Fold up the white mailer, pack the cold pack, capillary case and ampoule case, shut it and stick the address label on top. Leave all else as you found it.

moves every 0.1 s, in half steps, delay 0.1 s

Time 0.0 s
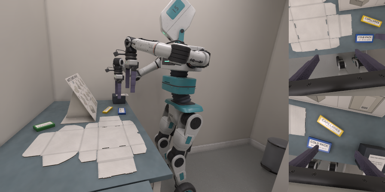C513 R453567515500600500469500595128e485528577 L481540452500600500469500595128e537487404

hold
B496500500
B484500500
B470500500
B457500501
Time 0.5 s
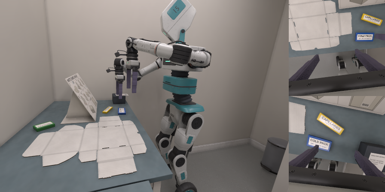C513 R459567517500600500469500595128e491528579 L487540454500600500469500595128e544487406

B448500501
B443500500
B443500500
B448500501
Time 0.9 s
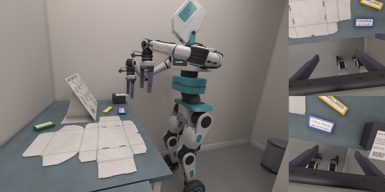C513 R483566525500600500469500595128e514528586 L511540462500600500469500595128e567487414

B457500501
B470500500
B484500500
B497500502
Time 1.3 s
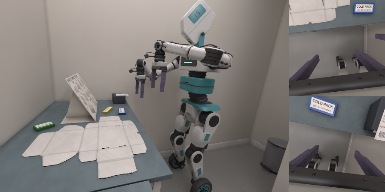C513 R497566529500600500469500595128e528528591 L525539466499600500469500595128e581487418

B505500506
B508500512
B510500519
B512500526
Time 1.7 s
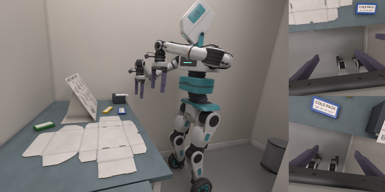C513 R493566522500600500464500593128e523528586 L525540460500600500465500594128e583487416

R501500498 L501500498 B516501532
B519501538
B522501544
B524501549
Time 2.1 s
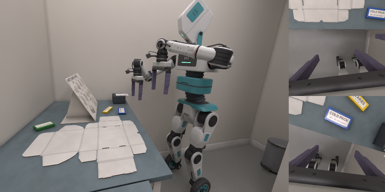C513 R488567502500600500453500588128e511528571 L527540445500600500453500588128e589487409

R499500498 B527501554
B529501559
L501502498 B532502564
B534503568
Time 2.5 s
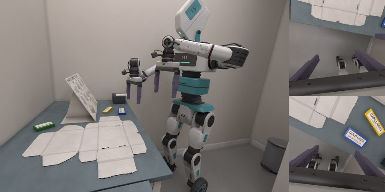C513 R485567476500600500439500579128e494528544 L533540426500600500439500580128e602487399

B536503571
B537502574
B538502577
R502500501 B539503579
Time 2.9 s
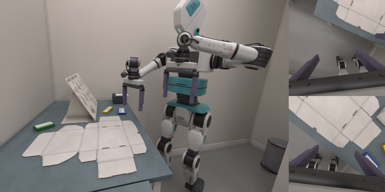C513 R489567434500600500421500561128e481528507 L548540397500600500421500561128e619488391

L502500499 B541503580
B541503582
B541503582
B541503582
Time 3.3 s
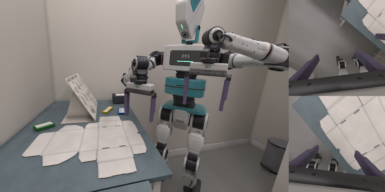C513 R501567399500600500409500542128e477528464 L567540377500600500409500542128e640488386

B541503581
B540503580
B539503579
B538503577
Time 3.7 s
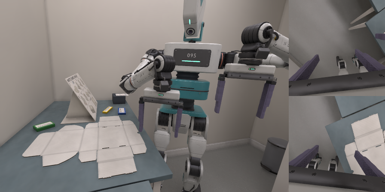C513 R523567365500600500402500518128e484528422 L592540360500600500402500518128e661488387

B537503574
B536503571
B534502567
B532501563
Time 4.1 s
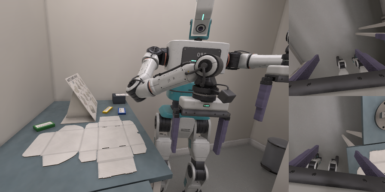C513 R550567340500600500400500496128e499528387 L619540350500600500400500496128e679488392

B529501559
B527502554
L500500500 B524502549
L498500499 B522501543
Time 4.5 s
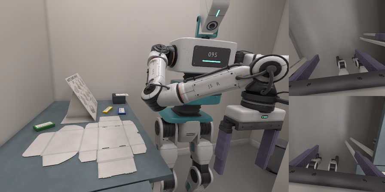C513 R574567325500600500402500479128e515528363 L639540347500600500402500479128e692488399

R498500499 B519500537
B516500531
B512500525
B509500519
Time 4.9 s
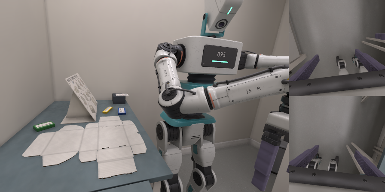C513 R588567318500600500405500469128e527528350 L651540347500600500405500469128e699488403

R498498501 B506500513
L498498499
R498500499 B501500499
B500500493
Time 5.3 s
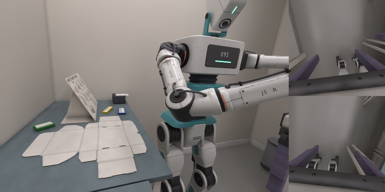C513 R591566317500600500406500467128e529528347 L654540347500600500406500467128e700487404

B500500486
B500500479
L498500499 B500500473
R498500501 B500500467
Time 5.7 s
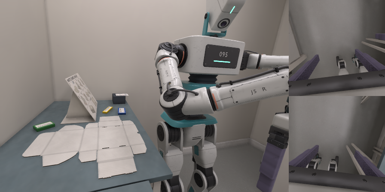C513 R583567316500600500404500473128e523528351 L648540343500600500404500473128e697487397

B500500461
B500500455
L498500499 B500500450
B500500445
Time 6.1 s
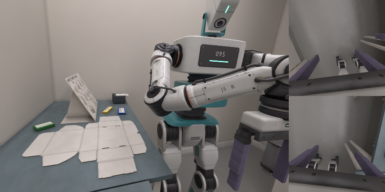C513 R562567318500600500401500488128e510528359 L630540333500600500401500488128e689487381

B500500440
R498500499 B500500436
B500500432
B500500429
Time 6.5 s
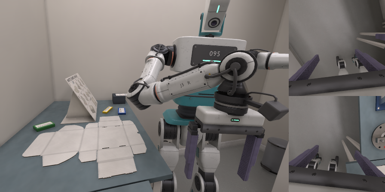C513 R536567324500600500400500509128e494528375 L606540325500600500400500509128e674487361

L498500499 B500500425
B500500423
B500500421
B500500419
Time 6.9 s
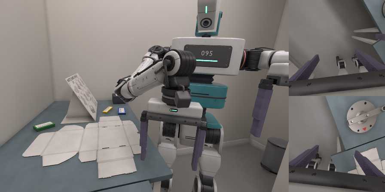C513 R508567338500600500405500533128e480528397 L576540322500600500405500533128e651487340

B500500418
L500500500 B500500418
B500500418
B500500418
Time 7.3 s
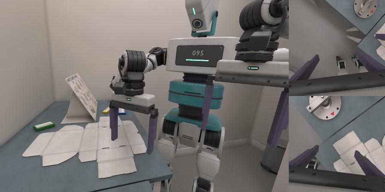C513 R483567359500600500417500556128e471528424 L544540327500600500417500556128e622487326

B500500419
B500500421
B500500424
B500500426
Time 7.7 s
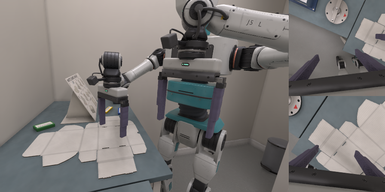C513 R465567385500600500433500574128e469528451 L517540339500600500433500574128e591487319

B500500429
B500500432
B500500437
B500500441
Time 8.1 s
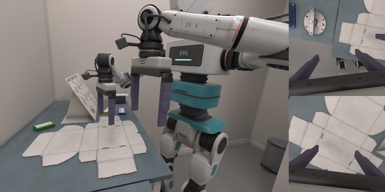C513 R455567410500600500449500586128e472528475 L496540354500600500450500586128e564487319

B500500446
B500500451
R501500498 L501500498 B500500456
B500500462
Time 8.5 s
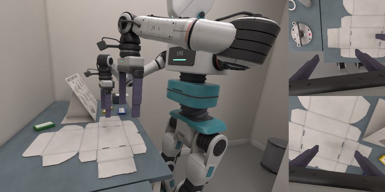C513 R451567427500600500461500592128e478528491 L484540366500600500462500592128e544487323

B500500468
B500500474
L502500499 B500500481
B500500487
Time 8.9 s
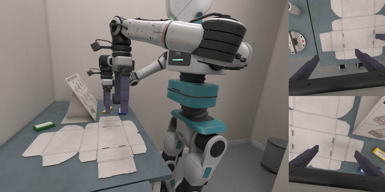C513 R450567438500600500470500595128e482528499 L478540374500600500470500595128e534487326

R501500498 B500500494
hold
hold
hold
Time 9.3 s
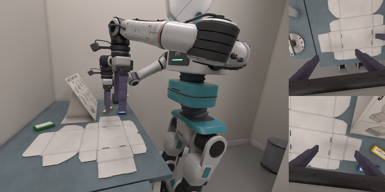C513 R450567439500600500470500595128e483528500 L478540375500600500470500596128e533487327

hold
R520494518500500500460e498496529 L521518493500500500460
R543490537500502500460e500492558 L543538487500502500460
R558488550500502500460e504490574 L561556484500502500460
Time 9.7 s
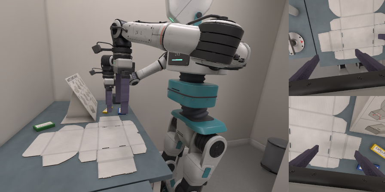C513 R455565443499600500471500596116e483527506 L482544374500600500471500596127e537490324

R567494557500502500460e505482585 L570570481500502500460
R568508559501502498460e509474592 L568580480501502498460
R565522556501502498460e512470589 L561584482501502498460
R555538549501502498460e515472577 L547592489500502500460
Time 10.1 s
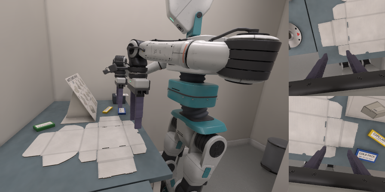C513 R470568457498600500473499596043e485522525 L498564369500600500473500596037e550497316

R543552537499500496460e521488558 L529594492500500500460
R526558520499500496465 L514580496500500500474
R508554509 L504560499
R499532502 L500532500
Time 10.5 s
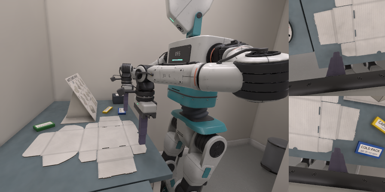C513 R475579461500600500473500596000e489523534 L501579369500600500473500596000e554504315

R500512500 L500510500
hold
hold
R500508500 L500510500
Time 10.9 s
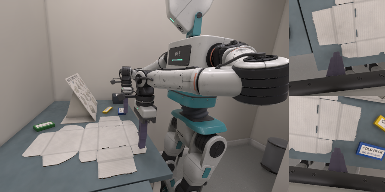C513 R475580461500600500473500596000e489523534 L501580369500600500473500596000e554505315

R498522499499498502500 L502524501500498500500
R499542498 L501542502
R501554496 L499554504
R502546494 L498546506
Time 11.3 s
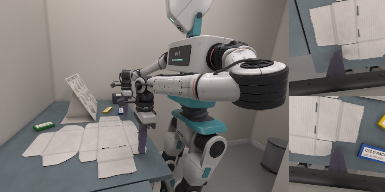C513 R475590460500600500472500596000e491526534 L501590369500600500472500596000e554509317

R503528490500500500500 L498530508
R504512485 L495514517
R506504479 L493504523
R502498484 L495502524
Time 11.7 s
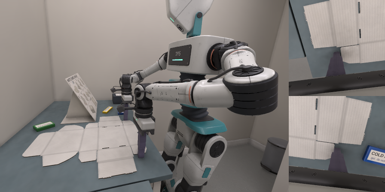C513 R476592457499600501472499596000e491528531 L501592371500600498472502596000e551511318

R503494488 L496496515
R503482488 L496486515
R504470487 L496472515e494484498
R505464483 L494462519
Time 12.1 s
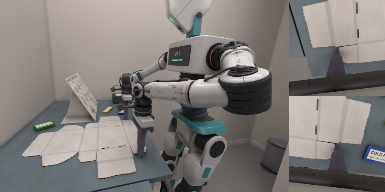C513 R476588457499600502473498596000e490528530 L500588372500600498472502596000e550509318

R507462477 L495460526
R509462467 L493462533
R509466467494500498500 L493468533506502500500
R503484490485500496500 L497484510516502502500
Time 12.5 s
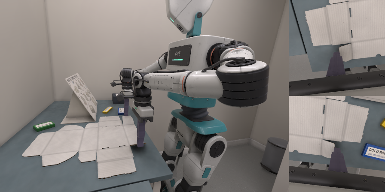C513 R477580453499600501473499596000e487526526 L499581376500600499472501596000e547507319

R494508521475500493500 L505508483525500507500
R490542535473500494500 L511544468529500508500
R492568529473500494500 L510568472527500508500
R498550506475500493500 L500550492525498507500
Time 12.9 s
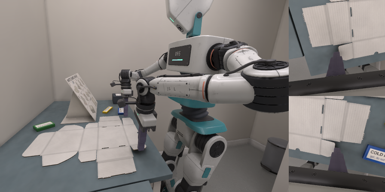C513 R475589458505598482473519594000e496526542 L501589371495598518473481594000e562509313

R502514486477500493500 L494512515523500509500
R506486479478500496500e511490520 L494486521521500508500
R506474479479500494500 L496474522521500506500
R507466475483500495500 L493466523517500505500
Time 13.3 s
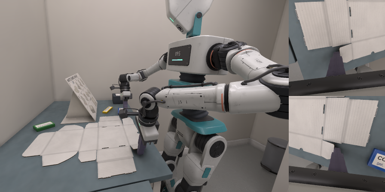C513 R476588455510593466474536590000e500525547 L500588374490593534474464590000e569509311

R508466471490500497500 L492466529510500503500
R510470465 L490470535
R511476462502500501500 L489476538496500499500e464496508
R514486460512500503500 L488484542489500495500
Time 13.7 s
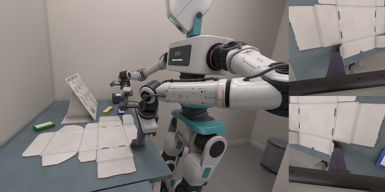C513 R478581448510592462475539588000e497526543 L498581382489592537475461589000e565508312

R512494458519500506500 L488494542483500493500
R511502455519500506500 L488504542481500494500
R512510458517500505500 L488512542480500496500
R510520463515500504500 L490520537485500496500
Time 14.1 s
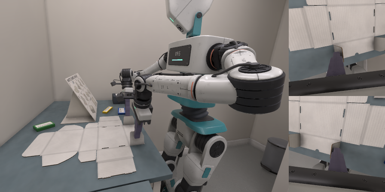C513 R481582437506597477473524593000e490529528 L495582392493597522473477593000e550510319

R509528469513500504500 L491526531488500497500
R507532477506500502500 L493530523
R505532483498500499500 L497532518502500501500
R503528490 L499528510
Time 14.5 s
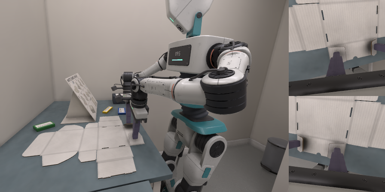C513 R483589432505598480473520594000e489532519 L493589397494598520473479594000e543514324

R502522494 L499522504
R501514498 L499516502
R500504500 L500508500
R499480504504500499500 L501482496496500499500
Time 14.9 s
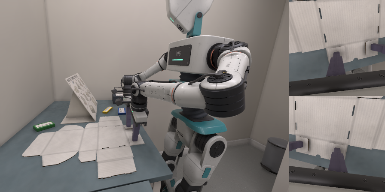C513 R483590432505598480473520594000e489533519 L493590397494598520473479594000e543515325

R496452513508500500500 L504454487492500498500e488470497
R490438535510500503500 L508440465490500497500
R485444560512500503540 L517444440488500497540
R476462585510500503540 L522462415490500497540
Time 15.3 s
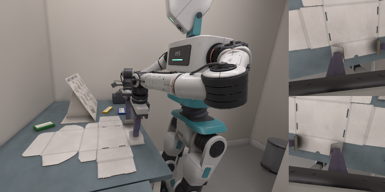C513 R480578442503599488472512595000e486528521 L496578387496599512472488595000e544508322

R464480602508500502540 L524480395493500496540
R451488605508498502540 L512488387493500496540
R435492589508498502540e512462560 L490492391492500498540
R413504535506500500540e489476503 L445504424494500498540e491488502
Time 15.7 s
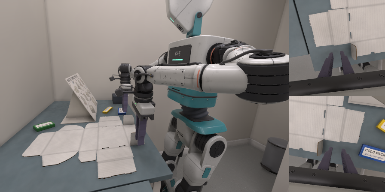C513 R467575462501600493472507596061e490520538 L496576363498600507472493596055e557503313

R399516483504500499540 L405516460496500499540e442500527
R410530472504500501540 L409530476496500499540
R435536486501500502530 L440536478498500499536
R468522495 L470522487498500501500
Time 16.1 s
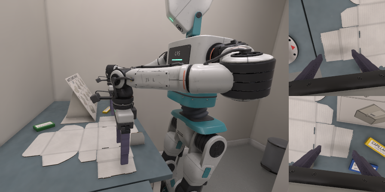C513 R451581459502600495472505596120e485520528 L480581358500600506472494596120e547504319

R490508497
R499502498 L498502499
hold
hold
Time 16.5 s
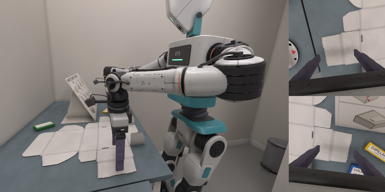C513 R450582458501600495472505596120e485520528 L479582357499600505472495596120e546505319

L499500502
hold
L499500502
L499500502
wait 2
R501528498 L498526501
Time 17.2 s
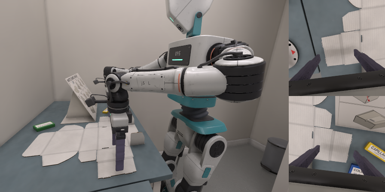C513 R450582458501600494472505596120e485520528 L479583358498600505472495596120e546505320

R501554496 L497552503502502501500
R502548494 L498548506
R500526492500502500500 L498528508
R504512485 L496512513
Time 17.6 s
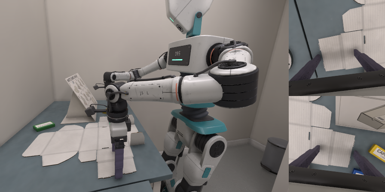C513 R450591457501600495472505596120e486524526 L478591359499600506473494596120e545509321

R506504479 L494504521
R505498483 L494500521
R504492487 L496494515
R504480487 L496482515
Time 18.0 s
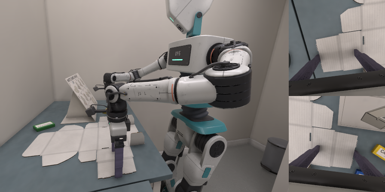C513 R451591455501600497473503596122e485524524 L478591360499600503472496596121e543509323

R504468485 L498468516
R506460479 L496460522
R508456473 L492456527e489480501
R510458465496498499500 L490456535
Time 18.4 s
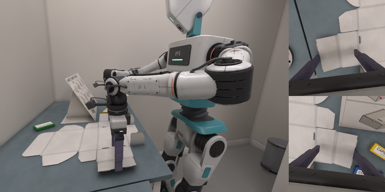C513 R451583454501600497473503596122e484522523 L477583362499600503472496596121e542506322

R510462465 L490462535
R503478490490498497500 L499478512510500503500
R494500521487500496500 L506500481513500504500
R492540535487500496500 L510540465513502504500
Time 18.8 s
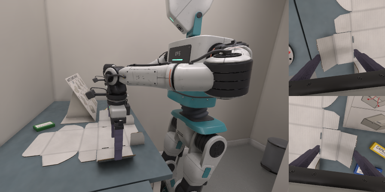C513 R451579454502600491473509596120e483521524 L477579362497600509473491596120e544504321

R493570533486500498500 L509570467513500504500
R495548509484500498500 L502548492515500504500
R502504484483500495500 L496504515517500505500
R507472477483500495500e501492511 L494472521517500505500
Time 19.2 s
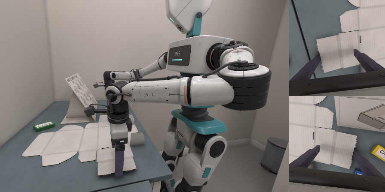C513 R451587455505598482473519594121e488524531 L478587360495598519473480594121e550509319

R507456475483500495500 L493456523517500505500
R509450467483498495500 L491450533515500504500
R513456462487498496484 L488454540513502504485
R512466460 L490466543508502502500e489488503
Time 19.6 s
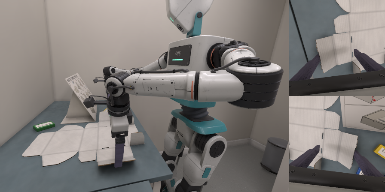C513 R452577450508596472474529592121e487522532 L476577366492596528474471592120e551507317

R510476463498500499471 L491476537502500501472
R510486463504500501500 L491486537496500499500
R514496460506500502500 L491496539494500498500
R513504454508500502500 L487504544492500498500
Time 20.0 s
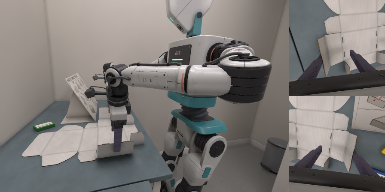C513 R454574443507597475474526593092e484522525 L475574372493596525473473593093e546505320

R514512450508500502500 L486512550492500498500
R514520452 L486522548
R513526456 L488528542
R513530462 L491532537
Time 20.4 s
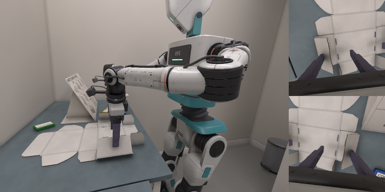C513 R457579432506598479473522594092e482524516 L471579383494597522473478594093e538508326

R509534469 L493532531
R506530481 L494530521
R502520492500500500500 L497520510
R497484512504500501500 L503484488496500499500e500484494
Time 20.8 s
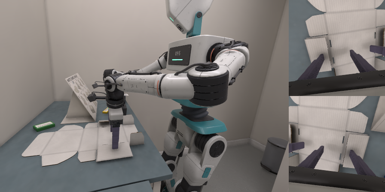C513 R458584429506598479473522594092e483526512 L470584387494597522473477594093e536511329

R491452533506500502500 L510452465492500498500e507468481
R483450560510500503500 L515452440490500497500e518468474
R479474573512500503500 L521476427488500497500e525474472
R483526560513500504500 L517526440488500497500
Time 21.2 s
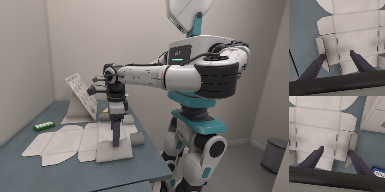C513 R454576442503599487473514595092e482521518 L474576373496599513472486595092e539504324

R490570535513500504500 L510570465488502497500
R498578508510500503500 L501578490490500497500
R503560488506500502500 L497560512492500498500
R506532479e498506479 L495532524
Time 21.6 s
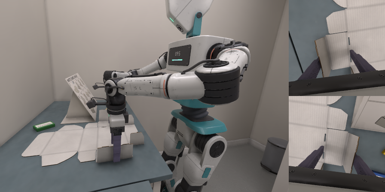C513 R454591443502600494472507596092e484526517 L475591372498600507473493596093e538510327

R506510479 L493508523
R503496482 L494498519
R503488488 L496492513
R506478487494498498500 L496480513508500502500
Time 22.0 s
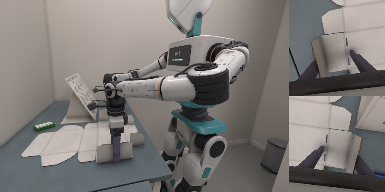C513 R454590442501600495473505596093e483525514 L474590374499600505472494596094e536510328

R506470485492498498500 L498470516510500503500
R506464481490500497500 L496462522510502503500
R507458475488500497500 L492456527512502503500
R510452465483498495500 L490450537517500505500
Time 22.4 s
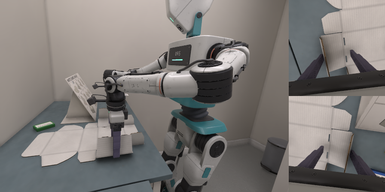C513 R455583440502600491473509596093e482523515 L474583375497600509473490596094e537508327

R513450456479498494500 L488450542521500506500
R516456444476500495500 L488458549523502507500e504488493
R517466440479500494500 L487466544523502507500e506494493
R519472433481500494500 L491470533519500506500
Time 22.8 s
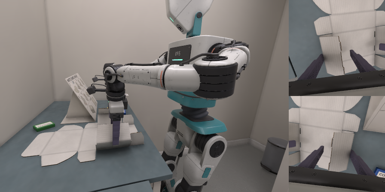C513 R458574430506597478473523594092e481523513 L471574384494597523474476593093e538505326

R521480427483500495500 L495480517515500504500
R517490440 L502488494510500503500
R510496463 L508496471
R498502506505500504500 L513502454494500498500
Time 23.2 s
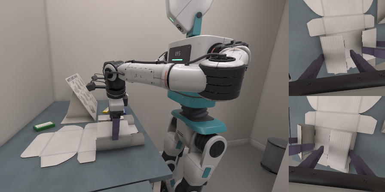C513 R462571418508596472474530592092e481524506 L472571381492595529474470592093e541506323

R484504548513500506500 L516506438487500496500
R471494573519500506500 L514494423481500494500
R458484575519500506500 L503484416479500494500
R438490542515500504500 L468490430485500496500
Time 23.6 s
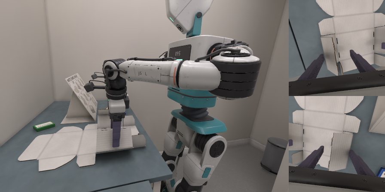C513 R454569432503599484473516595092e479520511 L473570365495599516473483595092e544502320

R417502505512500501500 L430502453488500497500
R406508488510500501500 L411508462490500497500e431486551
R407512492510500503460 L415512461490500497460
R432532514511500505460 L447530453488500499460
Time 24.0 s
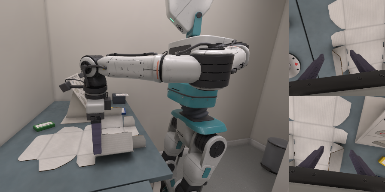C513 R436571431504600491473510596092e476514498 L457571357498599510473489596092e531500330

R457554533512500508460 L483554449486500498460
R479556538511500505460e503508505 L503556455486500498460
R493542531509500505460 L509544469490500499460
R498522520505500504460 L506524485494500500460
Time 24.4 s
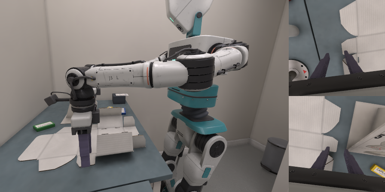C513 R430581438500600500472500596043e477515497 L456582347500600502473499596044e529504333

R500508506502500501460 L502506494498500501460
R498500499500500500478 L500500500500500500478
hold
hold
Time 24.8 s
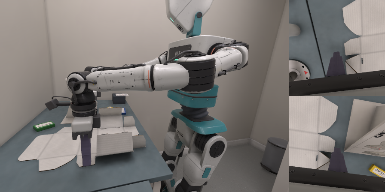C513 R430583439500600500472500596000e477515498 L456583347500600501473499596000e529504333

hold
R502508509 L498508514
R501518517500502500500 L497516524
R500532515 L497530518
R501540504 L498540506
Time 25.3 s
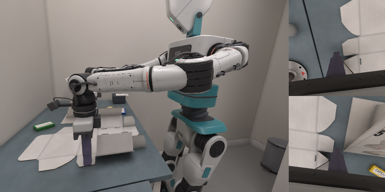C513 R430587441500600500473500596000e477517499 L456586350500600501473499596000e528506335

R502536494 L499536502
R503526490 L498526506
R504512485 L496514515499500502500
R506502481 L494504521
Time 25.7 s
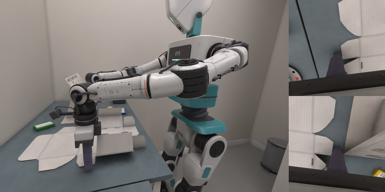C513 R431592439500600500473500596000e478519497 L455592351500600500473500596000e528509337

R504498485 L496502522
R503494488 L496498515
R503482488 L496488515
R504470487 L496476515
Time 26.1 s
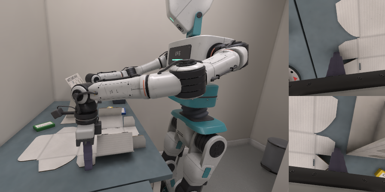C513 R431592439499600502473498596000e478519496 L455592352500600499472501596000e527509337

R506464481 L494466519
R507462477 L494464521
R509460469 L492464529
R509464467494498498500 L493466531
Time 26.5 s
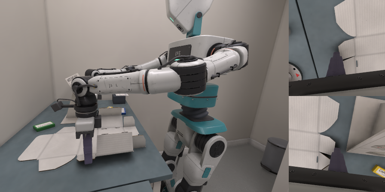C513 R431584436499600502473498596000e477516495 L455585354500600499473501596000e526506337

R502482492488500497500 L495476517510500503500e505488491
R493506523483500495500 L502496494515500504500e515494477
R490544535479500494500 L507526475517500505500
R492570527479500494500 L508546473519500506500
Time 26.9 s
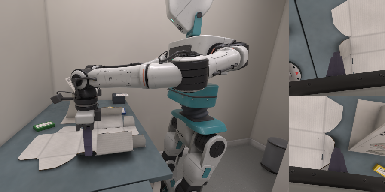C513 R431582437502600492473508596000e478518502 L454582355498600506473494596000e529505333

R498550506476500495500e513526533 L504548485521500506500
R502514486474500495500 L500532500523500507500
R506486481473500492500 L497508512525500507500
R508474479471500492500 L495488517527500508500
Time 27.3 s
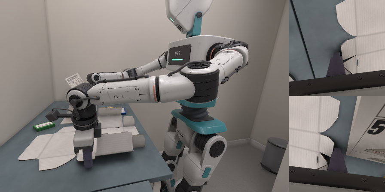C513 R431590437507596474473527593000e480523508 L455590353493597523474476593000e533511331

R507468477479500494500 L494476521523500507500
R508466471488500497500 L492470527517500505500
R510470465 L493470531510500503500
R509476463504500501500 L493474533
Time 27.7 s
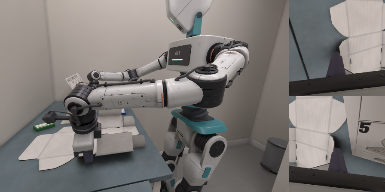C513 R433583432511592461475540588000e481523509 L454585358489592538475461589000e535511330

R510484457512500503500 L490478537496500499500
R513492456517500505500 L488486540490500497500
R512502458519500506500 L488494540485500496500
R512512460519500506500 L490502543483502495500
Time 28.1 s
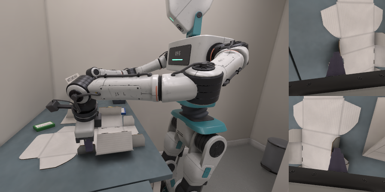C513 R435580423508595471474530592000e479520498 L451581366490594533474465590000e531509333

R510520463515500504500 L488510540483500495500
R507526467512500503500 L490518535485500496500
R505530474 L492526529488500497500
R505532483498500499500 L493528525494500498500
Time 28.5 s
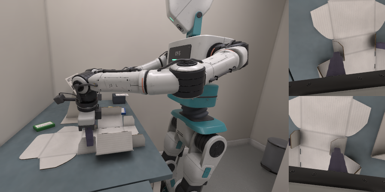C513 R437585415505598481473519594000e479519487 L449583374494597521474478594000e525509341

R503528490 L495530517
R501522496 L499530512
R501514498 L500524506
R500506500 L499516502
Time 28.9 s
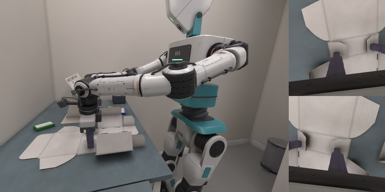C513 R438590413505598480473521594000e480521486 L448590378494598520474479594000e523512344

R498482506504500501500 L499504498
R496454513508500502500e487474511 L500490494499500498500e497486495
R490440535510500503500 L502466484494500498500
R489440553512506503500 L507446477492498498500
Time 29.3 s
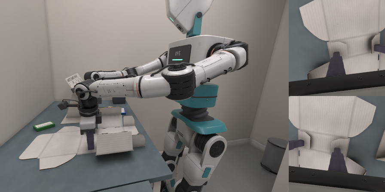C513 R437582417504599485473516595000e478516488 L448587377495598518474481595000e523509343

R511440543508532500500 L510440465490492497500
R541442518504558499500 L510444459491482495500
R577462499503566497500 L505448474492458491500
R603482488503566497500 L501454498495436490540
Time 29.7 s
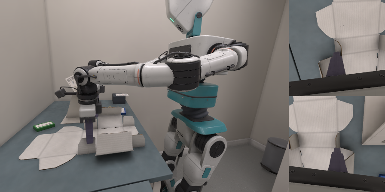C513 R443571422499599489502512599000e477517497 L450576370496599511462488592000e524503339

R615492485503566497500 L498470520494424492540e486478513
R614494479503566497540e513526489 L499484531494418492540
R610500465501570496540e502502471 L501494525496416491540
R606510449503572497540e500492450 L503500511496418491540
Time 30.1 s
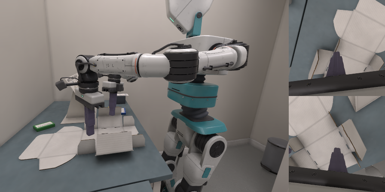C513 R467569419495600491551510586000e479521495 L450570374498600506417495555006e521499343

R599516437503572497540e514508423 L507506498495418490540
R591520430501572496540e530524409 L507512490494420492540
R583532430501568496540e544536411 L507532490496426493540
R571544435501556498532e565558419 L507550491496436493540
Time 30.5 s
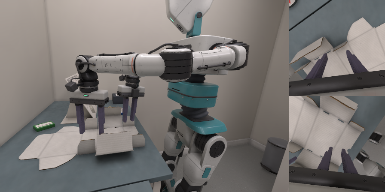C513 R489573405493600497588508547051e486526477 L451572374502600502400503497088e519501345

R544554454500534500500e561556449 L504562495497462497531
R518552474 L501562498
R503532488 L500538500
R501512496 L500512500
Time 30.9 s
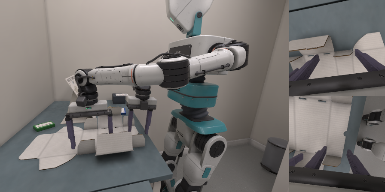C513 R497583396493600499596507527072e494534469 L452585373505600501404505473128e519506348

L500500500500500500500
hold
hold
hold
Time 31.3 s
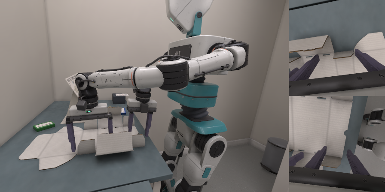C513 R497584396493600498596507527072e494534470 L452585373505600501404505473128e519506348

L500500500
L501500498
hold
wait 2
R496518505 L500516506
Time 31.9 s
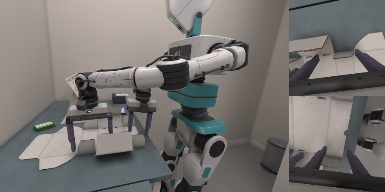C513 R497584396493600498596507527072e494534470 L452585373505600501404505473128e519506348

R495536511 L501532513
R493538509 L503538511
R491526502 L503534505
R483512495 L504524501
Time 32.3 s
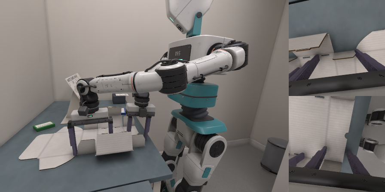C513 R496591397493600498596507527072e495536472 L452591374503600501404503473127e519509349

R473504492
R479498494
R485492496
R487484496 L508520500
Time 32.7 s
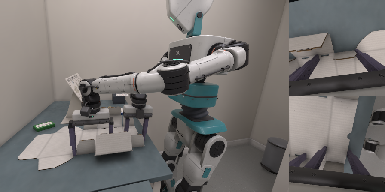C513 R493591397494600499596506528073e495535471 L452591374501600500404501473128e520510348

R485474496
R483468495
R477464493
R470462489
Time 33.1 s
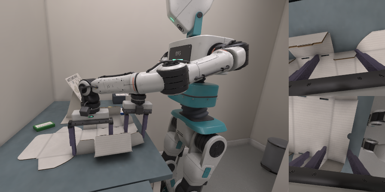C513 R492585396495600499596505528074e493533470 L451591374502600500404502473128e520510349

R469466491e484476491
R494482498e492490500
R525504507e504510507
R535542508e515526513
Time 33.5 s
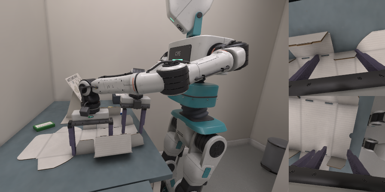C513 R493582396493600498596507527072e492532470 L451591374501600500404501473128e520510348

R525572507e519532514
R500552500
R479512494
R475482493497500497500
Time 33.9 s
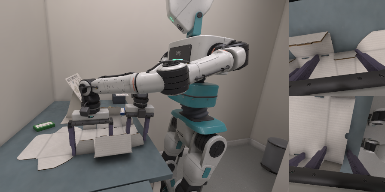C513 R493590397493600498596507527072e494535472 L451591374501600500404501473128e520510348

R481464494491500495500
R473454492476500495500
R465452490465500492500
R455458489457500490500
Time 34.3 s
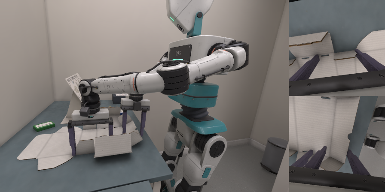C513 R489581395499598483596506527073e491535479 L451591374501600500404501473128e520510349

R448468487453500489500
R444480486453500491500e503520578
R446496486455500489500
R460528486462498487500
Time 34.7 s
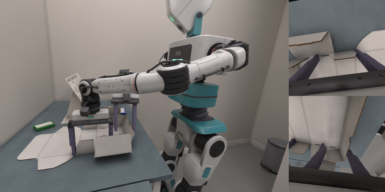C513 R480577392509586450596505526073e492540495 L451591374501600500404501472128e520510348

R477558487467498484500
R488560490477498487500
R493548494490500493500
R495534496497500497500
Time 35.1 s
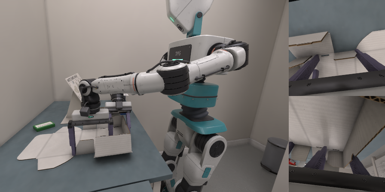C513 R477587390518575436596500527073e498546500 L451591374501600500404501472128e520510348

R498526501498500499500
R498516501
hold
hold
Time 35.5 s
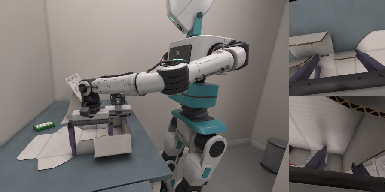C513 R477590390518574435596501527072e499547500 L451591374501600500404501472128e520510349

L504482493513502483500
L502448484521500477500
L507444491518500482500
L522466502512500489500
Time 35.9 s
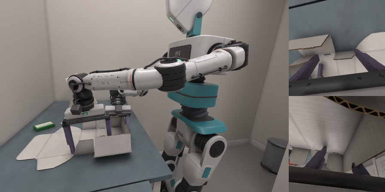C513 R477590390517574435596502527072e499547500 L452583372511599511405514473128e518507351

L524478505
L527482506502500494500
R499510502 L529480508500502492500
L531478509501502488500
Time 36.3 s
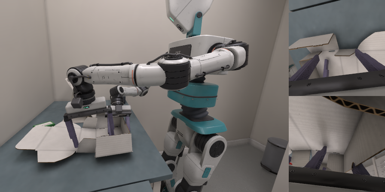C513 R477590390518574435596501528072e499547500 L457576373513598513405516474128e520505346

L532480511503500490500
L534484512
L540490512
L540492514e512496479
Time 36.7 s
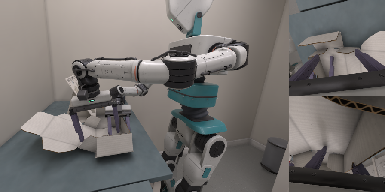C513 R477590390518574435596501528072e499547500 L461572375514598513405517474128e523504341

L540498514e514496479
L540504514501500496500
L542512514499500502500
L540518514498500506500
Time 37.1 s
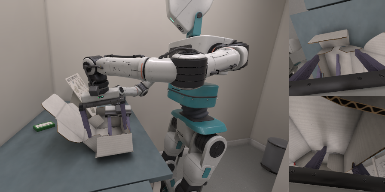C513 R477590390518574435596501528072e499548500 L468570378510599512405513473128e528503335

L536524512497500510500
L533528509497500512500
L523524507499500504500
hold
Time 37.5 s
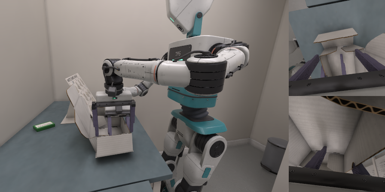C513 R477590390518574435596501528072e499548500 L473572380499600509404502473128e534505329

hold
L517518505502494499500
L526524510504490507488
L521530506502494515500
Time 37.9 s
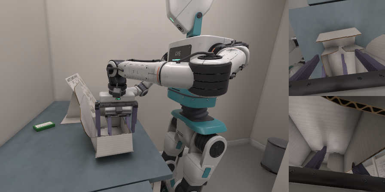C513 R477590390518574435596501528072e499548500 L476573381494599510405497469128e537506326

L512530503501496519470
L502528501501498519500
L498524499499498516500
L501518502500500508500
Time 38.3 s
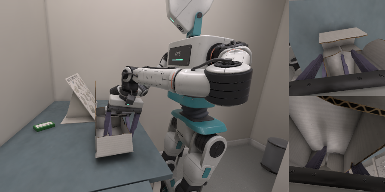C513 R477590390518574435596501528072e499548500 L476577381477597508407481468099e544509322

hold
hold
hold
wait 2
R494484521502498499500
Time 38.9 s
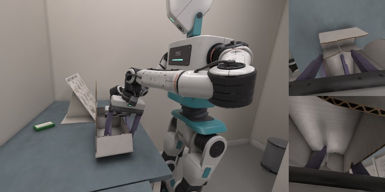C513 R477590390518574435596501528072e499547500 L476577381476597508408479468099e544509322

R489458545503496503500
R482432563504488507500
R478424577507478512500e463454550
R473428586513464520500
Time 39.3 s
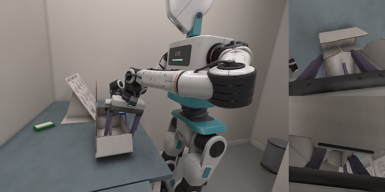C513 R473577404518577439593506536072e494542510 L476577381476597508407479468099e544509322

R469438587519452526460
R470458568524442532460
R472480548527436537460
R474494532528432539500
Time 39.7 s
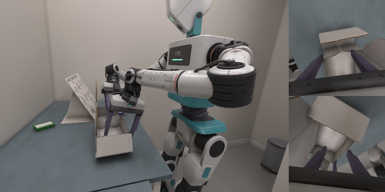C513 R467567419519590461567517572072e484528510 L476577381476597508407479468099e544509322

R474498526528432539500
R474502524528434539476
R475504522530434540500
R472508519535436539500
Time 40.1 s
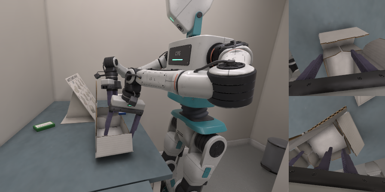C513 R462567424505599485523514596032e478519503 L476577381476597508407479468099e544509322

R470512516538438536500
R471516513538444534500
R474520509533454528500
R484536506520474516500
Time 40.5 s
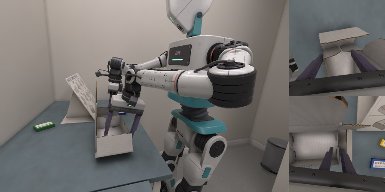C513 R456570427479597510477486596027e476513494 L476577381476597508407479468099e544509322

R493554502505492506500e504514499
R498566501496498499500e506522514
R499566504490500497473
R500544500475498493500
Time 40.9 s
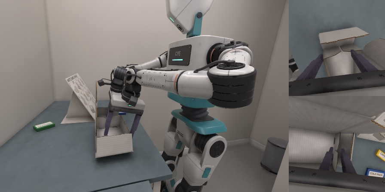C513 R454583428474596510471482594027e478518496 L476577381476597508407479468099e544509322

R501516496466496488500 L502510499501498498514
R499502498476498491500 L502504499
L502492499
L505468497
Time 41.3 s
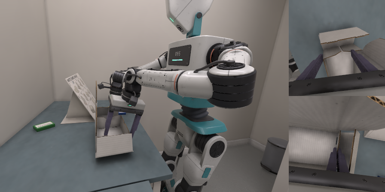C513 R454585428480598494468500595003e479521507 L476577381476597508408480468113e544509322

L506448493502504501460e505470489
L508452473499526504460
L507466448498552508460
R500500500 L506474435497568510500
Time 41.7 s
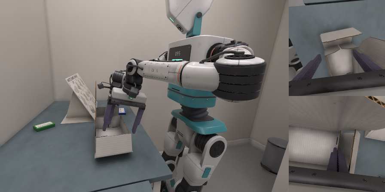C513 R454585428480598494468500595002e479521507 L478568377476596511404478481109e551503317

L507478431497576510460
L507486433497578512470
L508496436497578512500
L509506440495580511500
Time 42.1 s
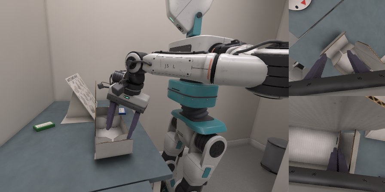C513 R454585428480598494469500595002e479521506 L479564362477595523412470536073e562500311

L508514444495580511500
L507522446496578513500e507500498
L506530452497576512500
L501546473495556509500
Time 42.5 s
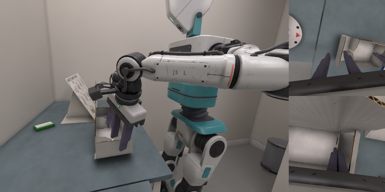C513 R454585428480598494468500595002e479521507 L481567349485594532450465580046e564501311

L497562497496532505500
L495556511497514503500
L495540517499504502500
L497522512
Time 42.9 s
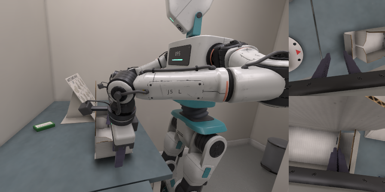C513 R454585428480598494468500595002e479521507 L480579349489594533471465589046e561506313

hold
hold
hold
L493502509502500501500
L486504519508500502500
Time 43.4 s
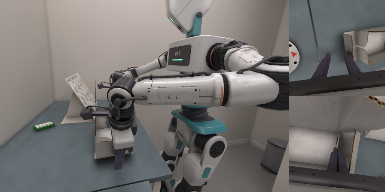C513 R454585428480598494468500595002e479521507 L480580350489594533471465589046e560506313

L484488533513500504500
L485470544515500504500
L483466551517500505500
L481472559517500507500e491500504
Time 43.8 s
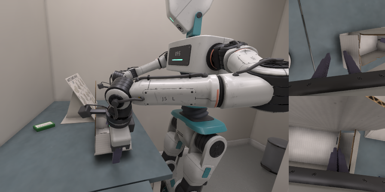C513 R454585428480598494469500595002e479521507 L476577358486589542472455585046e559508314

L478478569515500506500
L476482576512500503500
L477494572502500501500
L481506559492500498500
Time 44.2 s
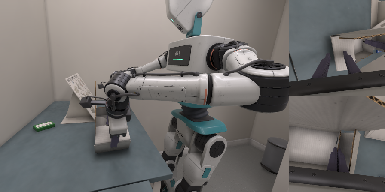C513 R454585428480598494468500595002e479521507 L471572375483585550473447581047e553509317

L487520544483500493500
L491540531477502491500
L497554518479502492500
L500566506483500495500
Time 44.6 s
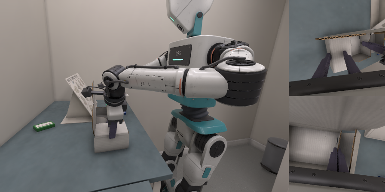C513 R454585428480598494469499595002e479520506 L468571382488592538472460587045e543506322

L502578499485500496500
L496544501488500499494
L502526494487500496500e484496512
L503522490485500496486e482490512
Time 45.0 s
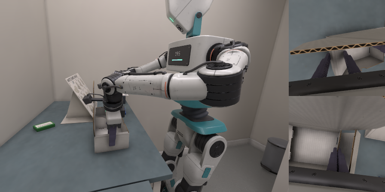C513 R454585428480598494469500595002e479521507 L469583382492596527470472591042e539509326

L503522490479500494500
L502522494473500492490
L503516490473500492493
L503512490479500494490
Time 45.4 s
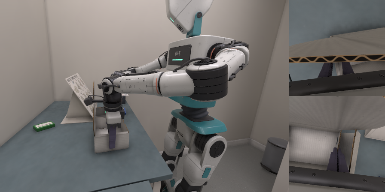C513 R454585428480598493468500595002e479521507 L469587380496599511470488595023e532507331

L504508487485500496490
L504502487490500497484
L501500490494500498500
R499500502500500500524 L500500494
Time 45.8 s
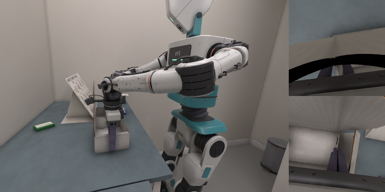C513 R454585428480598494469500595002e479521506 L470588378499600501469499595016e530507333

hold
hold
L500498500500500500497
L500500500500500500497
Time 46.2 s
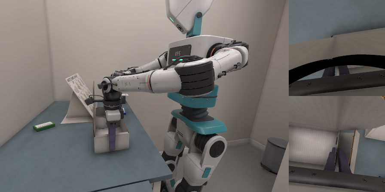C513 R454585428480598494469500595026e479521507 L470588377500600500469500595010e530506333

L499500502
R500496500
R498468499501500496500
R494438498502500492500
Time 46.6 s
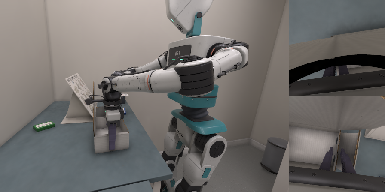C513 R454584428480598494469500595026e479519506 L470588378500600500469500595009e529506334

R497428497503500490500
R506432495500498492474
R529436477490486497500
R555442453479474502500e497488512
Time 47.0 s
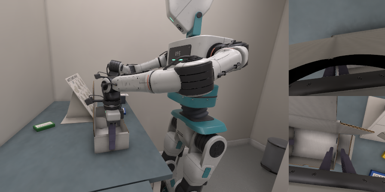C513 R456567426486599491464503593025e476514505 L470588378500600500469500595009e529506334

R561460424471468513500
R558480400469468522500
R553494386469468527500
R546500382468470530500
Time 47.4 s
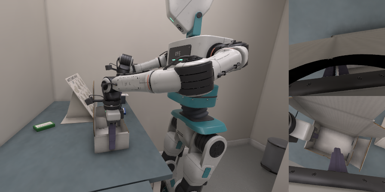C513 R469561405477591465441516579000e477517502 L470588378500600500469500595009e529506334

R544506382468472530500
R542510389469472529500e517534463
R531528421477480521500e516532480
R516544459487490511500
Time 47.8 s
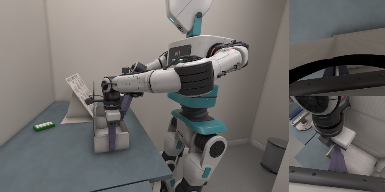C513 R478563384470577444425517564000e481524494 L470588378500600500469500595009e529507334

R505532483494496505500
R501512496
hold
hold
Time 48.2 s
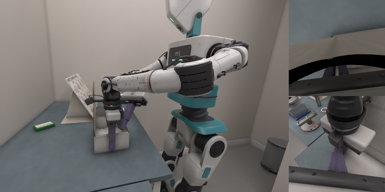C513 R479568380469574440422517561000e482527494 L470588378500600500469500595009e529507334

hold
hold
R498512499 L500500500500500500497
R498524501 L500500500500500500505
R499528502 L498502499
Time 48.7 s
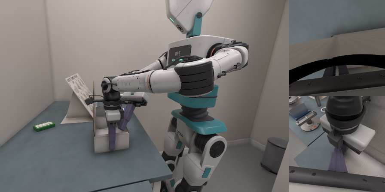C513 R479570380469574440422517561000e483528494 L470588378500600500469500595009e529507334

R501528504 L498506499
R502538509 L496510499
R504548509 L496516499
R503554511 L496520499
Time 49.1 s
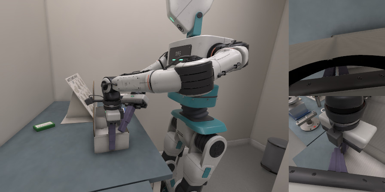C513 R479571380468571437422518560000e484530496 L470588378500600500469500595009e529507334

R505560512 L496524499
R505562512510502493500
hold
hold
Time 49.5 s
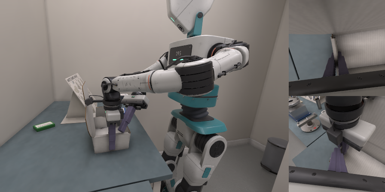C513 R479571380467569435422519560000e485531497 L470588378500600500469500595009e529507334

hold
hold
hold
hold
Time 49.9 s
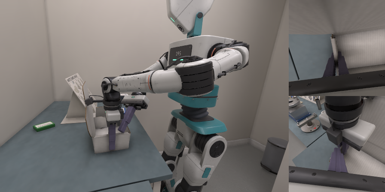C513 R479571380467569435422519560000e485531497 L470588378500600500469500595009e529507334

hold
R505564512
R504566514
hold
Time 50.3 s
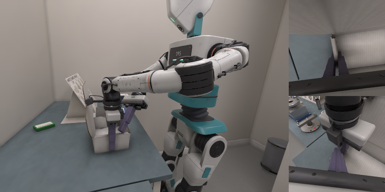C513 R479571381467568435422519560000e485531497 L470589378500600500469500595009e529507334

hold
hold
R505566512
hold
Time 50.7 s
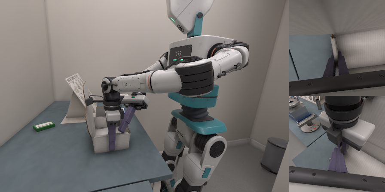C513 R479571381467568435422519560000e485531497 L470589378500600500469500595009e529507334

hold
hold
hold
hold
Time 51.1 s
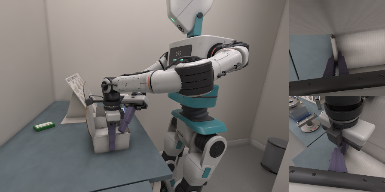C513 R479571381467568435422519560000e485531497 L470589378500600499469500595009e529507334

hold
hold
hold
hold
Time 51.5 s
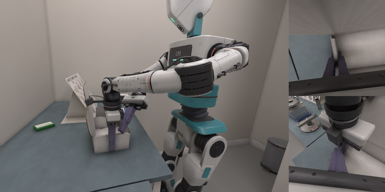C513 R479571381467568435422519560000e485531497 L470589378500600499469500595009e529507334

L498510499502500499521
L498502499
L498498499
R505558512515500492500
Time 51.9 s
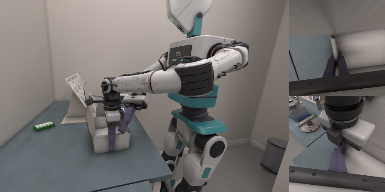C513 R479571381467569435422519560000e485531497 L470589378500600500469500595009e529507334

R501526504
R499492498e484470475
R499466498
R499450498
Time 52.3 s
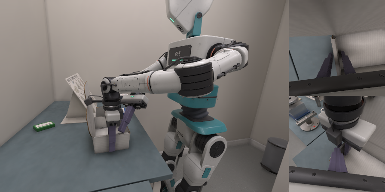C513 R478569380469573439423518561000e482527494 L469589377500600501469500595030e529507334

R500470500
R501492498
hold
hold
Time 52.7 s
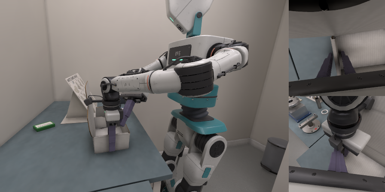C513 R479564380470574440423518561000e481525493 L470588377500600501469500595030e529507334

L500502500
hold
L500504500
R498504499 L500504500
hold
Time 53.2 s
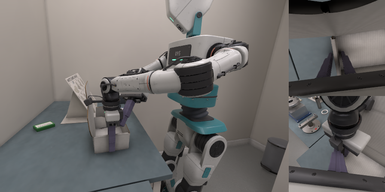C513 R478564380469574440423518561000e481525493 L470589377500600501469500595030e529507334

hold
hold
R504494516 L500502500500500500470
R507488535
R496482557
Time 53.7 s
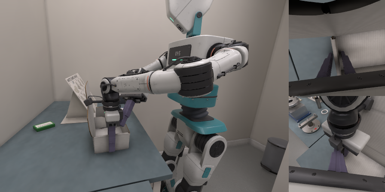C513 R479563382469574440423518561000e481524496 L470589377500600501469500595030e529507334

R491480576503502497540
R506488593518506480540e486466554
R528496604534512462540e483458530
R541500610540516453540e486462519
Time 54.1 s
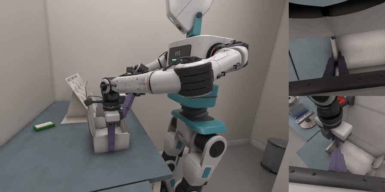C513 R480560401475582448427520565000e479519508 L470589377500600501469500595009e529507334

R542502614543516452540
R518502618536516456523
R486500615525518463500
R448502602509518476500
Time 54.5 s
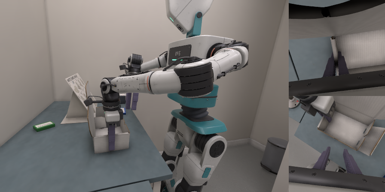C513 R484560429502597475445522581046e478513518 L470589377500600501469500595009e529507334

R419502587497516489500
R406500581491516495500
R403502576488516497500
R400514567491516495500
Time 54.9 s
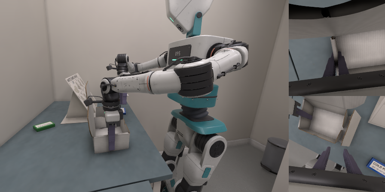C513 R467560445505595470456529585046e486511537 L470589377500600501469500595009e529507334

R402530553493516494500
R420550525499516489500
R444564499504512487500
R473558484505506491500e484514462
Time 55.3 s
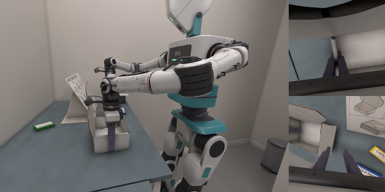C513 R447568454509594466469535588046e486514535 L470589377500600500469500595009e529507334

R495542480
R502520486
hold
hold
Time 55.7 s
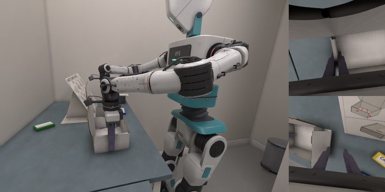C513 R446575451511594467471535589046e485515532 L470589377500600501469500595009e529507334

R502502501
R502502499
R506508485492500498500
R511512470485500496500
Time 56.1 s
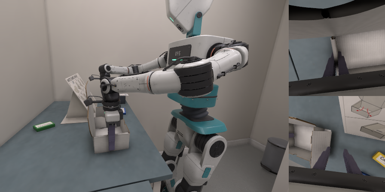C513 R446575451511594467471535589046e485516533 L470589377500600500469500595009e529507334

R515502454479502494500
R519484441477502493500
R523480428481500493500
R525484422487500494500
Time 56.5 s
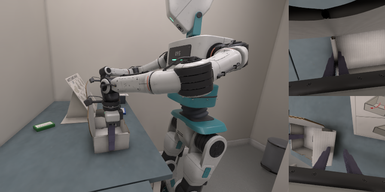C513 R450575440515587453474550583046e486520530 L470589377500600500469500595009e529507334

R522496431498500499500
R518506445509500505500
R514514460517500505500
R507520475523500507500
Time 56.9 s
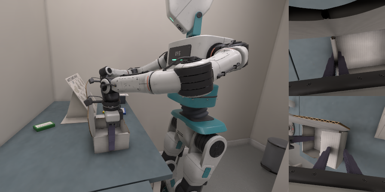C513 R455574426515587454473549583046e482521520 L470589377500600500469500595009e529507334

R503526488521500508500
R501528496517500507500 L500500500500500500519
R501532498513500504500e492496477
R500532500513500504493
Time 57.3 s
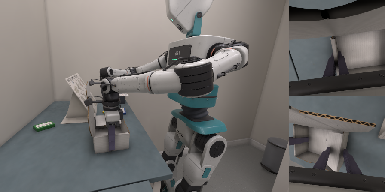C513 R455580423510594469471533590047e480520513 L470589377500600500469500595009e529507334

R499528504513500504500
R498524508515500504486 L499494502
R498522508521500506500 L500466500
R498522508527500508493 L501436498e499464489
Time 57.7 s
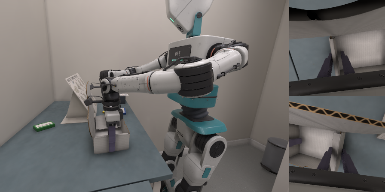C513 R455585424507597479470522593033e479519507 L470587378500600500469500595028e529506333

R497516510524500509500 L499422498499500502500
R496514513523500509490 L503422505499502504472
R496512515517500505490 L511426534505512518500
R497506512510500503491 L517434565511524534500
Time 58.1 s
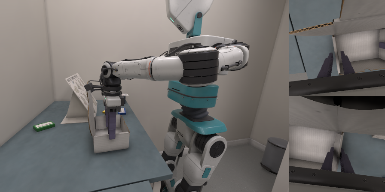C513 R454588426501600497469503595018e477517499 L471568381493600502473496596028e531498329

R497504510506500502500 L506454593513530543500
L490474616512532545500
R499504502501500498495 L477492624510532545500e481520522
R499504502500500500495 L470502625510530545500e474526532
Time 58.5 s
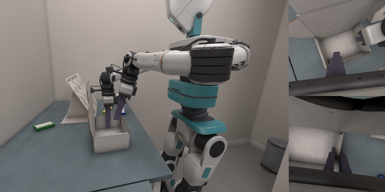C513 R454588427500600500469500595010e477517499 L469562404462591515500484599000e532500329

R500502500500500500500 L469506624510530545500
L470510618509528542500
L480528584506520529500
L487544544504512516500
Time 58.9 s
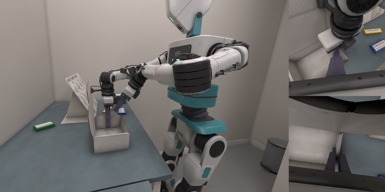C513 R454588427500600500469500595009e477517499 L464563427443577528523482596000e527510338

L493534517
L499514504501500502500
hold
hold
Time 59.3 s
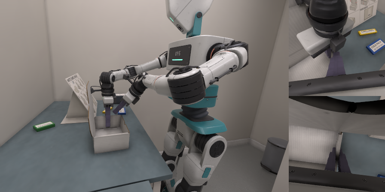C513 R454588427500600500469500595009e477517499 L463569431440574531527482595000e528514339

L499500498
hold
L499498498
L497498497
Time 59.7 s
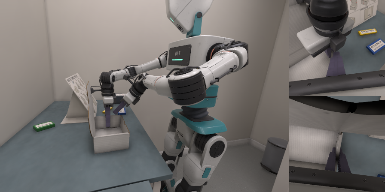C513 R454588427500600500469500595009e477517499 L463569430440574531527482595000e528513339

hold
hold
hold
L502512501e498498501
R500502500 L504522501498502499500e499504502
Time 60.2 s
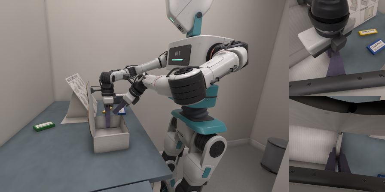C513 R454588427500600500469500595009e477517498 L462569430440574531527482595000e528513339

R498506499 L504524501e504512501
R498508499 L506532500e505516504
R498514499 L507540498
R498518499 L509550496
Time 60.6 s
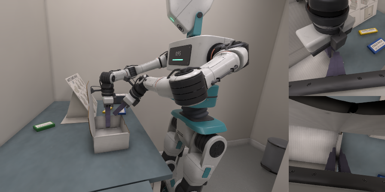C513 R454588428500600500469500595009e477517498 L463570430438572531528483594000e529514338

R498522499 L512556495
R498524499500500500497 L512560495
R498520499500500500504 L511558497
hold
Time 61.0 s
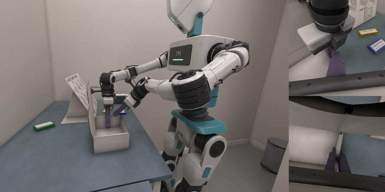C513 R454589428500600500469500595009e478518498 L463571430436570532529483594000e530516338

hold
hold
hold
hold
hold
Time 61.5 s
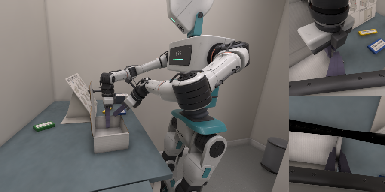C513 R454589428500600500469500595009e478518498 L463571430436570533529483594000e530516338

R498512499501500498521
R498504499
R496490499
R496494501 L512552495
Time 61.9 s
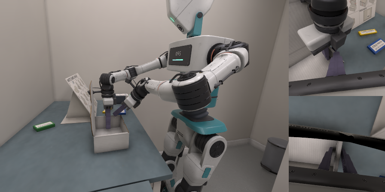C513 R454589427500600500469500595030e478518498 L463571430436570533529482594000e530516338

L504524499
L499490502
L499466504e479464507
L497452503
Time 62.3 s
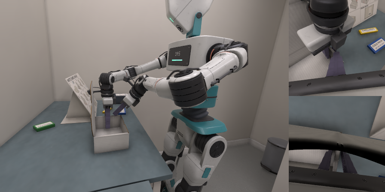C513 R454589428500600500469500595030e478518499 L462566431440574531528483595000e527512339

L500470500
L500492500
hold
hold
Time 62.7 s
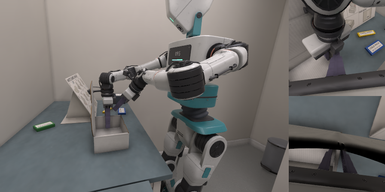C513 R454589427500600500469500595030e478518498 L462564431440574531528483595000e526510338

hold
hold
hold
L501502502
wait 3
R500464500 L508498471500492492540
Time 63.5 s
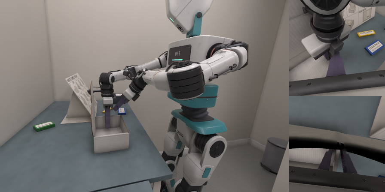C513 R454589427500600500469500595030e478518498 L463564431440574531528483595000e526510339

R502426501 L517494440499484483500
R502406501 L526490418498480477500
R502408507500496500540e485456508 L530492404498476470500e532462453
R508442544500474500540e493468546 L529490398499472468500e531460457
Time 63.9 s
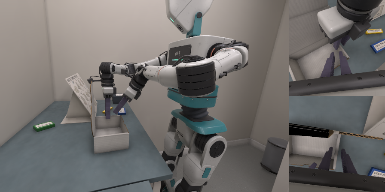C513 R454568429500600499466500594030e475510500 L469562411452585521507480598040e532504330

R515482585500450500540e505488585 L531490399497472468500e532466459
R517502607501438498540e514494602 L531490401497474468500e533468464
R519502607502434499522 L529488398497472468500
R520502606502432499500 L529488398498472470500
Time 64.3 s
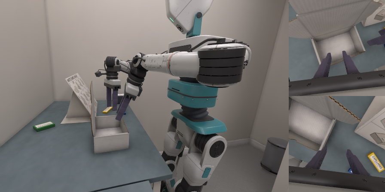C513 R458568452500600500426500568080e477507521 L476559389470595511481483597040e540497322

R520502606501430498500 L533490406498476472500
R517502607500430500500 L557490418496486472500
R517500607502432501500 L583490428495498474500
R518500605502434499500 L597490430496502476500
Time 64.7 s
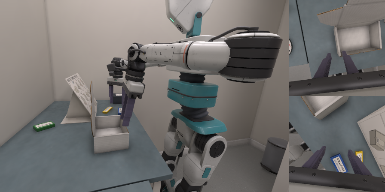C513 R462568476499600500402499521080e487504544 L490557371489599507471490595040e551494315

R519500599502436499500 L600490429496500476500
R515500585500446500500 L598488428495500474500e565482475
R512500568500460500500 L595488431497502474500e566484479
R506500537502478499500 L582492440498502479500e558492486
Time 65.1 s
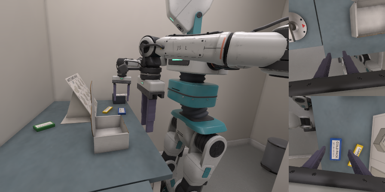C513 R465568493500600500401500485080e500498559 L512554355507600506470497595040e567491309

L565496454497502482500e540492491
R498502499 L534498475497500489500e522498496
R500500500500500500500 L510498493e504502499
R500500500 Le496496501
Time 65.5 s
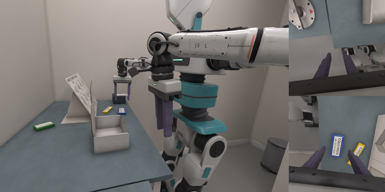C513 R465567493500600500401500483080e501498559 L518553351513599505470500595040e573490308

hold
hold
R500500500
hold
R499516504
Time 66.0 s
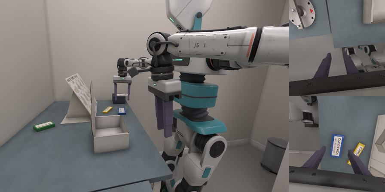C513 R465568493500600500401500483080e501499559 L518554351513599504470500595040e573490308

R498542508
R497568510
R497586510
R498584506
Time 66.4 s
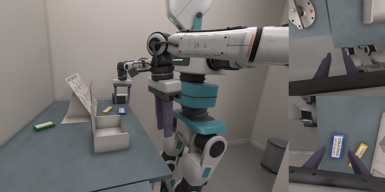C513 R464579495500600500401500484080e501502559 L518554351513599504470500595040e573490308

R499566502e497514495
R499542502
R500516500
hold
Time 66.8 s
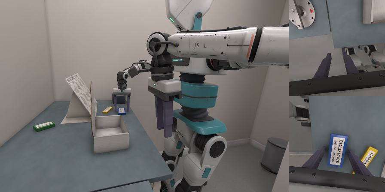C513 R464592496500600500401500483080e501505558 L518554351513599504470500595040e573490308

hold
R500500500500500500475
hold
hold
hold
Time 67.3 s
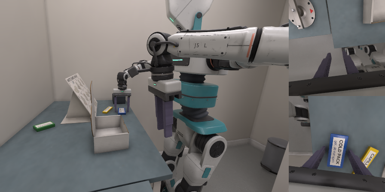C513 R464592496500600500401500483074e501505558 L518554351513599504470500595040e573490308

hold
hold
R500490500
R500472500500500500497
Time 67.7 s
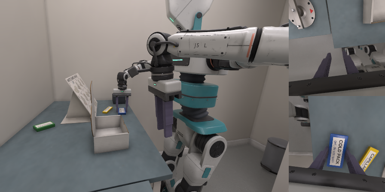C513 R464591496500600500401500483058e501504558 L518554351513599504470500595040e573490308

R500456500
R498446499
R498454499
R500478500
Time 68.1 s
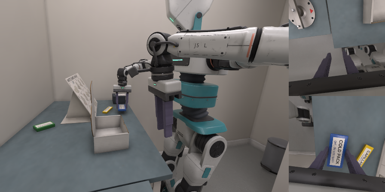C513 R464582496500600500401500483058e502501559 L518554351513599504470500595040e573490308

hold
hold
R500462500
R500430492500504500500
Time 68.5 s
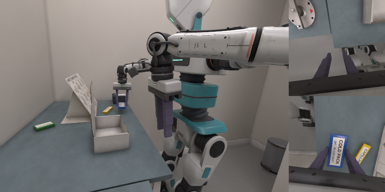C513 R464579496500600500401500483058e502500560 L518554351513599504470500595040e573490308

R500446448500522500500 L500500500
R499482402500540500500
R497496379500550500500e423524413
R499496375500554500500
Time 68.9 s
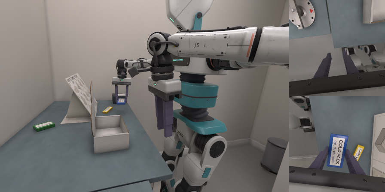C513 R464570481500600500400500505058e490503548 L518554351513599504470500595040e573490308

R500494377500558500500
R500496375498558499500
R499496375498558501500
R499496375498558501500
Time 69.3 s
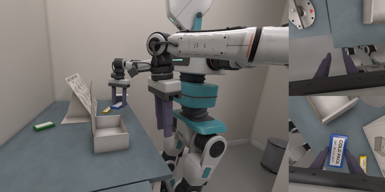C513 R464569450500600501414500552058e478508523 L518554351513599504470500595040e573490308

R499496375498558499500
R499496375498558499500
R499494375499556502500e495496380
R500494377499554502500e505490383
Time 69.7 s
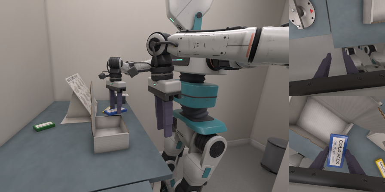C513 R464568422501600501445500583058e475510495 L518554351513599504470500595040e573490308

R500496392498546501500e513492396
R498496414498536501500e516490417
R499498452498520501500
hold
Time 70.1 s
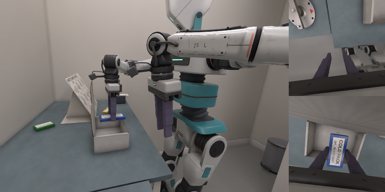C513 R464567404501600501469500595058e478508476 L518554351513599504470500595040e573490308

hold
R498500501
R498500499500500500500
R498504499
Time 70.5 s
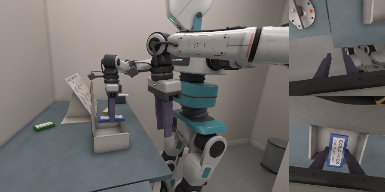C513 R464568403500600500470500595058e478508477 L518554351513599504470500595040e573490308

R490526497
R485552494502500501500
R489570495
R495576496499500502500
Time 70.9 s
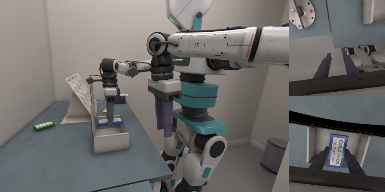C513 R462576402500600501470499595058e480512474 L518554351513599504470500595040e573490308

R500572500
R500558500500500500512
R500534500500500500500
hold
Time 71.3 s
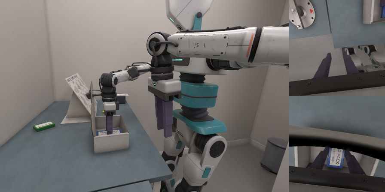C513 R462590402500600501470499595058e482517473 L518554351513599504470500595040e573490308

hold
hold
hold
hold
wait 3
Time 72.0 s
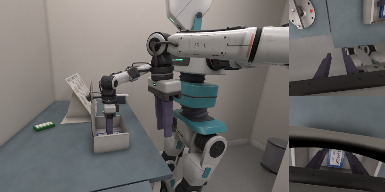C513 R462590402500600501470499595070e482517474 L518554351513599504470500595040e573490308

R500498500
hold
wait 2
R500474500
R500446500
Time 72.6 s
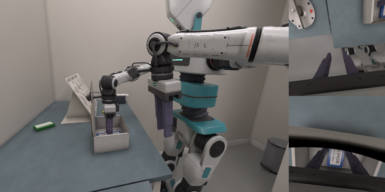C513 R462588402500600501470499595070e482517474 L518554351513599504470500595040e573490308

R500432500e486466506
R500430500
R499428502
R500434508500498500487
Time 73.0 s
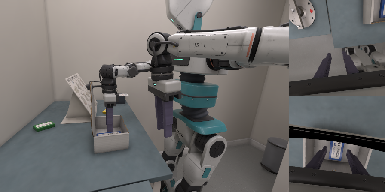C513 R462574402500600500470499595070e479509475 L518554351513599504470500595040e573490308

R490460543500486500500
R478488583501472498500
R471500608501466498500e481500603
R471502615500462500500e487496609
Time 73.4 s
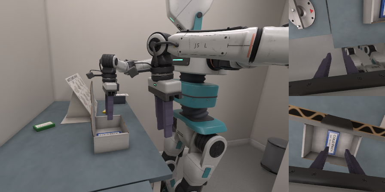C513 R457567418499600500453500588057e475508491 L518554351513599504470500595040e573490308

R473502615500462500500
R471502615501462498500
R471500615502460499500
R471500615502460501500
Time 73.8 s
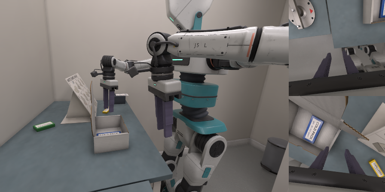C513 R451567444499600500429500570057e476507515 L518554351513599504470500595040e573489308

R471500615502460501500
R471500615502460499500
R471500615501462498500e533480582
R471500616500462500500e534476576
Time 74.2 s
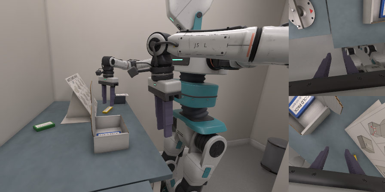C513 R445567466500600500413500549057e482504535 L518554351513599504470500595040e573489308

R471500615502460501500
R472500613502462501500
R476500599500468500500
R479500579500474500500
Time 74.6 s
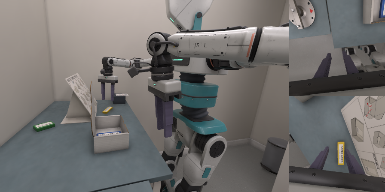C513 R439567491500600500403500522057e490501548 L518554351513599504470500595040e573490308

R487500544502484501500
hold
hold
hold
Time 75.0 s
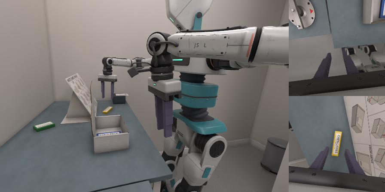C513 R436567499500600500401500513057e492500550 L518554351513599504470500595040e573490308

hold
hold
R500528500
R501558498
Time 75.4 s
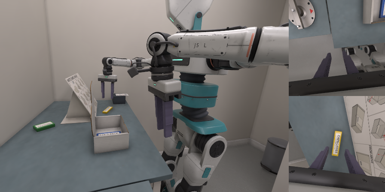C513 R436569499500600500401500513057e492501550 L518554351513599504470500595040e573490308

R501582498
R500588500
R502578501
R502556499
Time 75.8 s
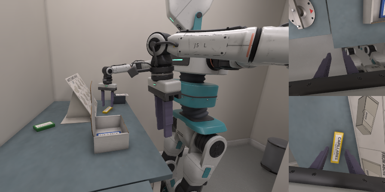C513 R437589499500600500401500513057e492507548 L518554351513599504470500595040e573490308

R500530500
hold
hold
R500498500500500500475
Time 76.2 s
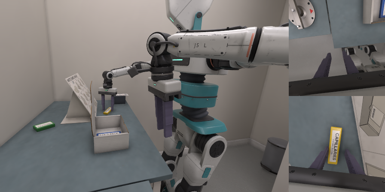C513 R437591499500600500401500513057e492509548 L518554351513599504470500595040e573490308

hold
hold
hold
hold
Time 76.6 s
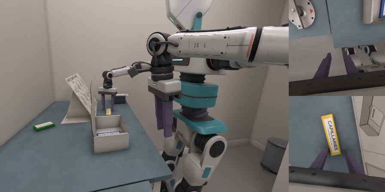C513 R437591499500600500401500513038e492509548 L518554351513599504470500595040e573490308

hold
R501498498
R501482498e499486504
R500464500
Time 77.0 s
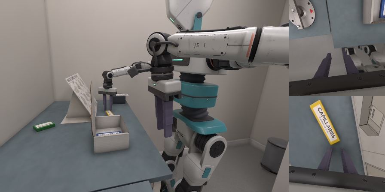C513 R437588499500600500401500513032e492507548 L518554351513599504470500595040e573490308

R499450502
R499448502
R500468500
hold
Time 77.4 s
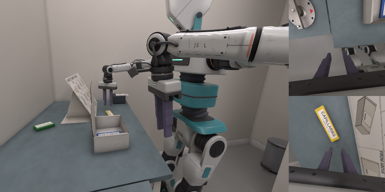C513 R437580499500600500401500513032e492504549 L518554351513599504470500595040e573490308

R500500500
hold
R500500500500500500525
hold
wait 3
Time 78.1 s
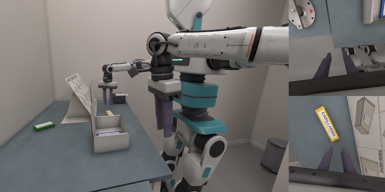C513 R437580499500600500401500513051e492504549 L518554351513599504470500595040e573490308

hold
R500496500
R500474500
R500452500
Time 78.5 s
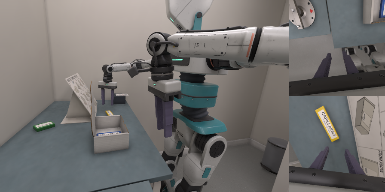C513 R437579499500600500401500513057e492503550 L518554351513599504470500595040e573490308

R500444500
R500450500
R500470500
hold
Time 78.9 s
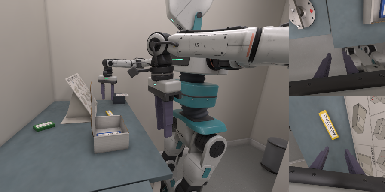C513 R437567499500600500401500513057e492500550 L518554351513599504470500595040e573490308

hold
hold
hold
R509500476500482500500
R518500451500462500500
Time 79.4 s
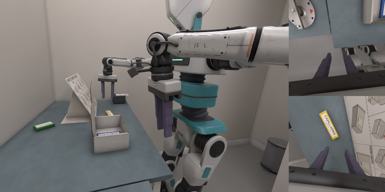C513 R438567497500600500400500507057e491501549 L518554351513599504470500595040e573490308

R524500432500448500500
R526500422500442500500
R524500432500448500500e477498471
R519500449500460500500
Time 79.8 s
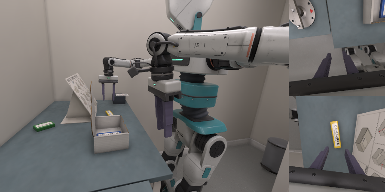C513 R443567482500600500406500467057e486502543 L518554351513599504470500595040e573490308

R510500474498478499500
hold
R500500500
hold
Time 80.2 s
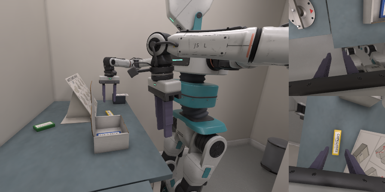C513 R444567478500600500409500458057e485502541 L518554351513599504470500595040e573490308

R501504498500500500500
R503528497500498500500
R506554495500494500500
R506578493500494500500
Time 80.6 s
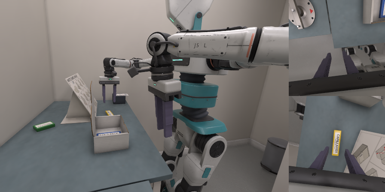C513 R445574478500600500410500456057e486504541 L518554351513599504470500595040e573490308

R504588493500496500500
R503578497
R502556501
R500528500
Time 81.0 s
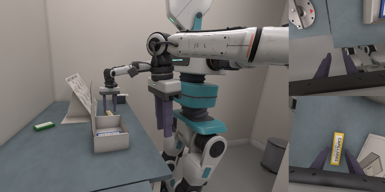C513 R446589477501600500411500454057e486511539 L518554351513599504470500595040e573490308

hold
hold
R500500500499500502475
hold
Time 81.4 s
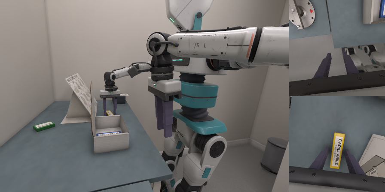C513 R446591477500600499411500454057e486511539 L518554351513599504470500595040e573490308

hold
hold
R500496500
R500480500
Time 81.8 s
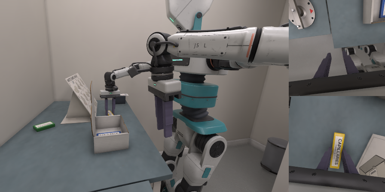C513 R446591477500600500411499454035e487511539 L518554351513599504470500595040e573490308

R500462500500500500497
R500450500
R500450500
R500468500
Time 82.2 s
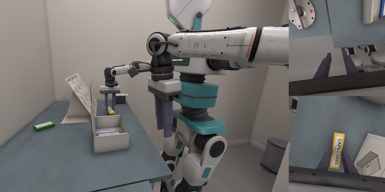C513 R446581477499600499411499454035e486508540 L518554351513599504470500595040e573490308

hold
hold
R500500500
R500494500
R500462500
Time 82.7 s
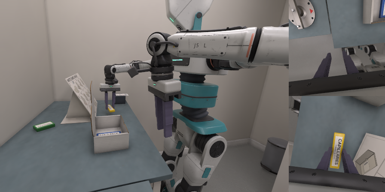C513 R446580477500600500411499454035e486507541 L518554351513599504470500595040e573490308

R502434492
R513450454501502498500e477482471
R526480410501506498500e465498440
R530494388502508501500e462508421
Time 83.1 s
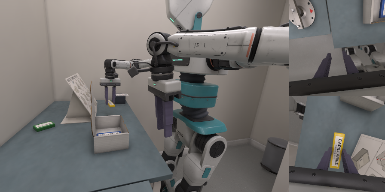C513 R448570470500600499410500456035e482504534 L518554351513599504470500595040e573490308

R533496385500508500500
R533496385500508500500
R534496383500506500500
R532496382498506499500
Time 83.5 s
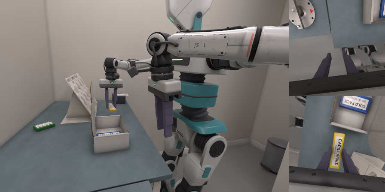C513 R455569444500600500408500461035e475507513 L518554351513599504470500595040e573489308

R533496385498508499500
R533496385500508500500e497496393
R533496387499508502500e504490393
R529494400498506501500
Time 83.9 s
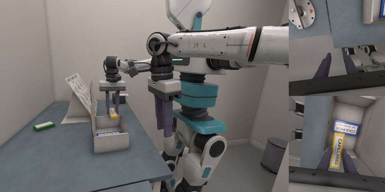C513 R463568418500600501406501467035e475506489 L518554351513599504470500595040e573489308

R523496421498504499500
R512498458
hold
hold
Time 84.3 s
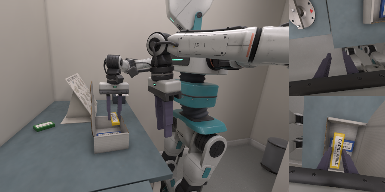C513 R467567404500600500405501469035e477505478 L518554351513599504470500595040e573489308

hold
R500500500
R501514498
R500538500
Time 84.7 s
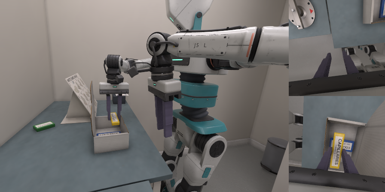C513 R467568404500600500405500469035e477506478 L518554351513599504470500595040e573489308

R500556500
R500564500499502502500
R500562500
R500554500
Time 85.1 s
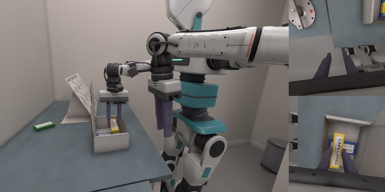C513 R467582404500600500405500470035e479513478 L518554351513599504470500595040e573489308

R500536500500500500513
R500516500
hold
hold
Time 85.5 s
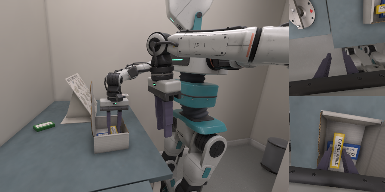C513 R467587404500600500405500470035e480515478 L518554351513599504470500595040e573489308

hold
hold
hold
hold
R500472500 L505482489500510506537
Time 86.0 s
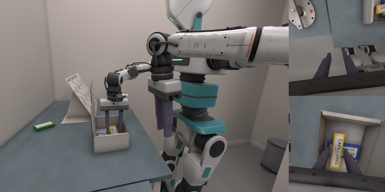C513 R467587404500600500405500470048e480515478 L518554351513599504470500595040e573489308

R500442500 L511464476499520512500
R500414500e485456502 L515448469498526516500
R502406509501502498500 L517440463498532520500
R503430547503522497500 L520436460498536522500
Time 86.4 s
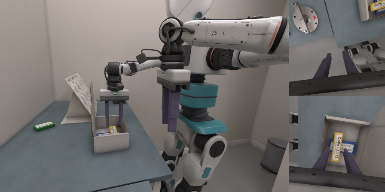C513 R467568406500600500404500473048e477507479 L522541343499600501493498600068e585487307

R506460587503542497500 L522434460498538522500
R505476607504550495500 L520432460496538522500
R505480612506554493500 L518432459496536522500
R506478610506554495500e497484599 L518434457498536522500
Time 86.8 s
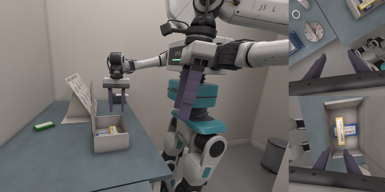C513 R468562426503600502400503506048e474507499 L526528335484599501518502598077e603486309

R506478608506554495500e501468604 L518436457498536520500
R506478608506554493500e511474601 L517442463497532518500
R506480608506552493500e520488595 L513454470498526516500
R505480599504548493500 L507474483498514508500
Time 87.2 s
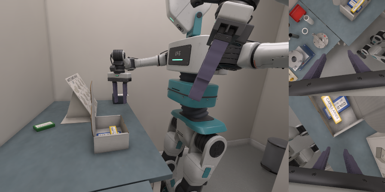C513 R469557450507600503411505545048e476502521 L530515327470595506541508591077e615487313

R505484583504540495500 L504492495499504502500
R503492547503522497500
hold
R500500500
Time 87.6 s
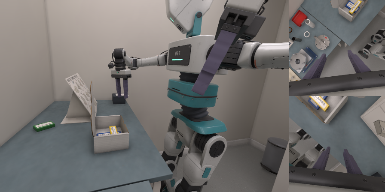C513 R470555461509600502421506561048e480501532 L530514327469595506543508590077e616488313

hold
L499500502
B500500496
B501500489
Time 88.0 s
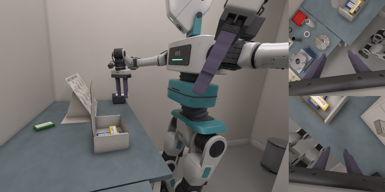C513 R470555462510599503421506561048e480501532 L530514327469595506543508590077e615487313

B502500480
L498500501 B504500472
R499500502500502500500 B504500465
B505500458
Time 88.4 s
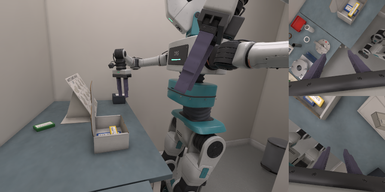C513 R470555471510600502427506568048e486501539 L518514331470595509550508586077e602487310

L500500500 B505500451
B506499445
B507499439
B508500434
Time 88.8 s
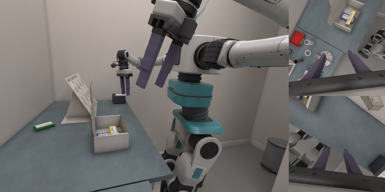C513 R473555488510600500440506580048e501501553 L497514342472595514564508576077e576487307

L499500502 B508500430
R502500501 B508499426
B508499423
L499498502 B508499421
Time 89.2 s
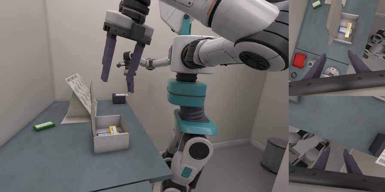C513 R484555514510600498462506592048e524501568 L469514367476595520582508557077e541487311

B509500420
B509500420
B509499420
L500500500 B509499421
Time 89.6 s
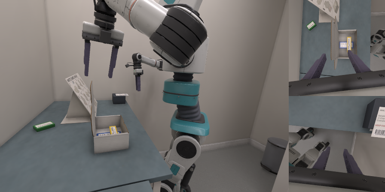C513 R498555532509600496483506598048e552501577 L451514392481595525592508538077e505487324

B509499423
B508500426
B507500430
R500500500 B507499434
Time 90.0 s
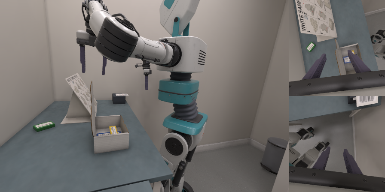C513 R516555548508600494506506600048e580501579 L438514422488595529598508516077e475487344

B507499439
L500500500 B506500445
L501500498 B505500451
B505500458
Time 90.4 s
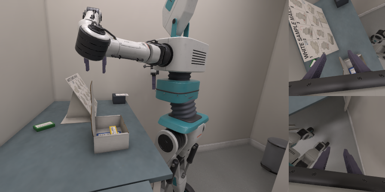C513 R534555557506600492525506597048e600501576 L434514449493595531600508497077e456487363

R500500500 B504500465
B503500472
R498500499 L499500498 B502500480
B502500488
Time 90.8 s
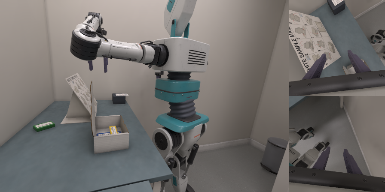C513 R541555560506600492533506594048e611501573 L433514460496595531599508489077e448487374

R498500499 L499500498
hold
hold
hold
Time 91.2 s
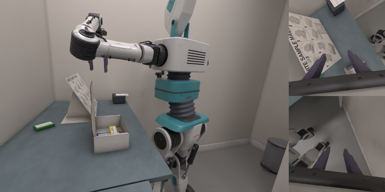C513 R541555560506600492533506594048e611501573 L433514460496595531599508489077e447487375

hold
L471504477499496504500
L440510454497494510500
L420514438499492512500
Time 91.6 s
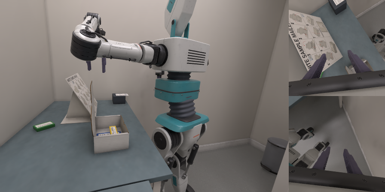C513 R541555560506600492533506594048e611501573 L426515455492595530599511491077e450488372

L408516430498490514500
L403516424496488515500e533510472
L403516424496488515500e528510477
L403516424498490516500e524506482
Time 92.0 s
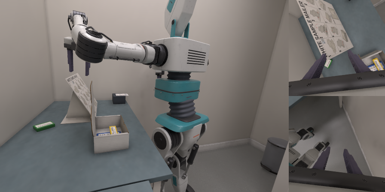C513 R541555560506600492533506594048e611501573 L406519439480594527598521499077e457490365

L403518424496490515500e516504488
L402522428496492515500
L405532433494496515500
L417560449488510507500
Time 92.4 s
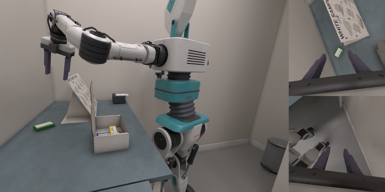C513 R541555560506600492533506594048e611501573 L382526421469592522595532501077e460490363

L432588470482524499500
L455608497479536492500
L477618516477546487500
L485620525477550485500
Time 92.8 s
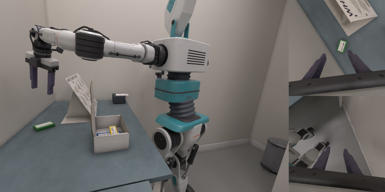C513 R541555560506600492533506594048e611501573 L374550420482597514592521468077e452488370

L488618526477548485500
L490600520481540488500
L494574515486530490500
L498540508491516495500
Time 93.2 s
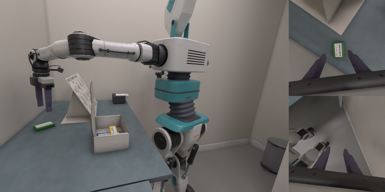C513 R541555560506600492533506594048e611501573 L372569424494600505582508443077e440489384

L499512504
hold
hold
hold
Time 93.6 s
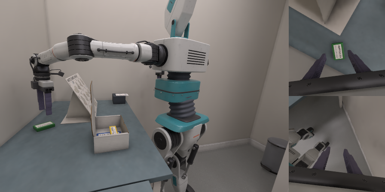C513 R541555560506600492533506594048e611501573 L372570424494600504581507442077e440489385

hold
L500498500
hold
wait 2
L500524500499500498500
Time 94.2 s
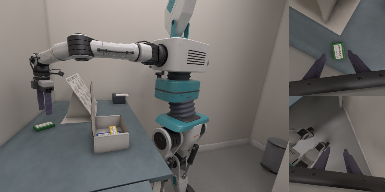C513 R541555560506600492533506594048e611501573 L371570424494600504581507442077e440489385

L498550499497500495500
L499572498495500494500
L499580498495500494500
L499568498497500495500e481514538
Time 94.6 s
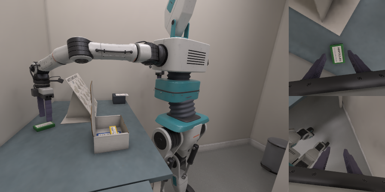C513 R541555560506600492533506594048e611501573 L371584424499600501581502442077e436492392

L500548500e485508529
L500524500498500499500
L501508498
L500500500500500500500
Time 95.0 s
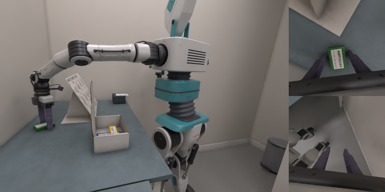C513 R541555560506600492533506594048e611501573 L371591424500600500581500442077e434493396

L500500500500500500475
L500500500
hold
hold
hold
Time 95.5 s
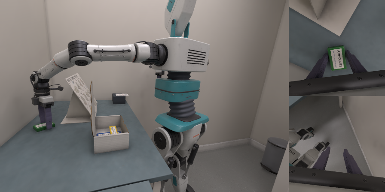C513 R541555560506599492533506594048e611501573 L371591424500600500581500442055e434493396

hold
L500496500502500501497
L500480500
L500460500501500502500
L500446500503500505500
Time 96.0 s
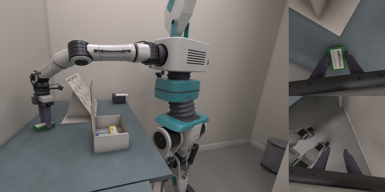C513 R541555560506599492533506594048e611501573 L371587424499600501581501442055e435492394

L500444500
L500466500
L500490500
L500500500500500500500
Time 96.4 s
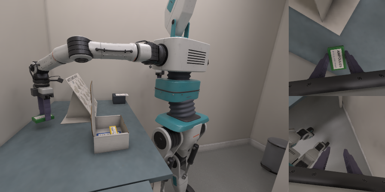C513 R541555560506600492533506594048e611501573 L371579424498600502581503442055e437490390

hold
hold
hold
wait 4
L506468495508496500500
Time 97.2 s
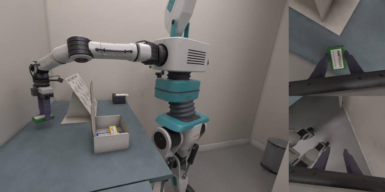C513 R541555560506600492533506594048e611501573 L371579424497600502581503442055e437490390

L512432493516490502500
L517404490522486502500
L519390491527484501500
L517386490529484502500e546502442
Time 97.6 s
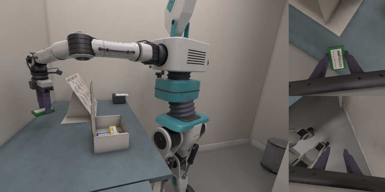C513 R541555560506599492533506594048e611501573 L374563422495599515585512449055e446487377

L519384491529484502500e543508452
L521384492529482500500e540508462
L522386496529480500500e534508468
L532392511526474497500e528508475
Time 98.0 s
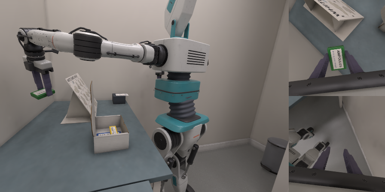C513 R541555560506600492533506594048e611501573 L378537420489593535591523466055e455489368

L546402530521466493500e522508481
L557424556512458487500
L565448577506454481500
L570468589502452478500
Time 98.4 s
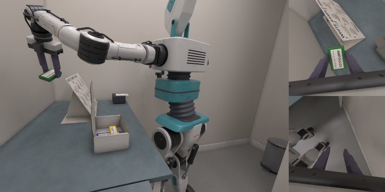C513 R541555560506600492533506594048e611501573 L391516431483589542598518501055e458490365

L571476593500450477500
L570480595499448475500
L570482595499450475500
L563482585500456477500
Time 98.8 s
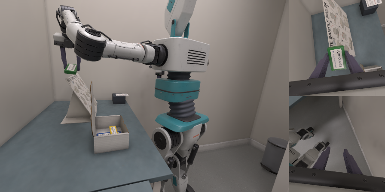C513 R541555560506600492533506594048e611501573 L405512449483592536594504534055e450487372

L553484569499464481500
L532492540499478489500
hold
L500500500502500499500
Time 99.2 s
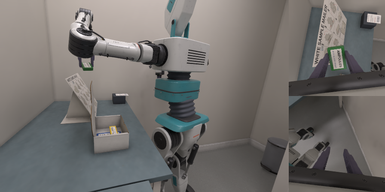C513 R541555561506599492533506594048e611501573 L414509462485594531584495554055e444485379

hold
hold
B499500504
B498500512
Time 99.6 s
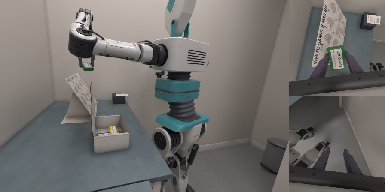C513 R541555560506599492533506594048e611501573 L414509461485593532584494554055e444485378

B497500520
B496500527
R498500499 L499500498 B495500535
B494500542
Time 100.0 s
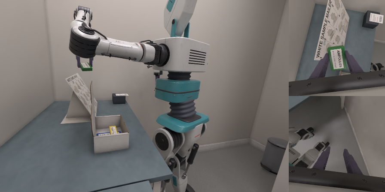C513 R533555557506599492525506597048e601501576 L415509447483593531579494561055e452485367

B493500549
L501500498 B492499555
B491499561
R500500500 B490499566
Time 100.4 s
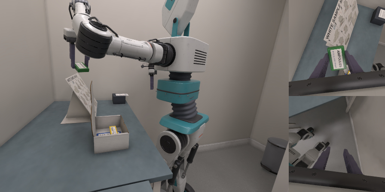C513 R518555548508599493508506599048e582501578 L420509420478593528568494573055e470486347

B489500570
B489500573
L501498498 B489499576
R500500500 B488499579
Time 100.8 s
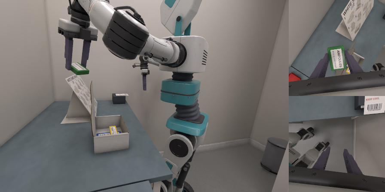C513 R500555532509599496486506599048e556501575 L434509385472593522549494587055e500486326

L502498501500498500500 B488499581
B488499581
B488499580
B488499579
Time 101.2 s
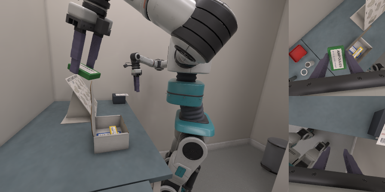C513 R488555513510599498464506593048e529501566 L456509355468593515528494596055e537486310

B488499577
B489499574
B490499571
B490500567
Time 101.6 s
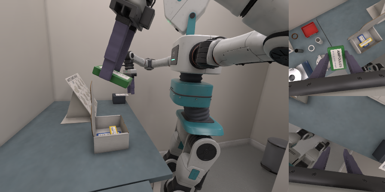C513 R479555490510599500443506582048e507501552 L485509329465593507505494600055e574486305

B491500562
L500500500 B492499556
B492499550
B493500543
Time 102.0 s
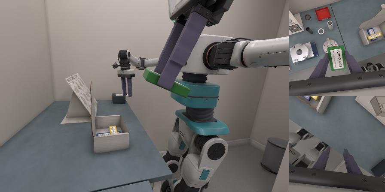C513 R476555469510599502428506569048e492501538 L515509313464593500484494599055e602486307

L499500502 B495500536
R500500500 B496500529
B497500522
B498500514
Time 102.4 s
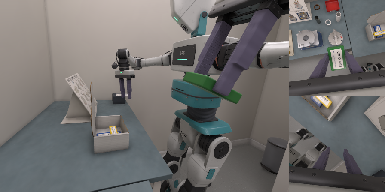C513 R476555460510599503422506562048e486501529 L528509308464593497476494597055e617486309

R501500502 L498500499501502498500
hold
L498500501500500500500
hold
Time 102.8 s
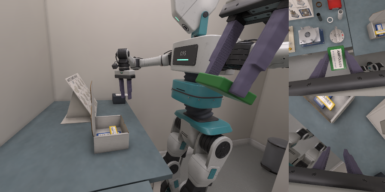C513 R476555459510599503421506561048e485501529 L530509307465594497475494597055e618485309

hold
hold
hold
L482516528504498495500
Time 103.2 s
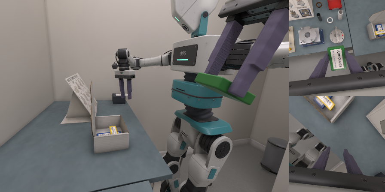C513 R476555459510599503421506561048e485501529 L530509307465593497475494597055e618485309

L463534558509496490500
L448548581513496485500
L442552592513496483500
L441554596516496482500
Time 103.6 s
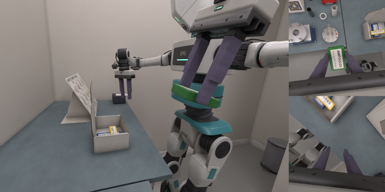C513 R476555458509600503421506561048e485501529 L518520326476597505470488595055e603485306

L441556596516496482500
L441556596515496484500e398510502
L439554595515494484500e400510509
L439554595515494484500e397512518
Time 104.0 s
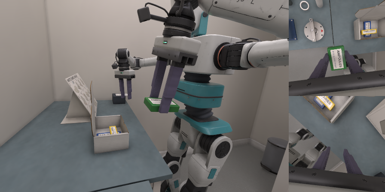C513 R476555458509600503421506561048e485501529 L506531345489598514465482592055e579488306

L439554595513496485500
L438554592508498488500
L436556592502500492500
L434556591497502497500
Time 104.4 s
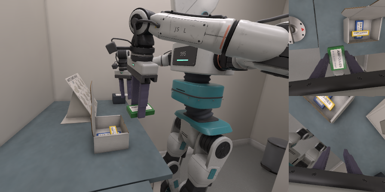C513 R476555458509600503421506561048e485501529 L492544366499598520461481590055e556492314

L433556589492504498500
L433556589487506501500
L431556588484508504500e411508587
L429554588482508503500
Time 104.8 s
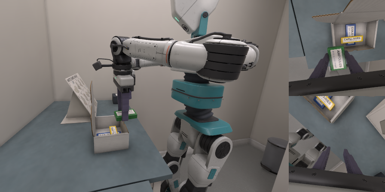C513 R476555458509600503421506561048e485501529 L477557386501599511465490593055e535496331

L430552584484508504500
L442546573487506502500
L455534556489504503500
L475518528
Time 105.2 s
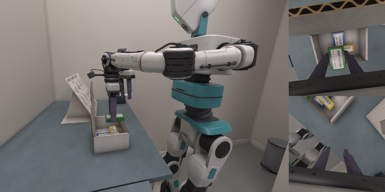C513 R476555459510599503421506561048e485501529 L464567402501600500469500595055e521499353

L490504505499502504500
hold
hold
hold
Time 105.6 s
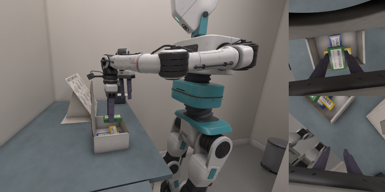C513 R476555458510600503421506561048e485501529 L463567403500600500470500595055e521499354

hold
hold
L498498499
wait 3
L502520501
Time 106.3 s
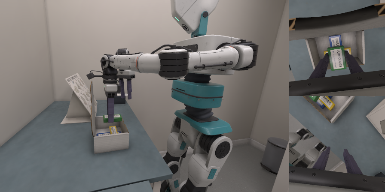C513 R476555458510599503421506561048e485501529 L463567403500600500470500595055e520499354

L502542501501500498500
L502554499
L500554500e503520505
L500548500
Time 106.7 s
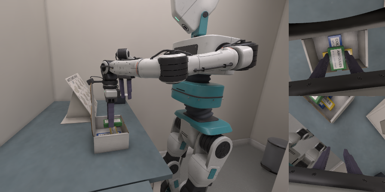C513 R476555458510599503421506561048e485501529 L463577403501600500470500595055e521504356

L500536500500500500513
L500520500
L500506500
hold
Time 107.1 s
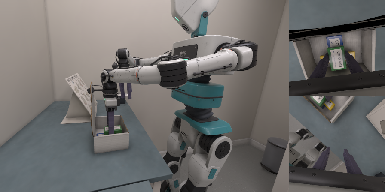C513 R476555458510600503421506561048e485501529 L463583403501600500470500595058e521506357

hold
hold
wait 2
R486492492500490500487e493484490 L500472500
R470482483500480500500e484468475 L500444500
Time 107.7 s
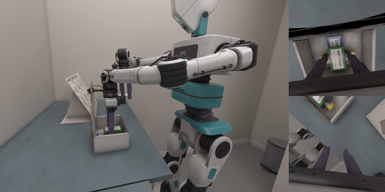C513 R474554457510599503418506557048e485500528 L463579403501600500470500595068e521505356

R460476478502476501500e482470468 L499430498
R457474477502472501500e483474464 L504426495500504500467
R451472475501468502500e483466458 L515428471499528498500
R448470472501466502500e485456458 L528434446499552496500
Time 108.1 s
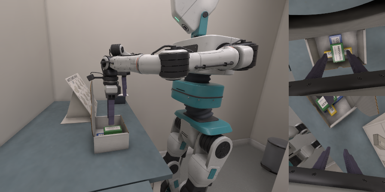C513 R463548452508599507407505537048e481493519 L465563398501600499484501599068e521497352

R444468469501464502500e485460452 L535436429500566494500
R442468469501464502500 L539432424498572491500
R444470471501464502500 L537430423498574491500
R442472471501462502500 L530434423498574491500
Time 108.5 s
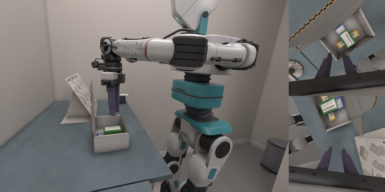C513 R452541446506599509401505513035e478486508 L473550384504600497532501595035e528489338

R440482468501462502500 L509446426498574493500
R440490468501464502500 L481460428498576493500
R444498471501466502500 L447478433496576491500e488474521
R451502474501470502500 L426492439496572493500
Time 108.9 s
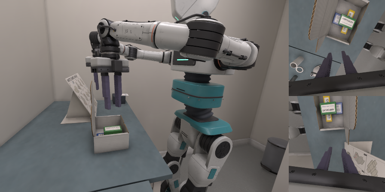C513 R440539439503599512401505485035e478483494 L469540367507599493579499562035e529484337

R457508477501474502500 L427498450497562495500
R464510479501478502500 L441500460499548498500
R479508488499486502500 L467500478498526499500
L487502494498508501500
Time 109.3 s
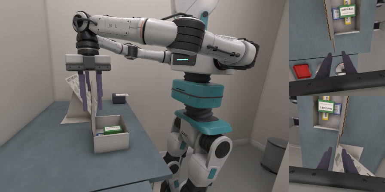C513 R432540435500599513405504469035e479482484 L457540359508599490595496530035e524482346

R500500500499500502500
hold
hold
L500500500
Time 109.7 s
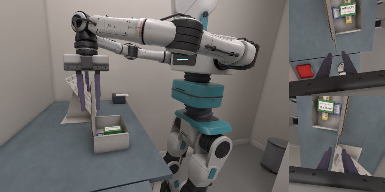C513 R432540435500599513405503469035e479482485 L457540359507599489595497530035e524482346

R500510500502498501500 L499510502498502499500
R501530496504496501500 L498530506496502499500
R500544494506494502500 L498546508494502498500
R500548494506494502500 L498546508494502498500
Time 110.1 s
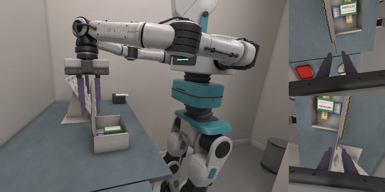C513 R432547434498599516406504466035e479485483 L456547360508599486596497529035e523485347

R501536496504494501466 L498534506497502497466
L499514504
hold
R500500500
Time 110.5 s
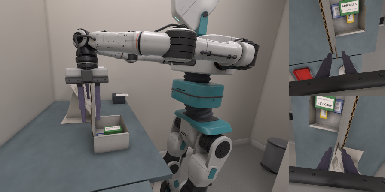C513 R432550433497599517407504464015e479487482 L456550361509598485596496528033e522487349

L501500498
hold
hold
hold
R504500501500508500500 L504500501498492499500
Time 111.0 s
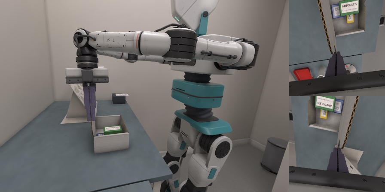C513 R432550433497599517407504464002e479487482 L456550361509598485596496528002e522487349

R512500503502522501500 L512500503498480501500
R520500504501538502500e498496508 L519500507498462501500e502502492
R528500504501556502500e497498512 L525500513498446501500e502498492
R533500501501564502500e498502508 L528500518498438501500e504500493
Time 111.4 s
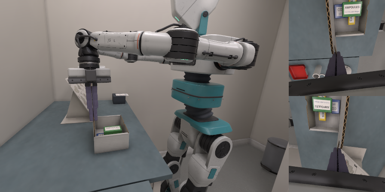C513 R437550434501598518400502492002e479487484 L460550362511598486584498554002e523487347

R536500498501568502500e500508508 L527500522498434499500e506504493
R535500493502568501500e498506506 L524500526498434499500e501504496
R532500489500568500500e499506502 L521500529498434499500
R532500484500568500500e501506504 L516500530500434500500
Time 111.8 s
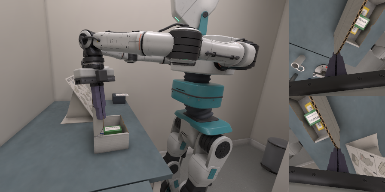C513 R443550433507598516407500537002e478489486 L465550367515598491553500585002e524488345

R528500481500568500500 L512500531500434500500
R525500478500568500500 L507500533500434500500
R522500475500568500500 L503500534501434498500
R518500472501568498500 L499500533501434498500
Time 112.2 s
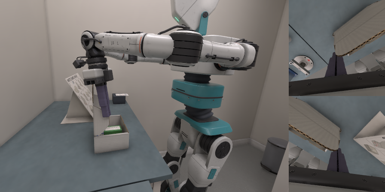C513 R449550429513598511438500578002e478490486 L467550373518598499505500600002e524490345

R513500468500568500500 L495500532500434500500
R513506477496552507500 L501506525498450508500
R520516495491524523500e495508561 L514516517493476523500e532508447
R525522507488504534500 L524522511491494533500e547506430
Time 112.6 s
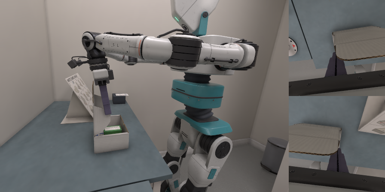C513 R452551424512599503476500597002e478492491 L467551379512599504464500593002e527492340

R528524510488500536500 L527526508490500537500
R526530510489500538500 L527530506489500538500
R525534507488500542500 L527536506486500542500
R524536509488498542500 L527538506486502542500
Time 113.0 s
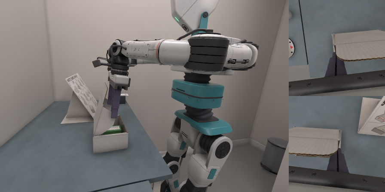C513 R459558426476597491476503597002e478496507 L473558382476597493464498593002e537495328

R522536510490498541500 L524538505486504540500
R514534508491498537500 L518536503488504536500
R509528505493498531500 L512530501490502528500
R505516504497498518500 L506518502496502515500
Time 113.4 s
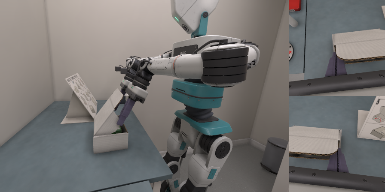C513 R463565428452586484473503596002e480503512 L477565382452586485467498594002e542501325

L502508501499502504500
hold
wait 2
R499498498500500500518
hold
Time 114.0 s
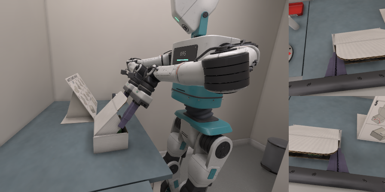C513 R463566428448584483472502596002e480503512 L477566382448584484468498595002e542502325

hold
R500500500
Re498490499
hold
R502498501501500498500
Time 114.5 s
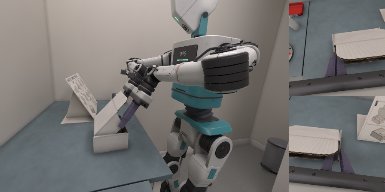C513 R463566428448584483472502596020e480502512 L477566382448584484468498595002e542502325

R519482507504500487500
R535462516508498473500
R521464537496496470500
R495478555481500474540
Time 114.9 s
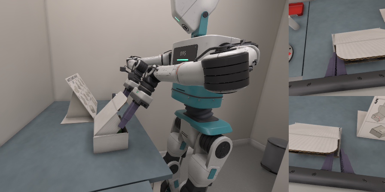C513 R468560432462591483471506596020e481498518 L477566382448584484468498595002e542502325

R479494550471518479540
R477504529470536481540
R476508518470544481540
R474508518470546483540
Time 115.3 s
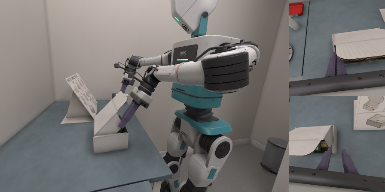C513 R463560440471591469496531595064e489500535 L477566382448584484468498595002e542502325

R476506518470546483540
R477506516470544481540
R484506504469542477525e523504529
R489502488465542469500
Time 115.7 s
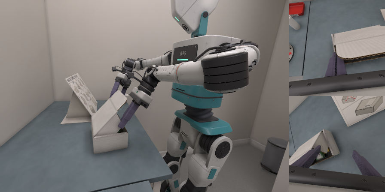C513 R459561443472587460528548583128e495503544 L477566382448584483466498594002e542502325

R497502480465540463500
R497502480463538462500 L500502500502500499500
R497500480462538464500
R498500479464536467500 L500502500
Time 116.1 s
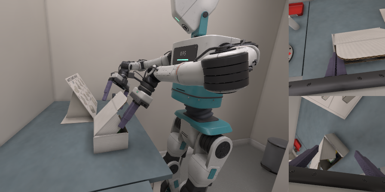C513 R458562439480580444565554554128e499506548 L478566383448584484468498595002e542502325

R505508460477524479500
R518516437
R520520439
R515520456502498501492e480514467
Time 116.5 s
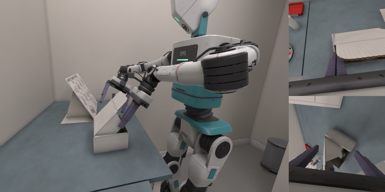C513 R460564429482574436578550536128e496511542 L478566383448584484467498595002e542502325

R511520476500498500500
R507518490499498502500 L500502500502500499518
R505512497
hold
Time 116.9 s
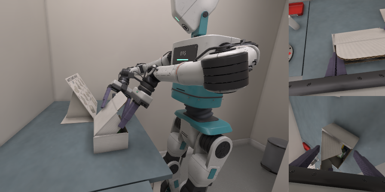C513 R462568424482574436578551537120e495513540 L477566383448584484467498595002e542502325

hold
hold
hold
L502496501
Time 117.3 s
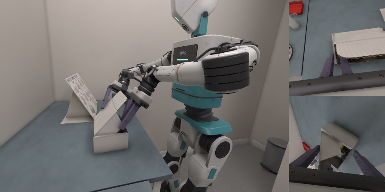C513 R462568424482574436578551537120e495513540 L478566383448584484467498595020e542502325

L519480506502502486500
L540462507508504473500
L537462481521502479500
R502502501501500498488 L523478448530502490500
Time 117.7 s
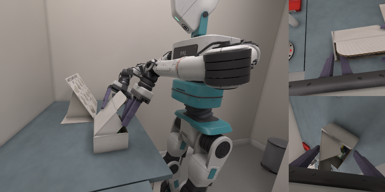C513 R462568424482574435578551537120e495513540 L484560382460591492468494595020e546497321

R504506501504498495500 L495488446530506490500
R508510502507498491477 L462492460525512484500e530488482
R510518503510498486500 L440494470522516481500e493488502
R506516502513498483490 L431492474521518483500
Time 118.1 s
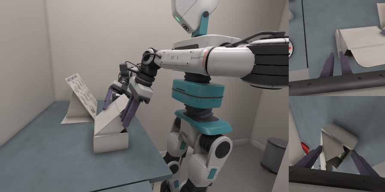C513 R463568424486577437579547539098e494512538 L479558372468594511473480594020e556495314

R506522502514498479492 L424496482525518486500
R502518501514500479500 L415498490526516489500
R501514502511500484500 L414500502525514493500
L415502513522512496500
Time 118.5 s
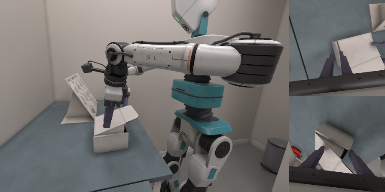C513 R464571424498584445584531544090e490512532 L459557370482591536484461591020e543498323

R500498500 L424504534520510497540
R500484500 L436504571516508501540
R498464501 L447504597513506504540
R493450504 L457504606510504507540e463508558
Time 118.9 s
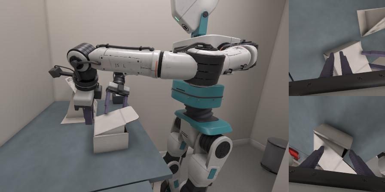C513 R464569425498584446585530544090e489510532 L446557381486586549489450586033e529501339

R490446526501500498460 L471512594509502507540e475510543
R493452567500500500460 L489528566507500504540e494520521
R516452582503502488460 L504530538503500503540
R556438558512508466500 L506516516501500502526
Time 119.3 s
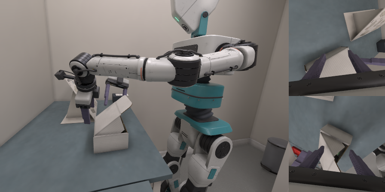C513 R464556437501585447586526543090e493504541 L441562399484582554493444582108e526504346

R585430522517512449500e486464492
R593430494517514442460
R584440460514514446460
R565458419507512454460
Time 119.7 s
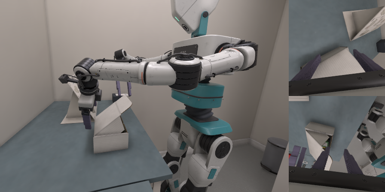C513 R480543438526585454593491536050e488499536 L442562400483582555493444582116e526505345

R548474391504510466460
R536484381501508475460
R524492386499506483476
R512500399
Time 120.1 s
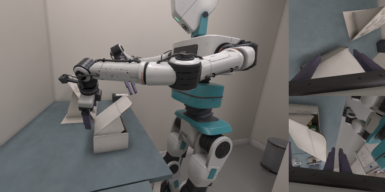C513 R491538412544578455590466529000e480501513 L442562400483582555493444582116e526505345

R503504424
R500502465
hold
R498500501
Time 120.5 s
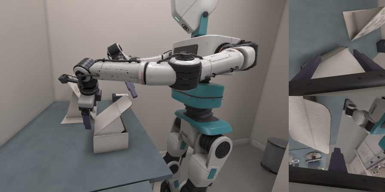C513 R492538402544577454590466528000e479501504 L442562400483582555493444582116e526505345

hold
R502508501 L502508501
R507520504e502504509 L505526504
R501526502e502508507 L509532505
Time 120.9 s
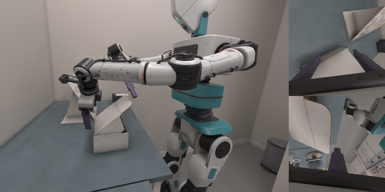C513 R493540402544577454590466528000e479502505 L442565400483582555493444582116e527506345

R487524496e501508496 L510522503
R479522492 L506510500
R485518494
R492516498
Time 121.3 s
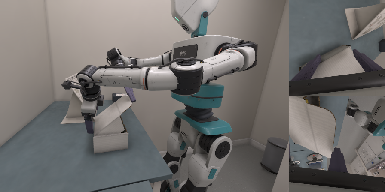C513 R490545401544577454590466529000e479503504 L443568400483582555493444582116e528508344

R492518500
R496522501
R501526502
R503532503
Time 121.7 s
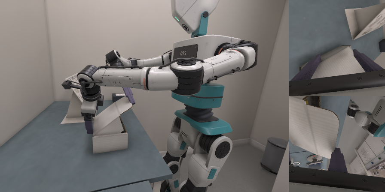C513 R491547401544577454589466529000e480505504 L443568400482582555493444582116e528508344

R503536503498502506500
R499540502497502512500
R491542502498502516500
R484544499496502522500
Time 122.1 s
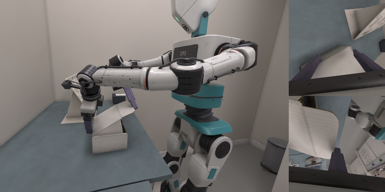C513 R494555402540578453591471530000e481508507 L442568400481582554494444583116e528508344

R474548497492504527500
R467548493492504529500
R463542491492502529500
R463536491492502527500
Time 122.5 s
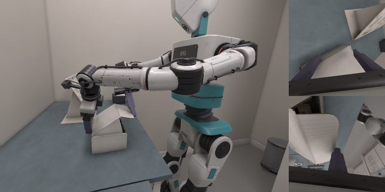C513 R490564401527581448595488530000e482511511 L443568400482582554494444583116e528508344

R461528491493502525500
R463520490494500521500e500500500
R465512490496500515500e498496499
R483500495497502512500
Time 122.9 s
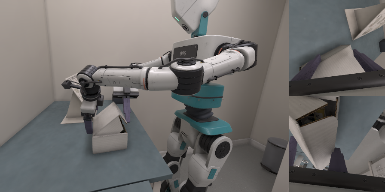C513 R483570399513582444595505531000e483512511 L443568400482582554494444583116e528508344

R517490507497502510500
R544476515497500512500
R551462517497500512500
R546444515499500512500
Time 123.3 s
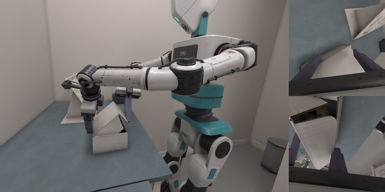C513 R489565401505581442594515530000e483510516 L443568400483582555493444582116e528508344

R532426513502500515500e498490501
R521416512503502518540e507536481
R499426504501502519540e507540475
R471444492499500516540e496506476
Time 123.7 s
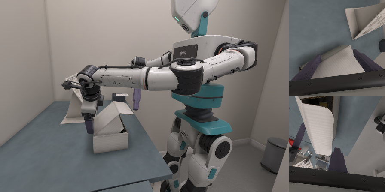C513 R493548403493581442592528528006e484514513 L443568400483582555493444582116e528508344

R444462478498500514540e491486481
R423480470497500510529e492486483
R432496474496500505500
R456510485
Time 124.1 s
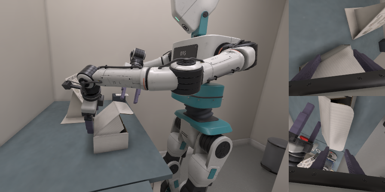C513 R479542398487579441589535528057e482511510 L443568400483582555493444582116e528508344

R479512494
hold
hold
R501518504501498502500 L498500499500498500500
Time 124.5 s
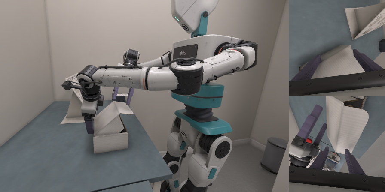C513 R476544397487579440589536528057e482512509 L443568400483582555493444582116e528508344

R500536506501496502500 L496500501500496500500
R497536503
R492532498 L500500500
R487532496
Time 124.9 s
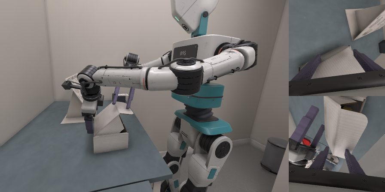C513 R475551398487579440588536530057e484516511 L443568400482582554491444582116e528508344

R483534495
R481532494500500500500
R481528494
R485526496
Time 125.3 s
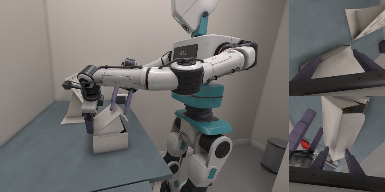C513 R472558396488579440588536530057e485518510 L443568400482582554491444582116e528508344

R488524497e500502500
R494524498
R500522500499500502527
R504524501
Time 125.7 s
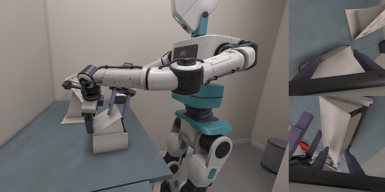C513 R471562396488579440589536530057e486520511 L443568400482582554492444582116e528508344

R508524502501500498500
R521524508505500489500
R534522512509500477500 L498498499
R529520508507500475500 L487486496
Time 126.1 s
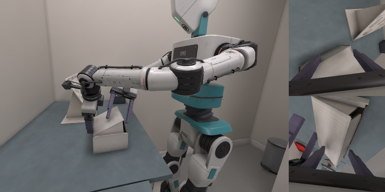C513 R474567397493581442590530531085e486521511 L443568400482582554491444582116e528508344

R517524505507500475500 L475470487
R508524502509500477500 L479450463
R506522502507500481500 L491438443
R502518501 L498458458
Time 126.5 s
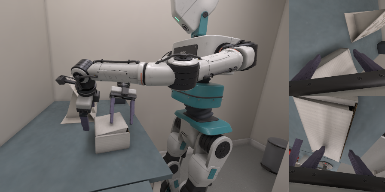C513 R477572398508584447594511532084e486522508 L439558393482582554491444582116e526502345

R502516501503500497500 L499486487
R502512501
hold
hold
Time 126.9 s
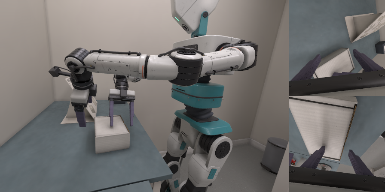C513 R478573398509585447594510532084e487523507 L439556391482582554491444582116e526502344

hold
hold
L500502500
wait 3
R502484501
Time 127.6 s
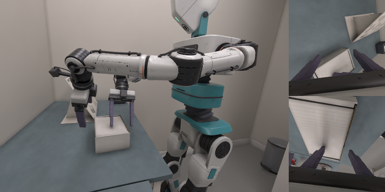C513 R478573398509585447594510532084e487523507 L439556391482582554491444582116e526502344

R501462504
R492438521e488468519
R487434538e490464535
R492456529
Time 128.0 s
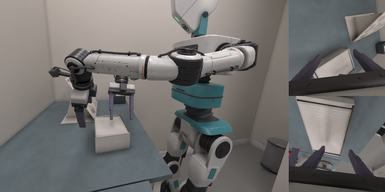C513 R476562403509585448594510532084e485517511 L439556391482582554491444582116e526502344

R499486510
R500498500
hold
hold
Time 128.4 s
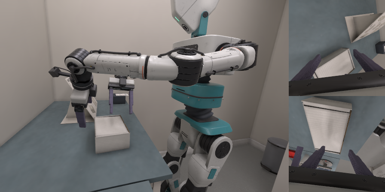C513 R476560404509585448594509532084e484516512 L439556391482582554491444582116e526502344

hold
B497500496
B488500483
B476501466
R503498505 L503496505 B465502450
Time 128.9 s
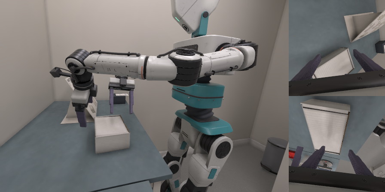C513 R477561409508585448595509529084e493516519 L440557397484582555494443582116e526502349

L503496505 B459502441
B456502438
L498500499 B458502440
L498500499500500500500 B464502448
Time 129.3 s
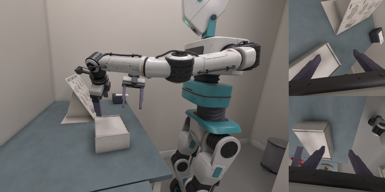C513 R493560437497585447599509509084e527516539 L455556433496582557511444582116e527502366

B474501461
L497504497 B485501478
R497502497 L497504495
hold
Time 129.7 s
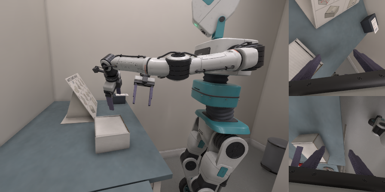C513 R501560446492585447600509501084e543516545 L462556445500582557518444581116e529502373

hold
hold
L502498501
hold
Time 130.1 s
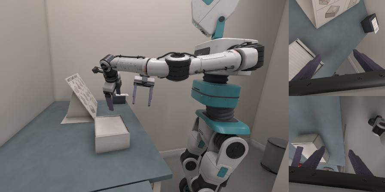C513 R500560445493585447600509501084e542516545 L461556444500582557517444581116e529502373

hold
hold
R493502538504500509460 L522498475490498497500
R484506579505502520460 L542498448483496495500
R481508603505504526460 L557494431477496493500
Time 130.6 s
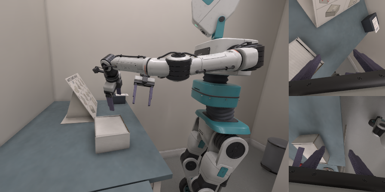C513 R499561451488585449599514501084e546516552 L464556440501585553516447584116e531501366

R478510612508504529460 L566494423471496492500
R477510616508502529471 L568496415470494489500
R477508616508502529500e578476575 L570496414470494489500e522470444
R477508616510504532500e581470567 L570496414468496489500
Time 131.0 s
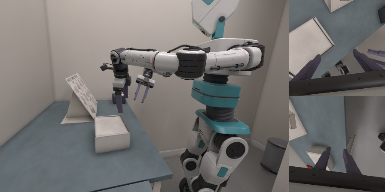C513 R494563476468583453593536500031e562513569 L479555423504594534509465593116e536496351

R477510616510504532500e583470557 L570496414468496489500
R477510616508502531500 L570494414470494489500
R477508616508502531500 L567494417470494489500
R477510616510504532500 L558496429474496490500
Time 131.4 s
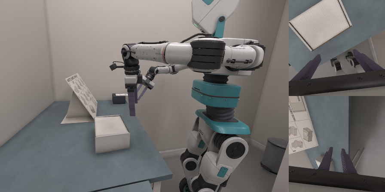C513 R488565505445573460580560501030e581505581 L496554402510599509502491600116e542491342

R475510618510504532500 L545498444479498492500
R475508616510504532500 L525498470489498495500
R477508616508504531500
R477510616508504531500 L500500500
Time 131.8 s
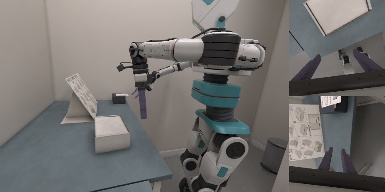C513 R483566528429562466565576504030e594498585 L503553394513599500500500600116e544490339

R475508618508504531500
R475506616508504531500
R476506614508504531500
R478506604507502527500e501526496 L500500500
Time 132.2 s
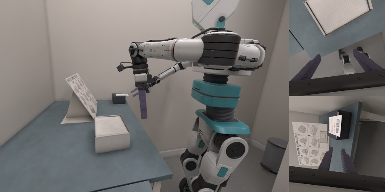C513 R477569557414542471542590507030e596498586 L503553394514599500500500600116e544490339

R481506586507502521500e497530495
R490504549503502511500e497514497
hold
hold
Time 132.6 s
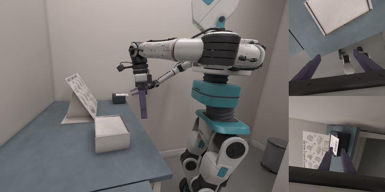C513 R475570569410534473533594510030e596501585 L503554394514599500500500600116e544490339

R498500499500502500500
hold
hold
hold
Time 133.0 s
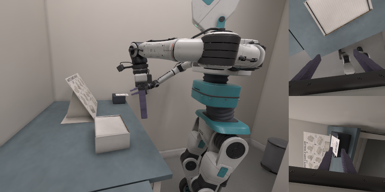C513 R475569569410534473533594509030e596501585 L503553394514599500500500600116e544490339

hold
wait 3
R479508492
R460518486
R456520485
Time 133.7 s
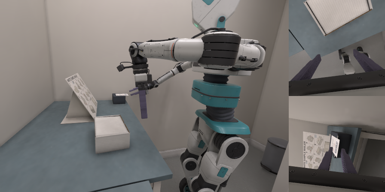C513 R469572566410534473533594509030e593505584 L503553394514599500500500600116e544490339

R464518488
R479508492
R492502498
hold
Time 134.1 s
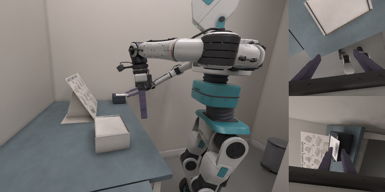C513 R465574565410534473533594509030e589509582 L503553394514599500500500600116e544490339

R502500501500500500471
hold
R500500500
hold
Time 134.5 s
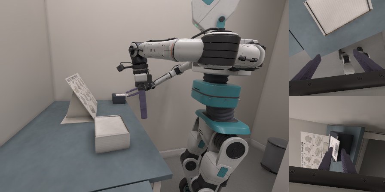C513 R465574565410534473533594510030e589509582 L503553394514599500500500600116e544490339

hold
hold
R502508501
R510504503
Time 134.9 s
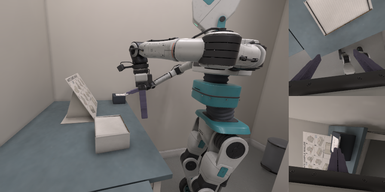C513 R465571565409532473531595509000e589509582 L503554394514599500500500600116e544490339

R517486505
R527458508
R527430508
R514426502
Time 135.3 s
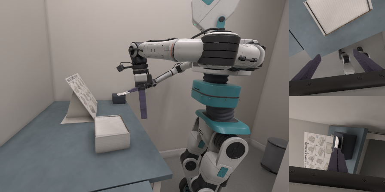C513 R469563566410534474533594509000e594501585 L503553394514599500500500600116e544490339

R504434501
R500458500
hold
hold
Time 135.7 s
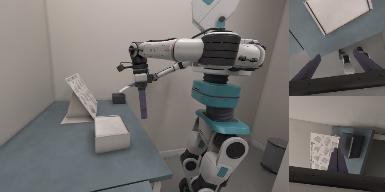C513 R470553566410535474533594510000e597495586 L503553394514599500500500600116e544490339

hold
R497498466 L490498497499498502460
R497498432 L483498495499496504460
R497500432 L481498494499496504460
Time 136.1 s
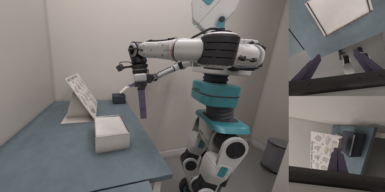C513 R469553557410534473533594509000e597496586 L500553393512599500498500600116e544490339

R499502454 L487498496
R500502465500498500500 L492498498499498502500
R501500469e513542491 L496500499499498502460
R499498475e518556488 L494500498499500502460
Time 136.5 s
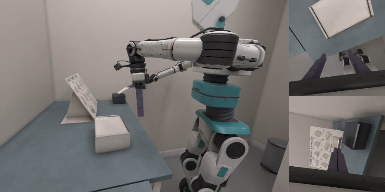C513 R469553550410535473533594510000e598504585 L499553393511599500497501600076e544490339

R502500480 L494500498499500502460
R500496479 L494500498500498500460
R498498477 L494500498500498500460
R499498475 L494498498499498502471
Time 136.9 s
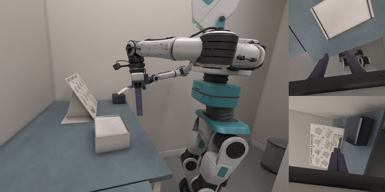C513 R469553545410535472533594510000e601515582 L497553393511599500496501600037e543489340

R499500466 L492498498
R498500429500498500500 L485498496499496504500
R495500394 L473498492498494506500
R494496382e476606422 L465496490500492506500
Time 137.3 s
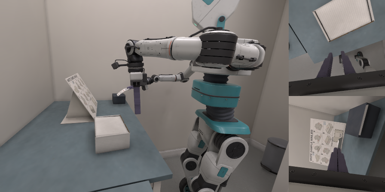C513 R469554530411535472533594510000e601533572 L494552392508600499493501600030e543489340

R495498380e468588422 L462496489500492508500
R496498378500498500500e463576419 L460494488498492508500
R497498379e463566412 L459494490498490508500
R497498379502498499500 L459496490499490510500
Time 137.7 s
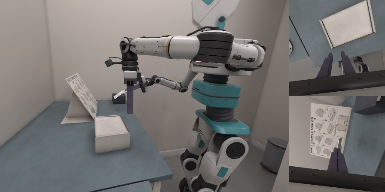C513 R468553503411535471533594510000e593551553 L485551389502600499486502599030e541488342

R497500379 L460496488499492510500
R496500378500498500500 L460494488500492508500
R495500380e466528407 L459494490498490508500e493490510
R497498380501498498500 L460494488497490510500
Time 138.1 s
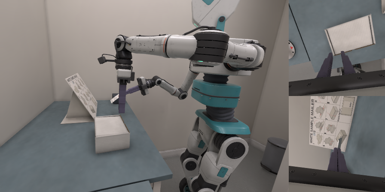C513 R467553476411536471534593511000e585560531 L476550387496600498479501598030e540487345

R497498379501496498500 L462494489497490510500
R497498379 L462496489500492508500
R497500380e479500407 L462496489500492508500
R497500380500498500500e478492410 L467496491498492508500
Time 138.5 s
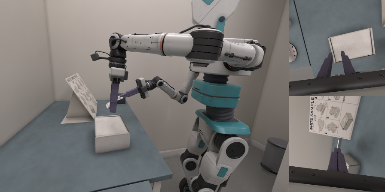C513 R467552448412536470534593512000e580561509 L467549384490599496472501596030e538487347

R497500380e473486419 L473496492498494506500
R497498380499498498500e474480424 L475496493498494506500
R498498385e466474436 L475498493498494506500
R499500394500498500500e459470453 L475498493498494506500
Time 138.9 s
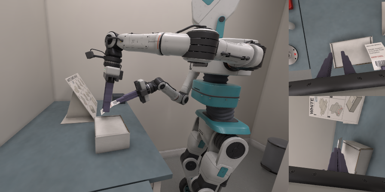C513 R466552419413537469535593512000e574557492 L461548382486599494467501594030e536486350

R498500412500496500500e457470469 L477496493500494506500
R498500449e471480485 L486496498
hold
hold
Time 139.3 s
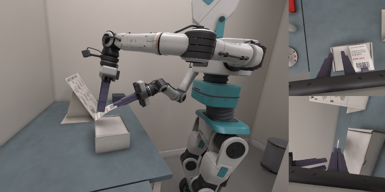C513 R466552410413537468535593513000e568553487 L458548382484598494465500594030e536486351

L500500500
hold
hold
R502514501501502496500 L494508519
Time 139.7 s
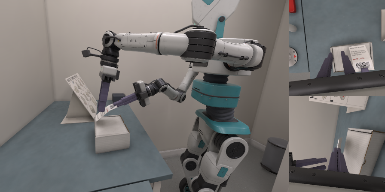C513 R466552410413537468535593513000e568553488 L458548382484598494465500594030e536486351

R505536497503502490500 L484520549
R510548501 L471534579498502499500
R517546505499500502500e517516520 L464546596
R521542508498500508500e513516535 L474560582
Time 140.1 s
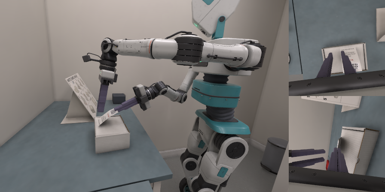C513 R468561410414540469538592513000e570555488 L452555397484599494466500594030e529489366

R519538507497500512500e515516534 L490576549
R513536504496500515500e525518522 L499564518
R508532502493500519500e532518513 L501530504
R506520500494500515500e523510507 L498516499
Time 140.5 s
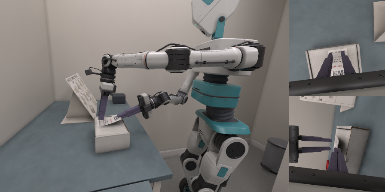C513 R471570411410527467526596509000e576558494 L451567404484598494466501594030e528495373

R504508499498500508510e510504501 L496528499
L496536499
R500500500 L500530500
L502518501
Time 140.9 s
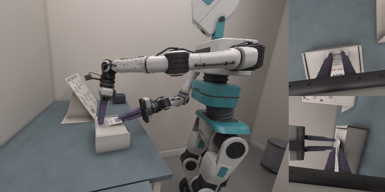C513 R472570411409525467524597508010e577559494 L450572404484598494466500594030e528498374

hold
R513498504
R534494512e516510523
R532480528503500490500e503506534 L508502502
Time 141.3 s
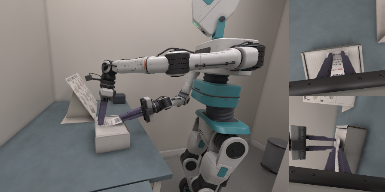C513 R477569413409527467525596509010e579560496 L451573404483598494466500594030e528498374

R514462546508502479540e480498534 L515482504
R496456563509500476500e464490538 L528480510
R483464582509500477500e461486549 L542498514
R472470596509500477500e457482556 L536520512
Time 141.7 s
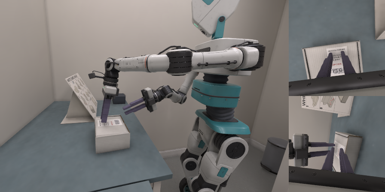C513 R476561426414542469539591514040e573558506 L457571406483598494466500594030e529497368

R468472603507500477500e456478560 L515526504
R470472597506500481500 L510506503
R474476582506500485500 L519482507e501486488
R483484553505500489500 L532478511e504480478
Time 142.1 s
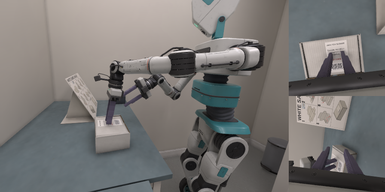C513 R469555447422555471552583519050e564554518 L460572407484598494466500594030e530497365

L544496515
R499500502 L537520510
L515528504
L504506501
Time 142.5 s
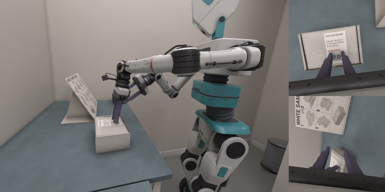C513 R469554450423557472554582520050e563553519 L467573409483598493466500594030e532497362

L502470501501502498521
L506446479
L520442443500500500500
L529444415
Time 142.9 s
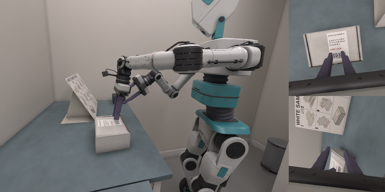C513 R469554450423557472554582520050e563553519 L470562401483598494466500594050e534493355

L534442404e545468417
L532444411
L528452423
L519468447
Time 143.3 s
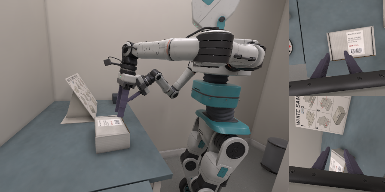C513 R469554450423557472554582520050e563553519 L477551383483598494466500594051e544488339

L507488477
hold
hold
hold
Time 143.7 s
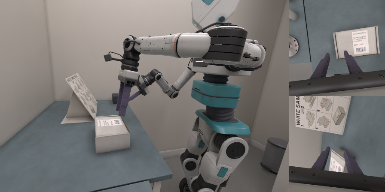C513 R469555450423557472554582520050e563553519 L477550381484598494466500594051e546487337

hold
hold
hold
hold
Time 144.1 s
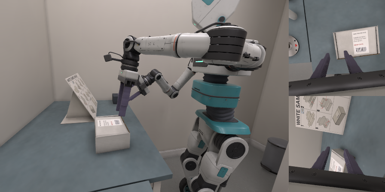C513 R469554450423557472554582520050e563553519 L478550381484598494466501594051e546487337

hold
hold
hold
hold
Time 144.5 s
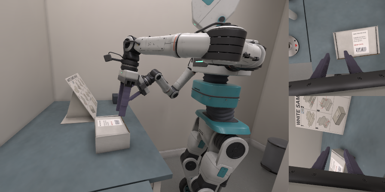C513 R469554450423557472554582520050e563553519 L478550381484598494466501594051e546487337

done
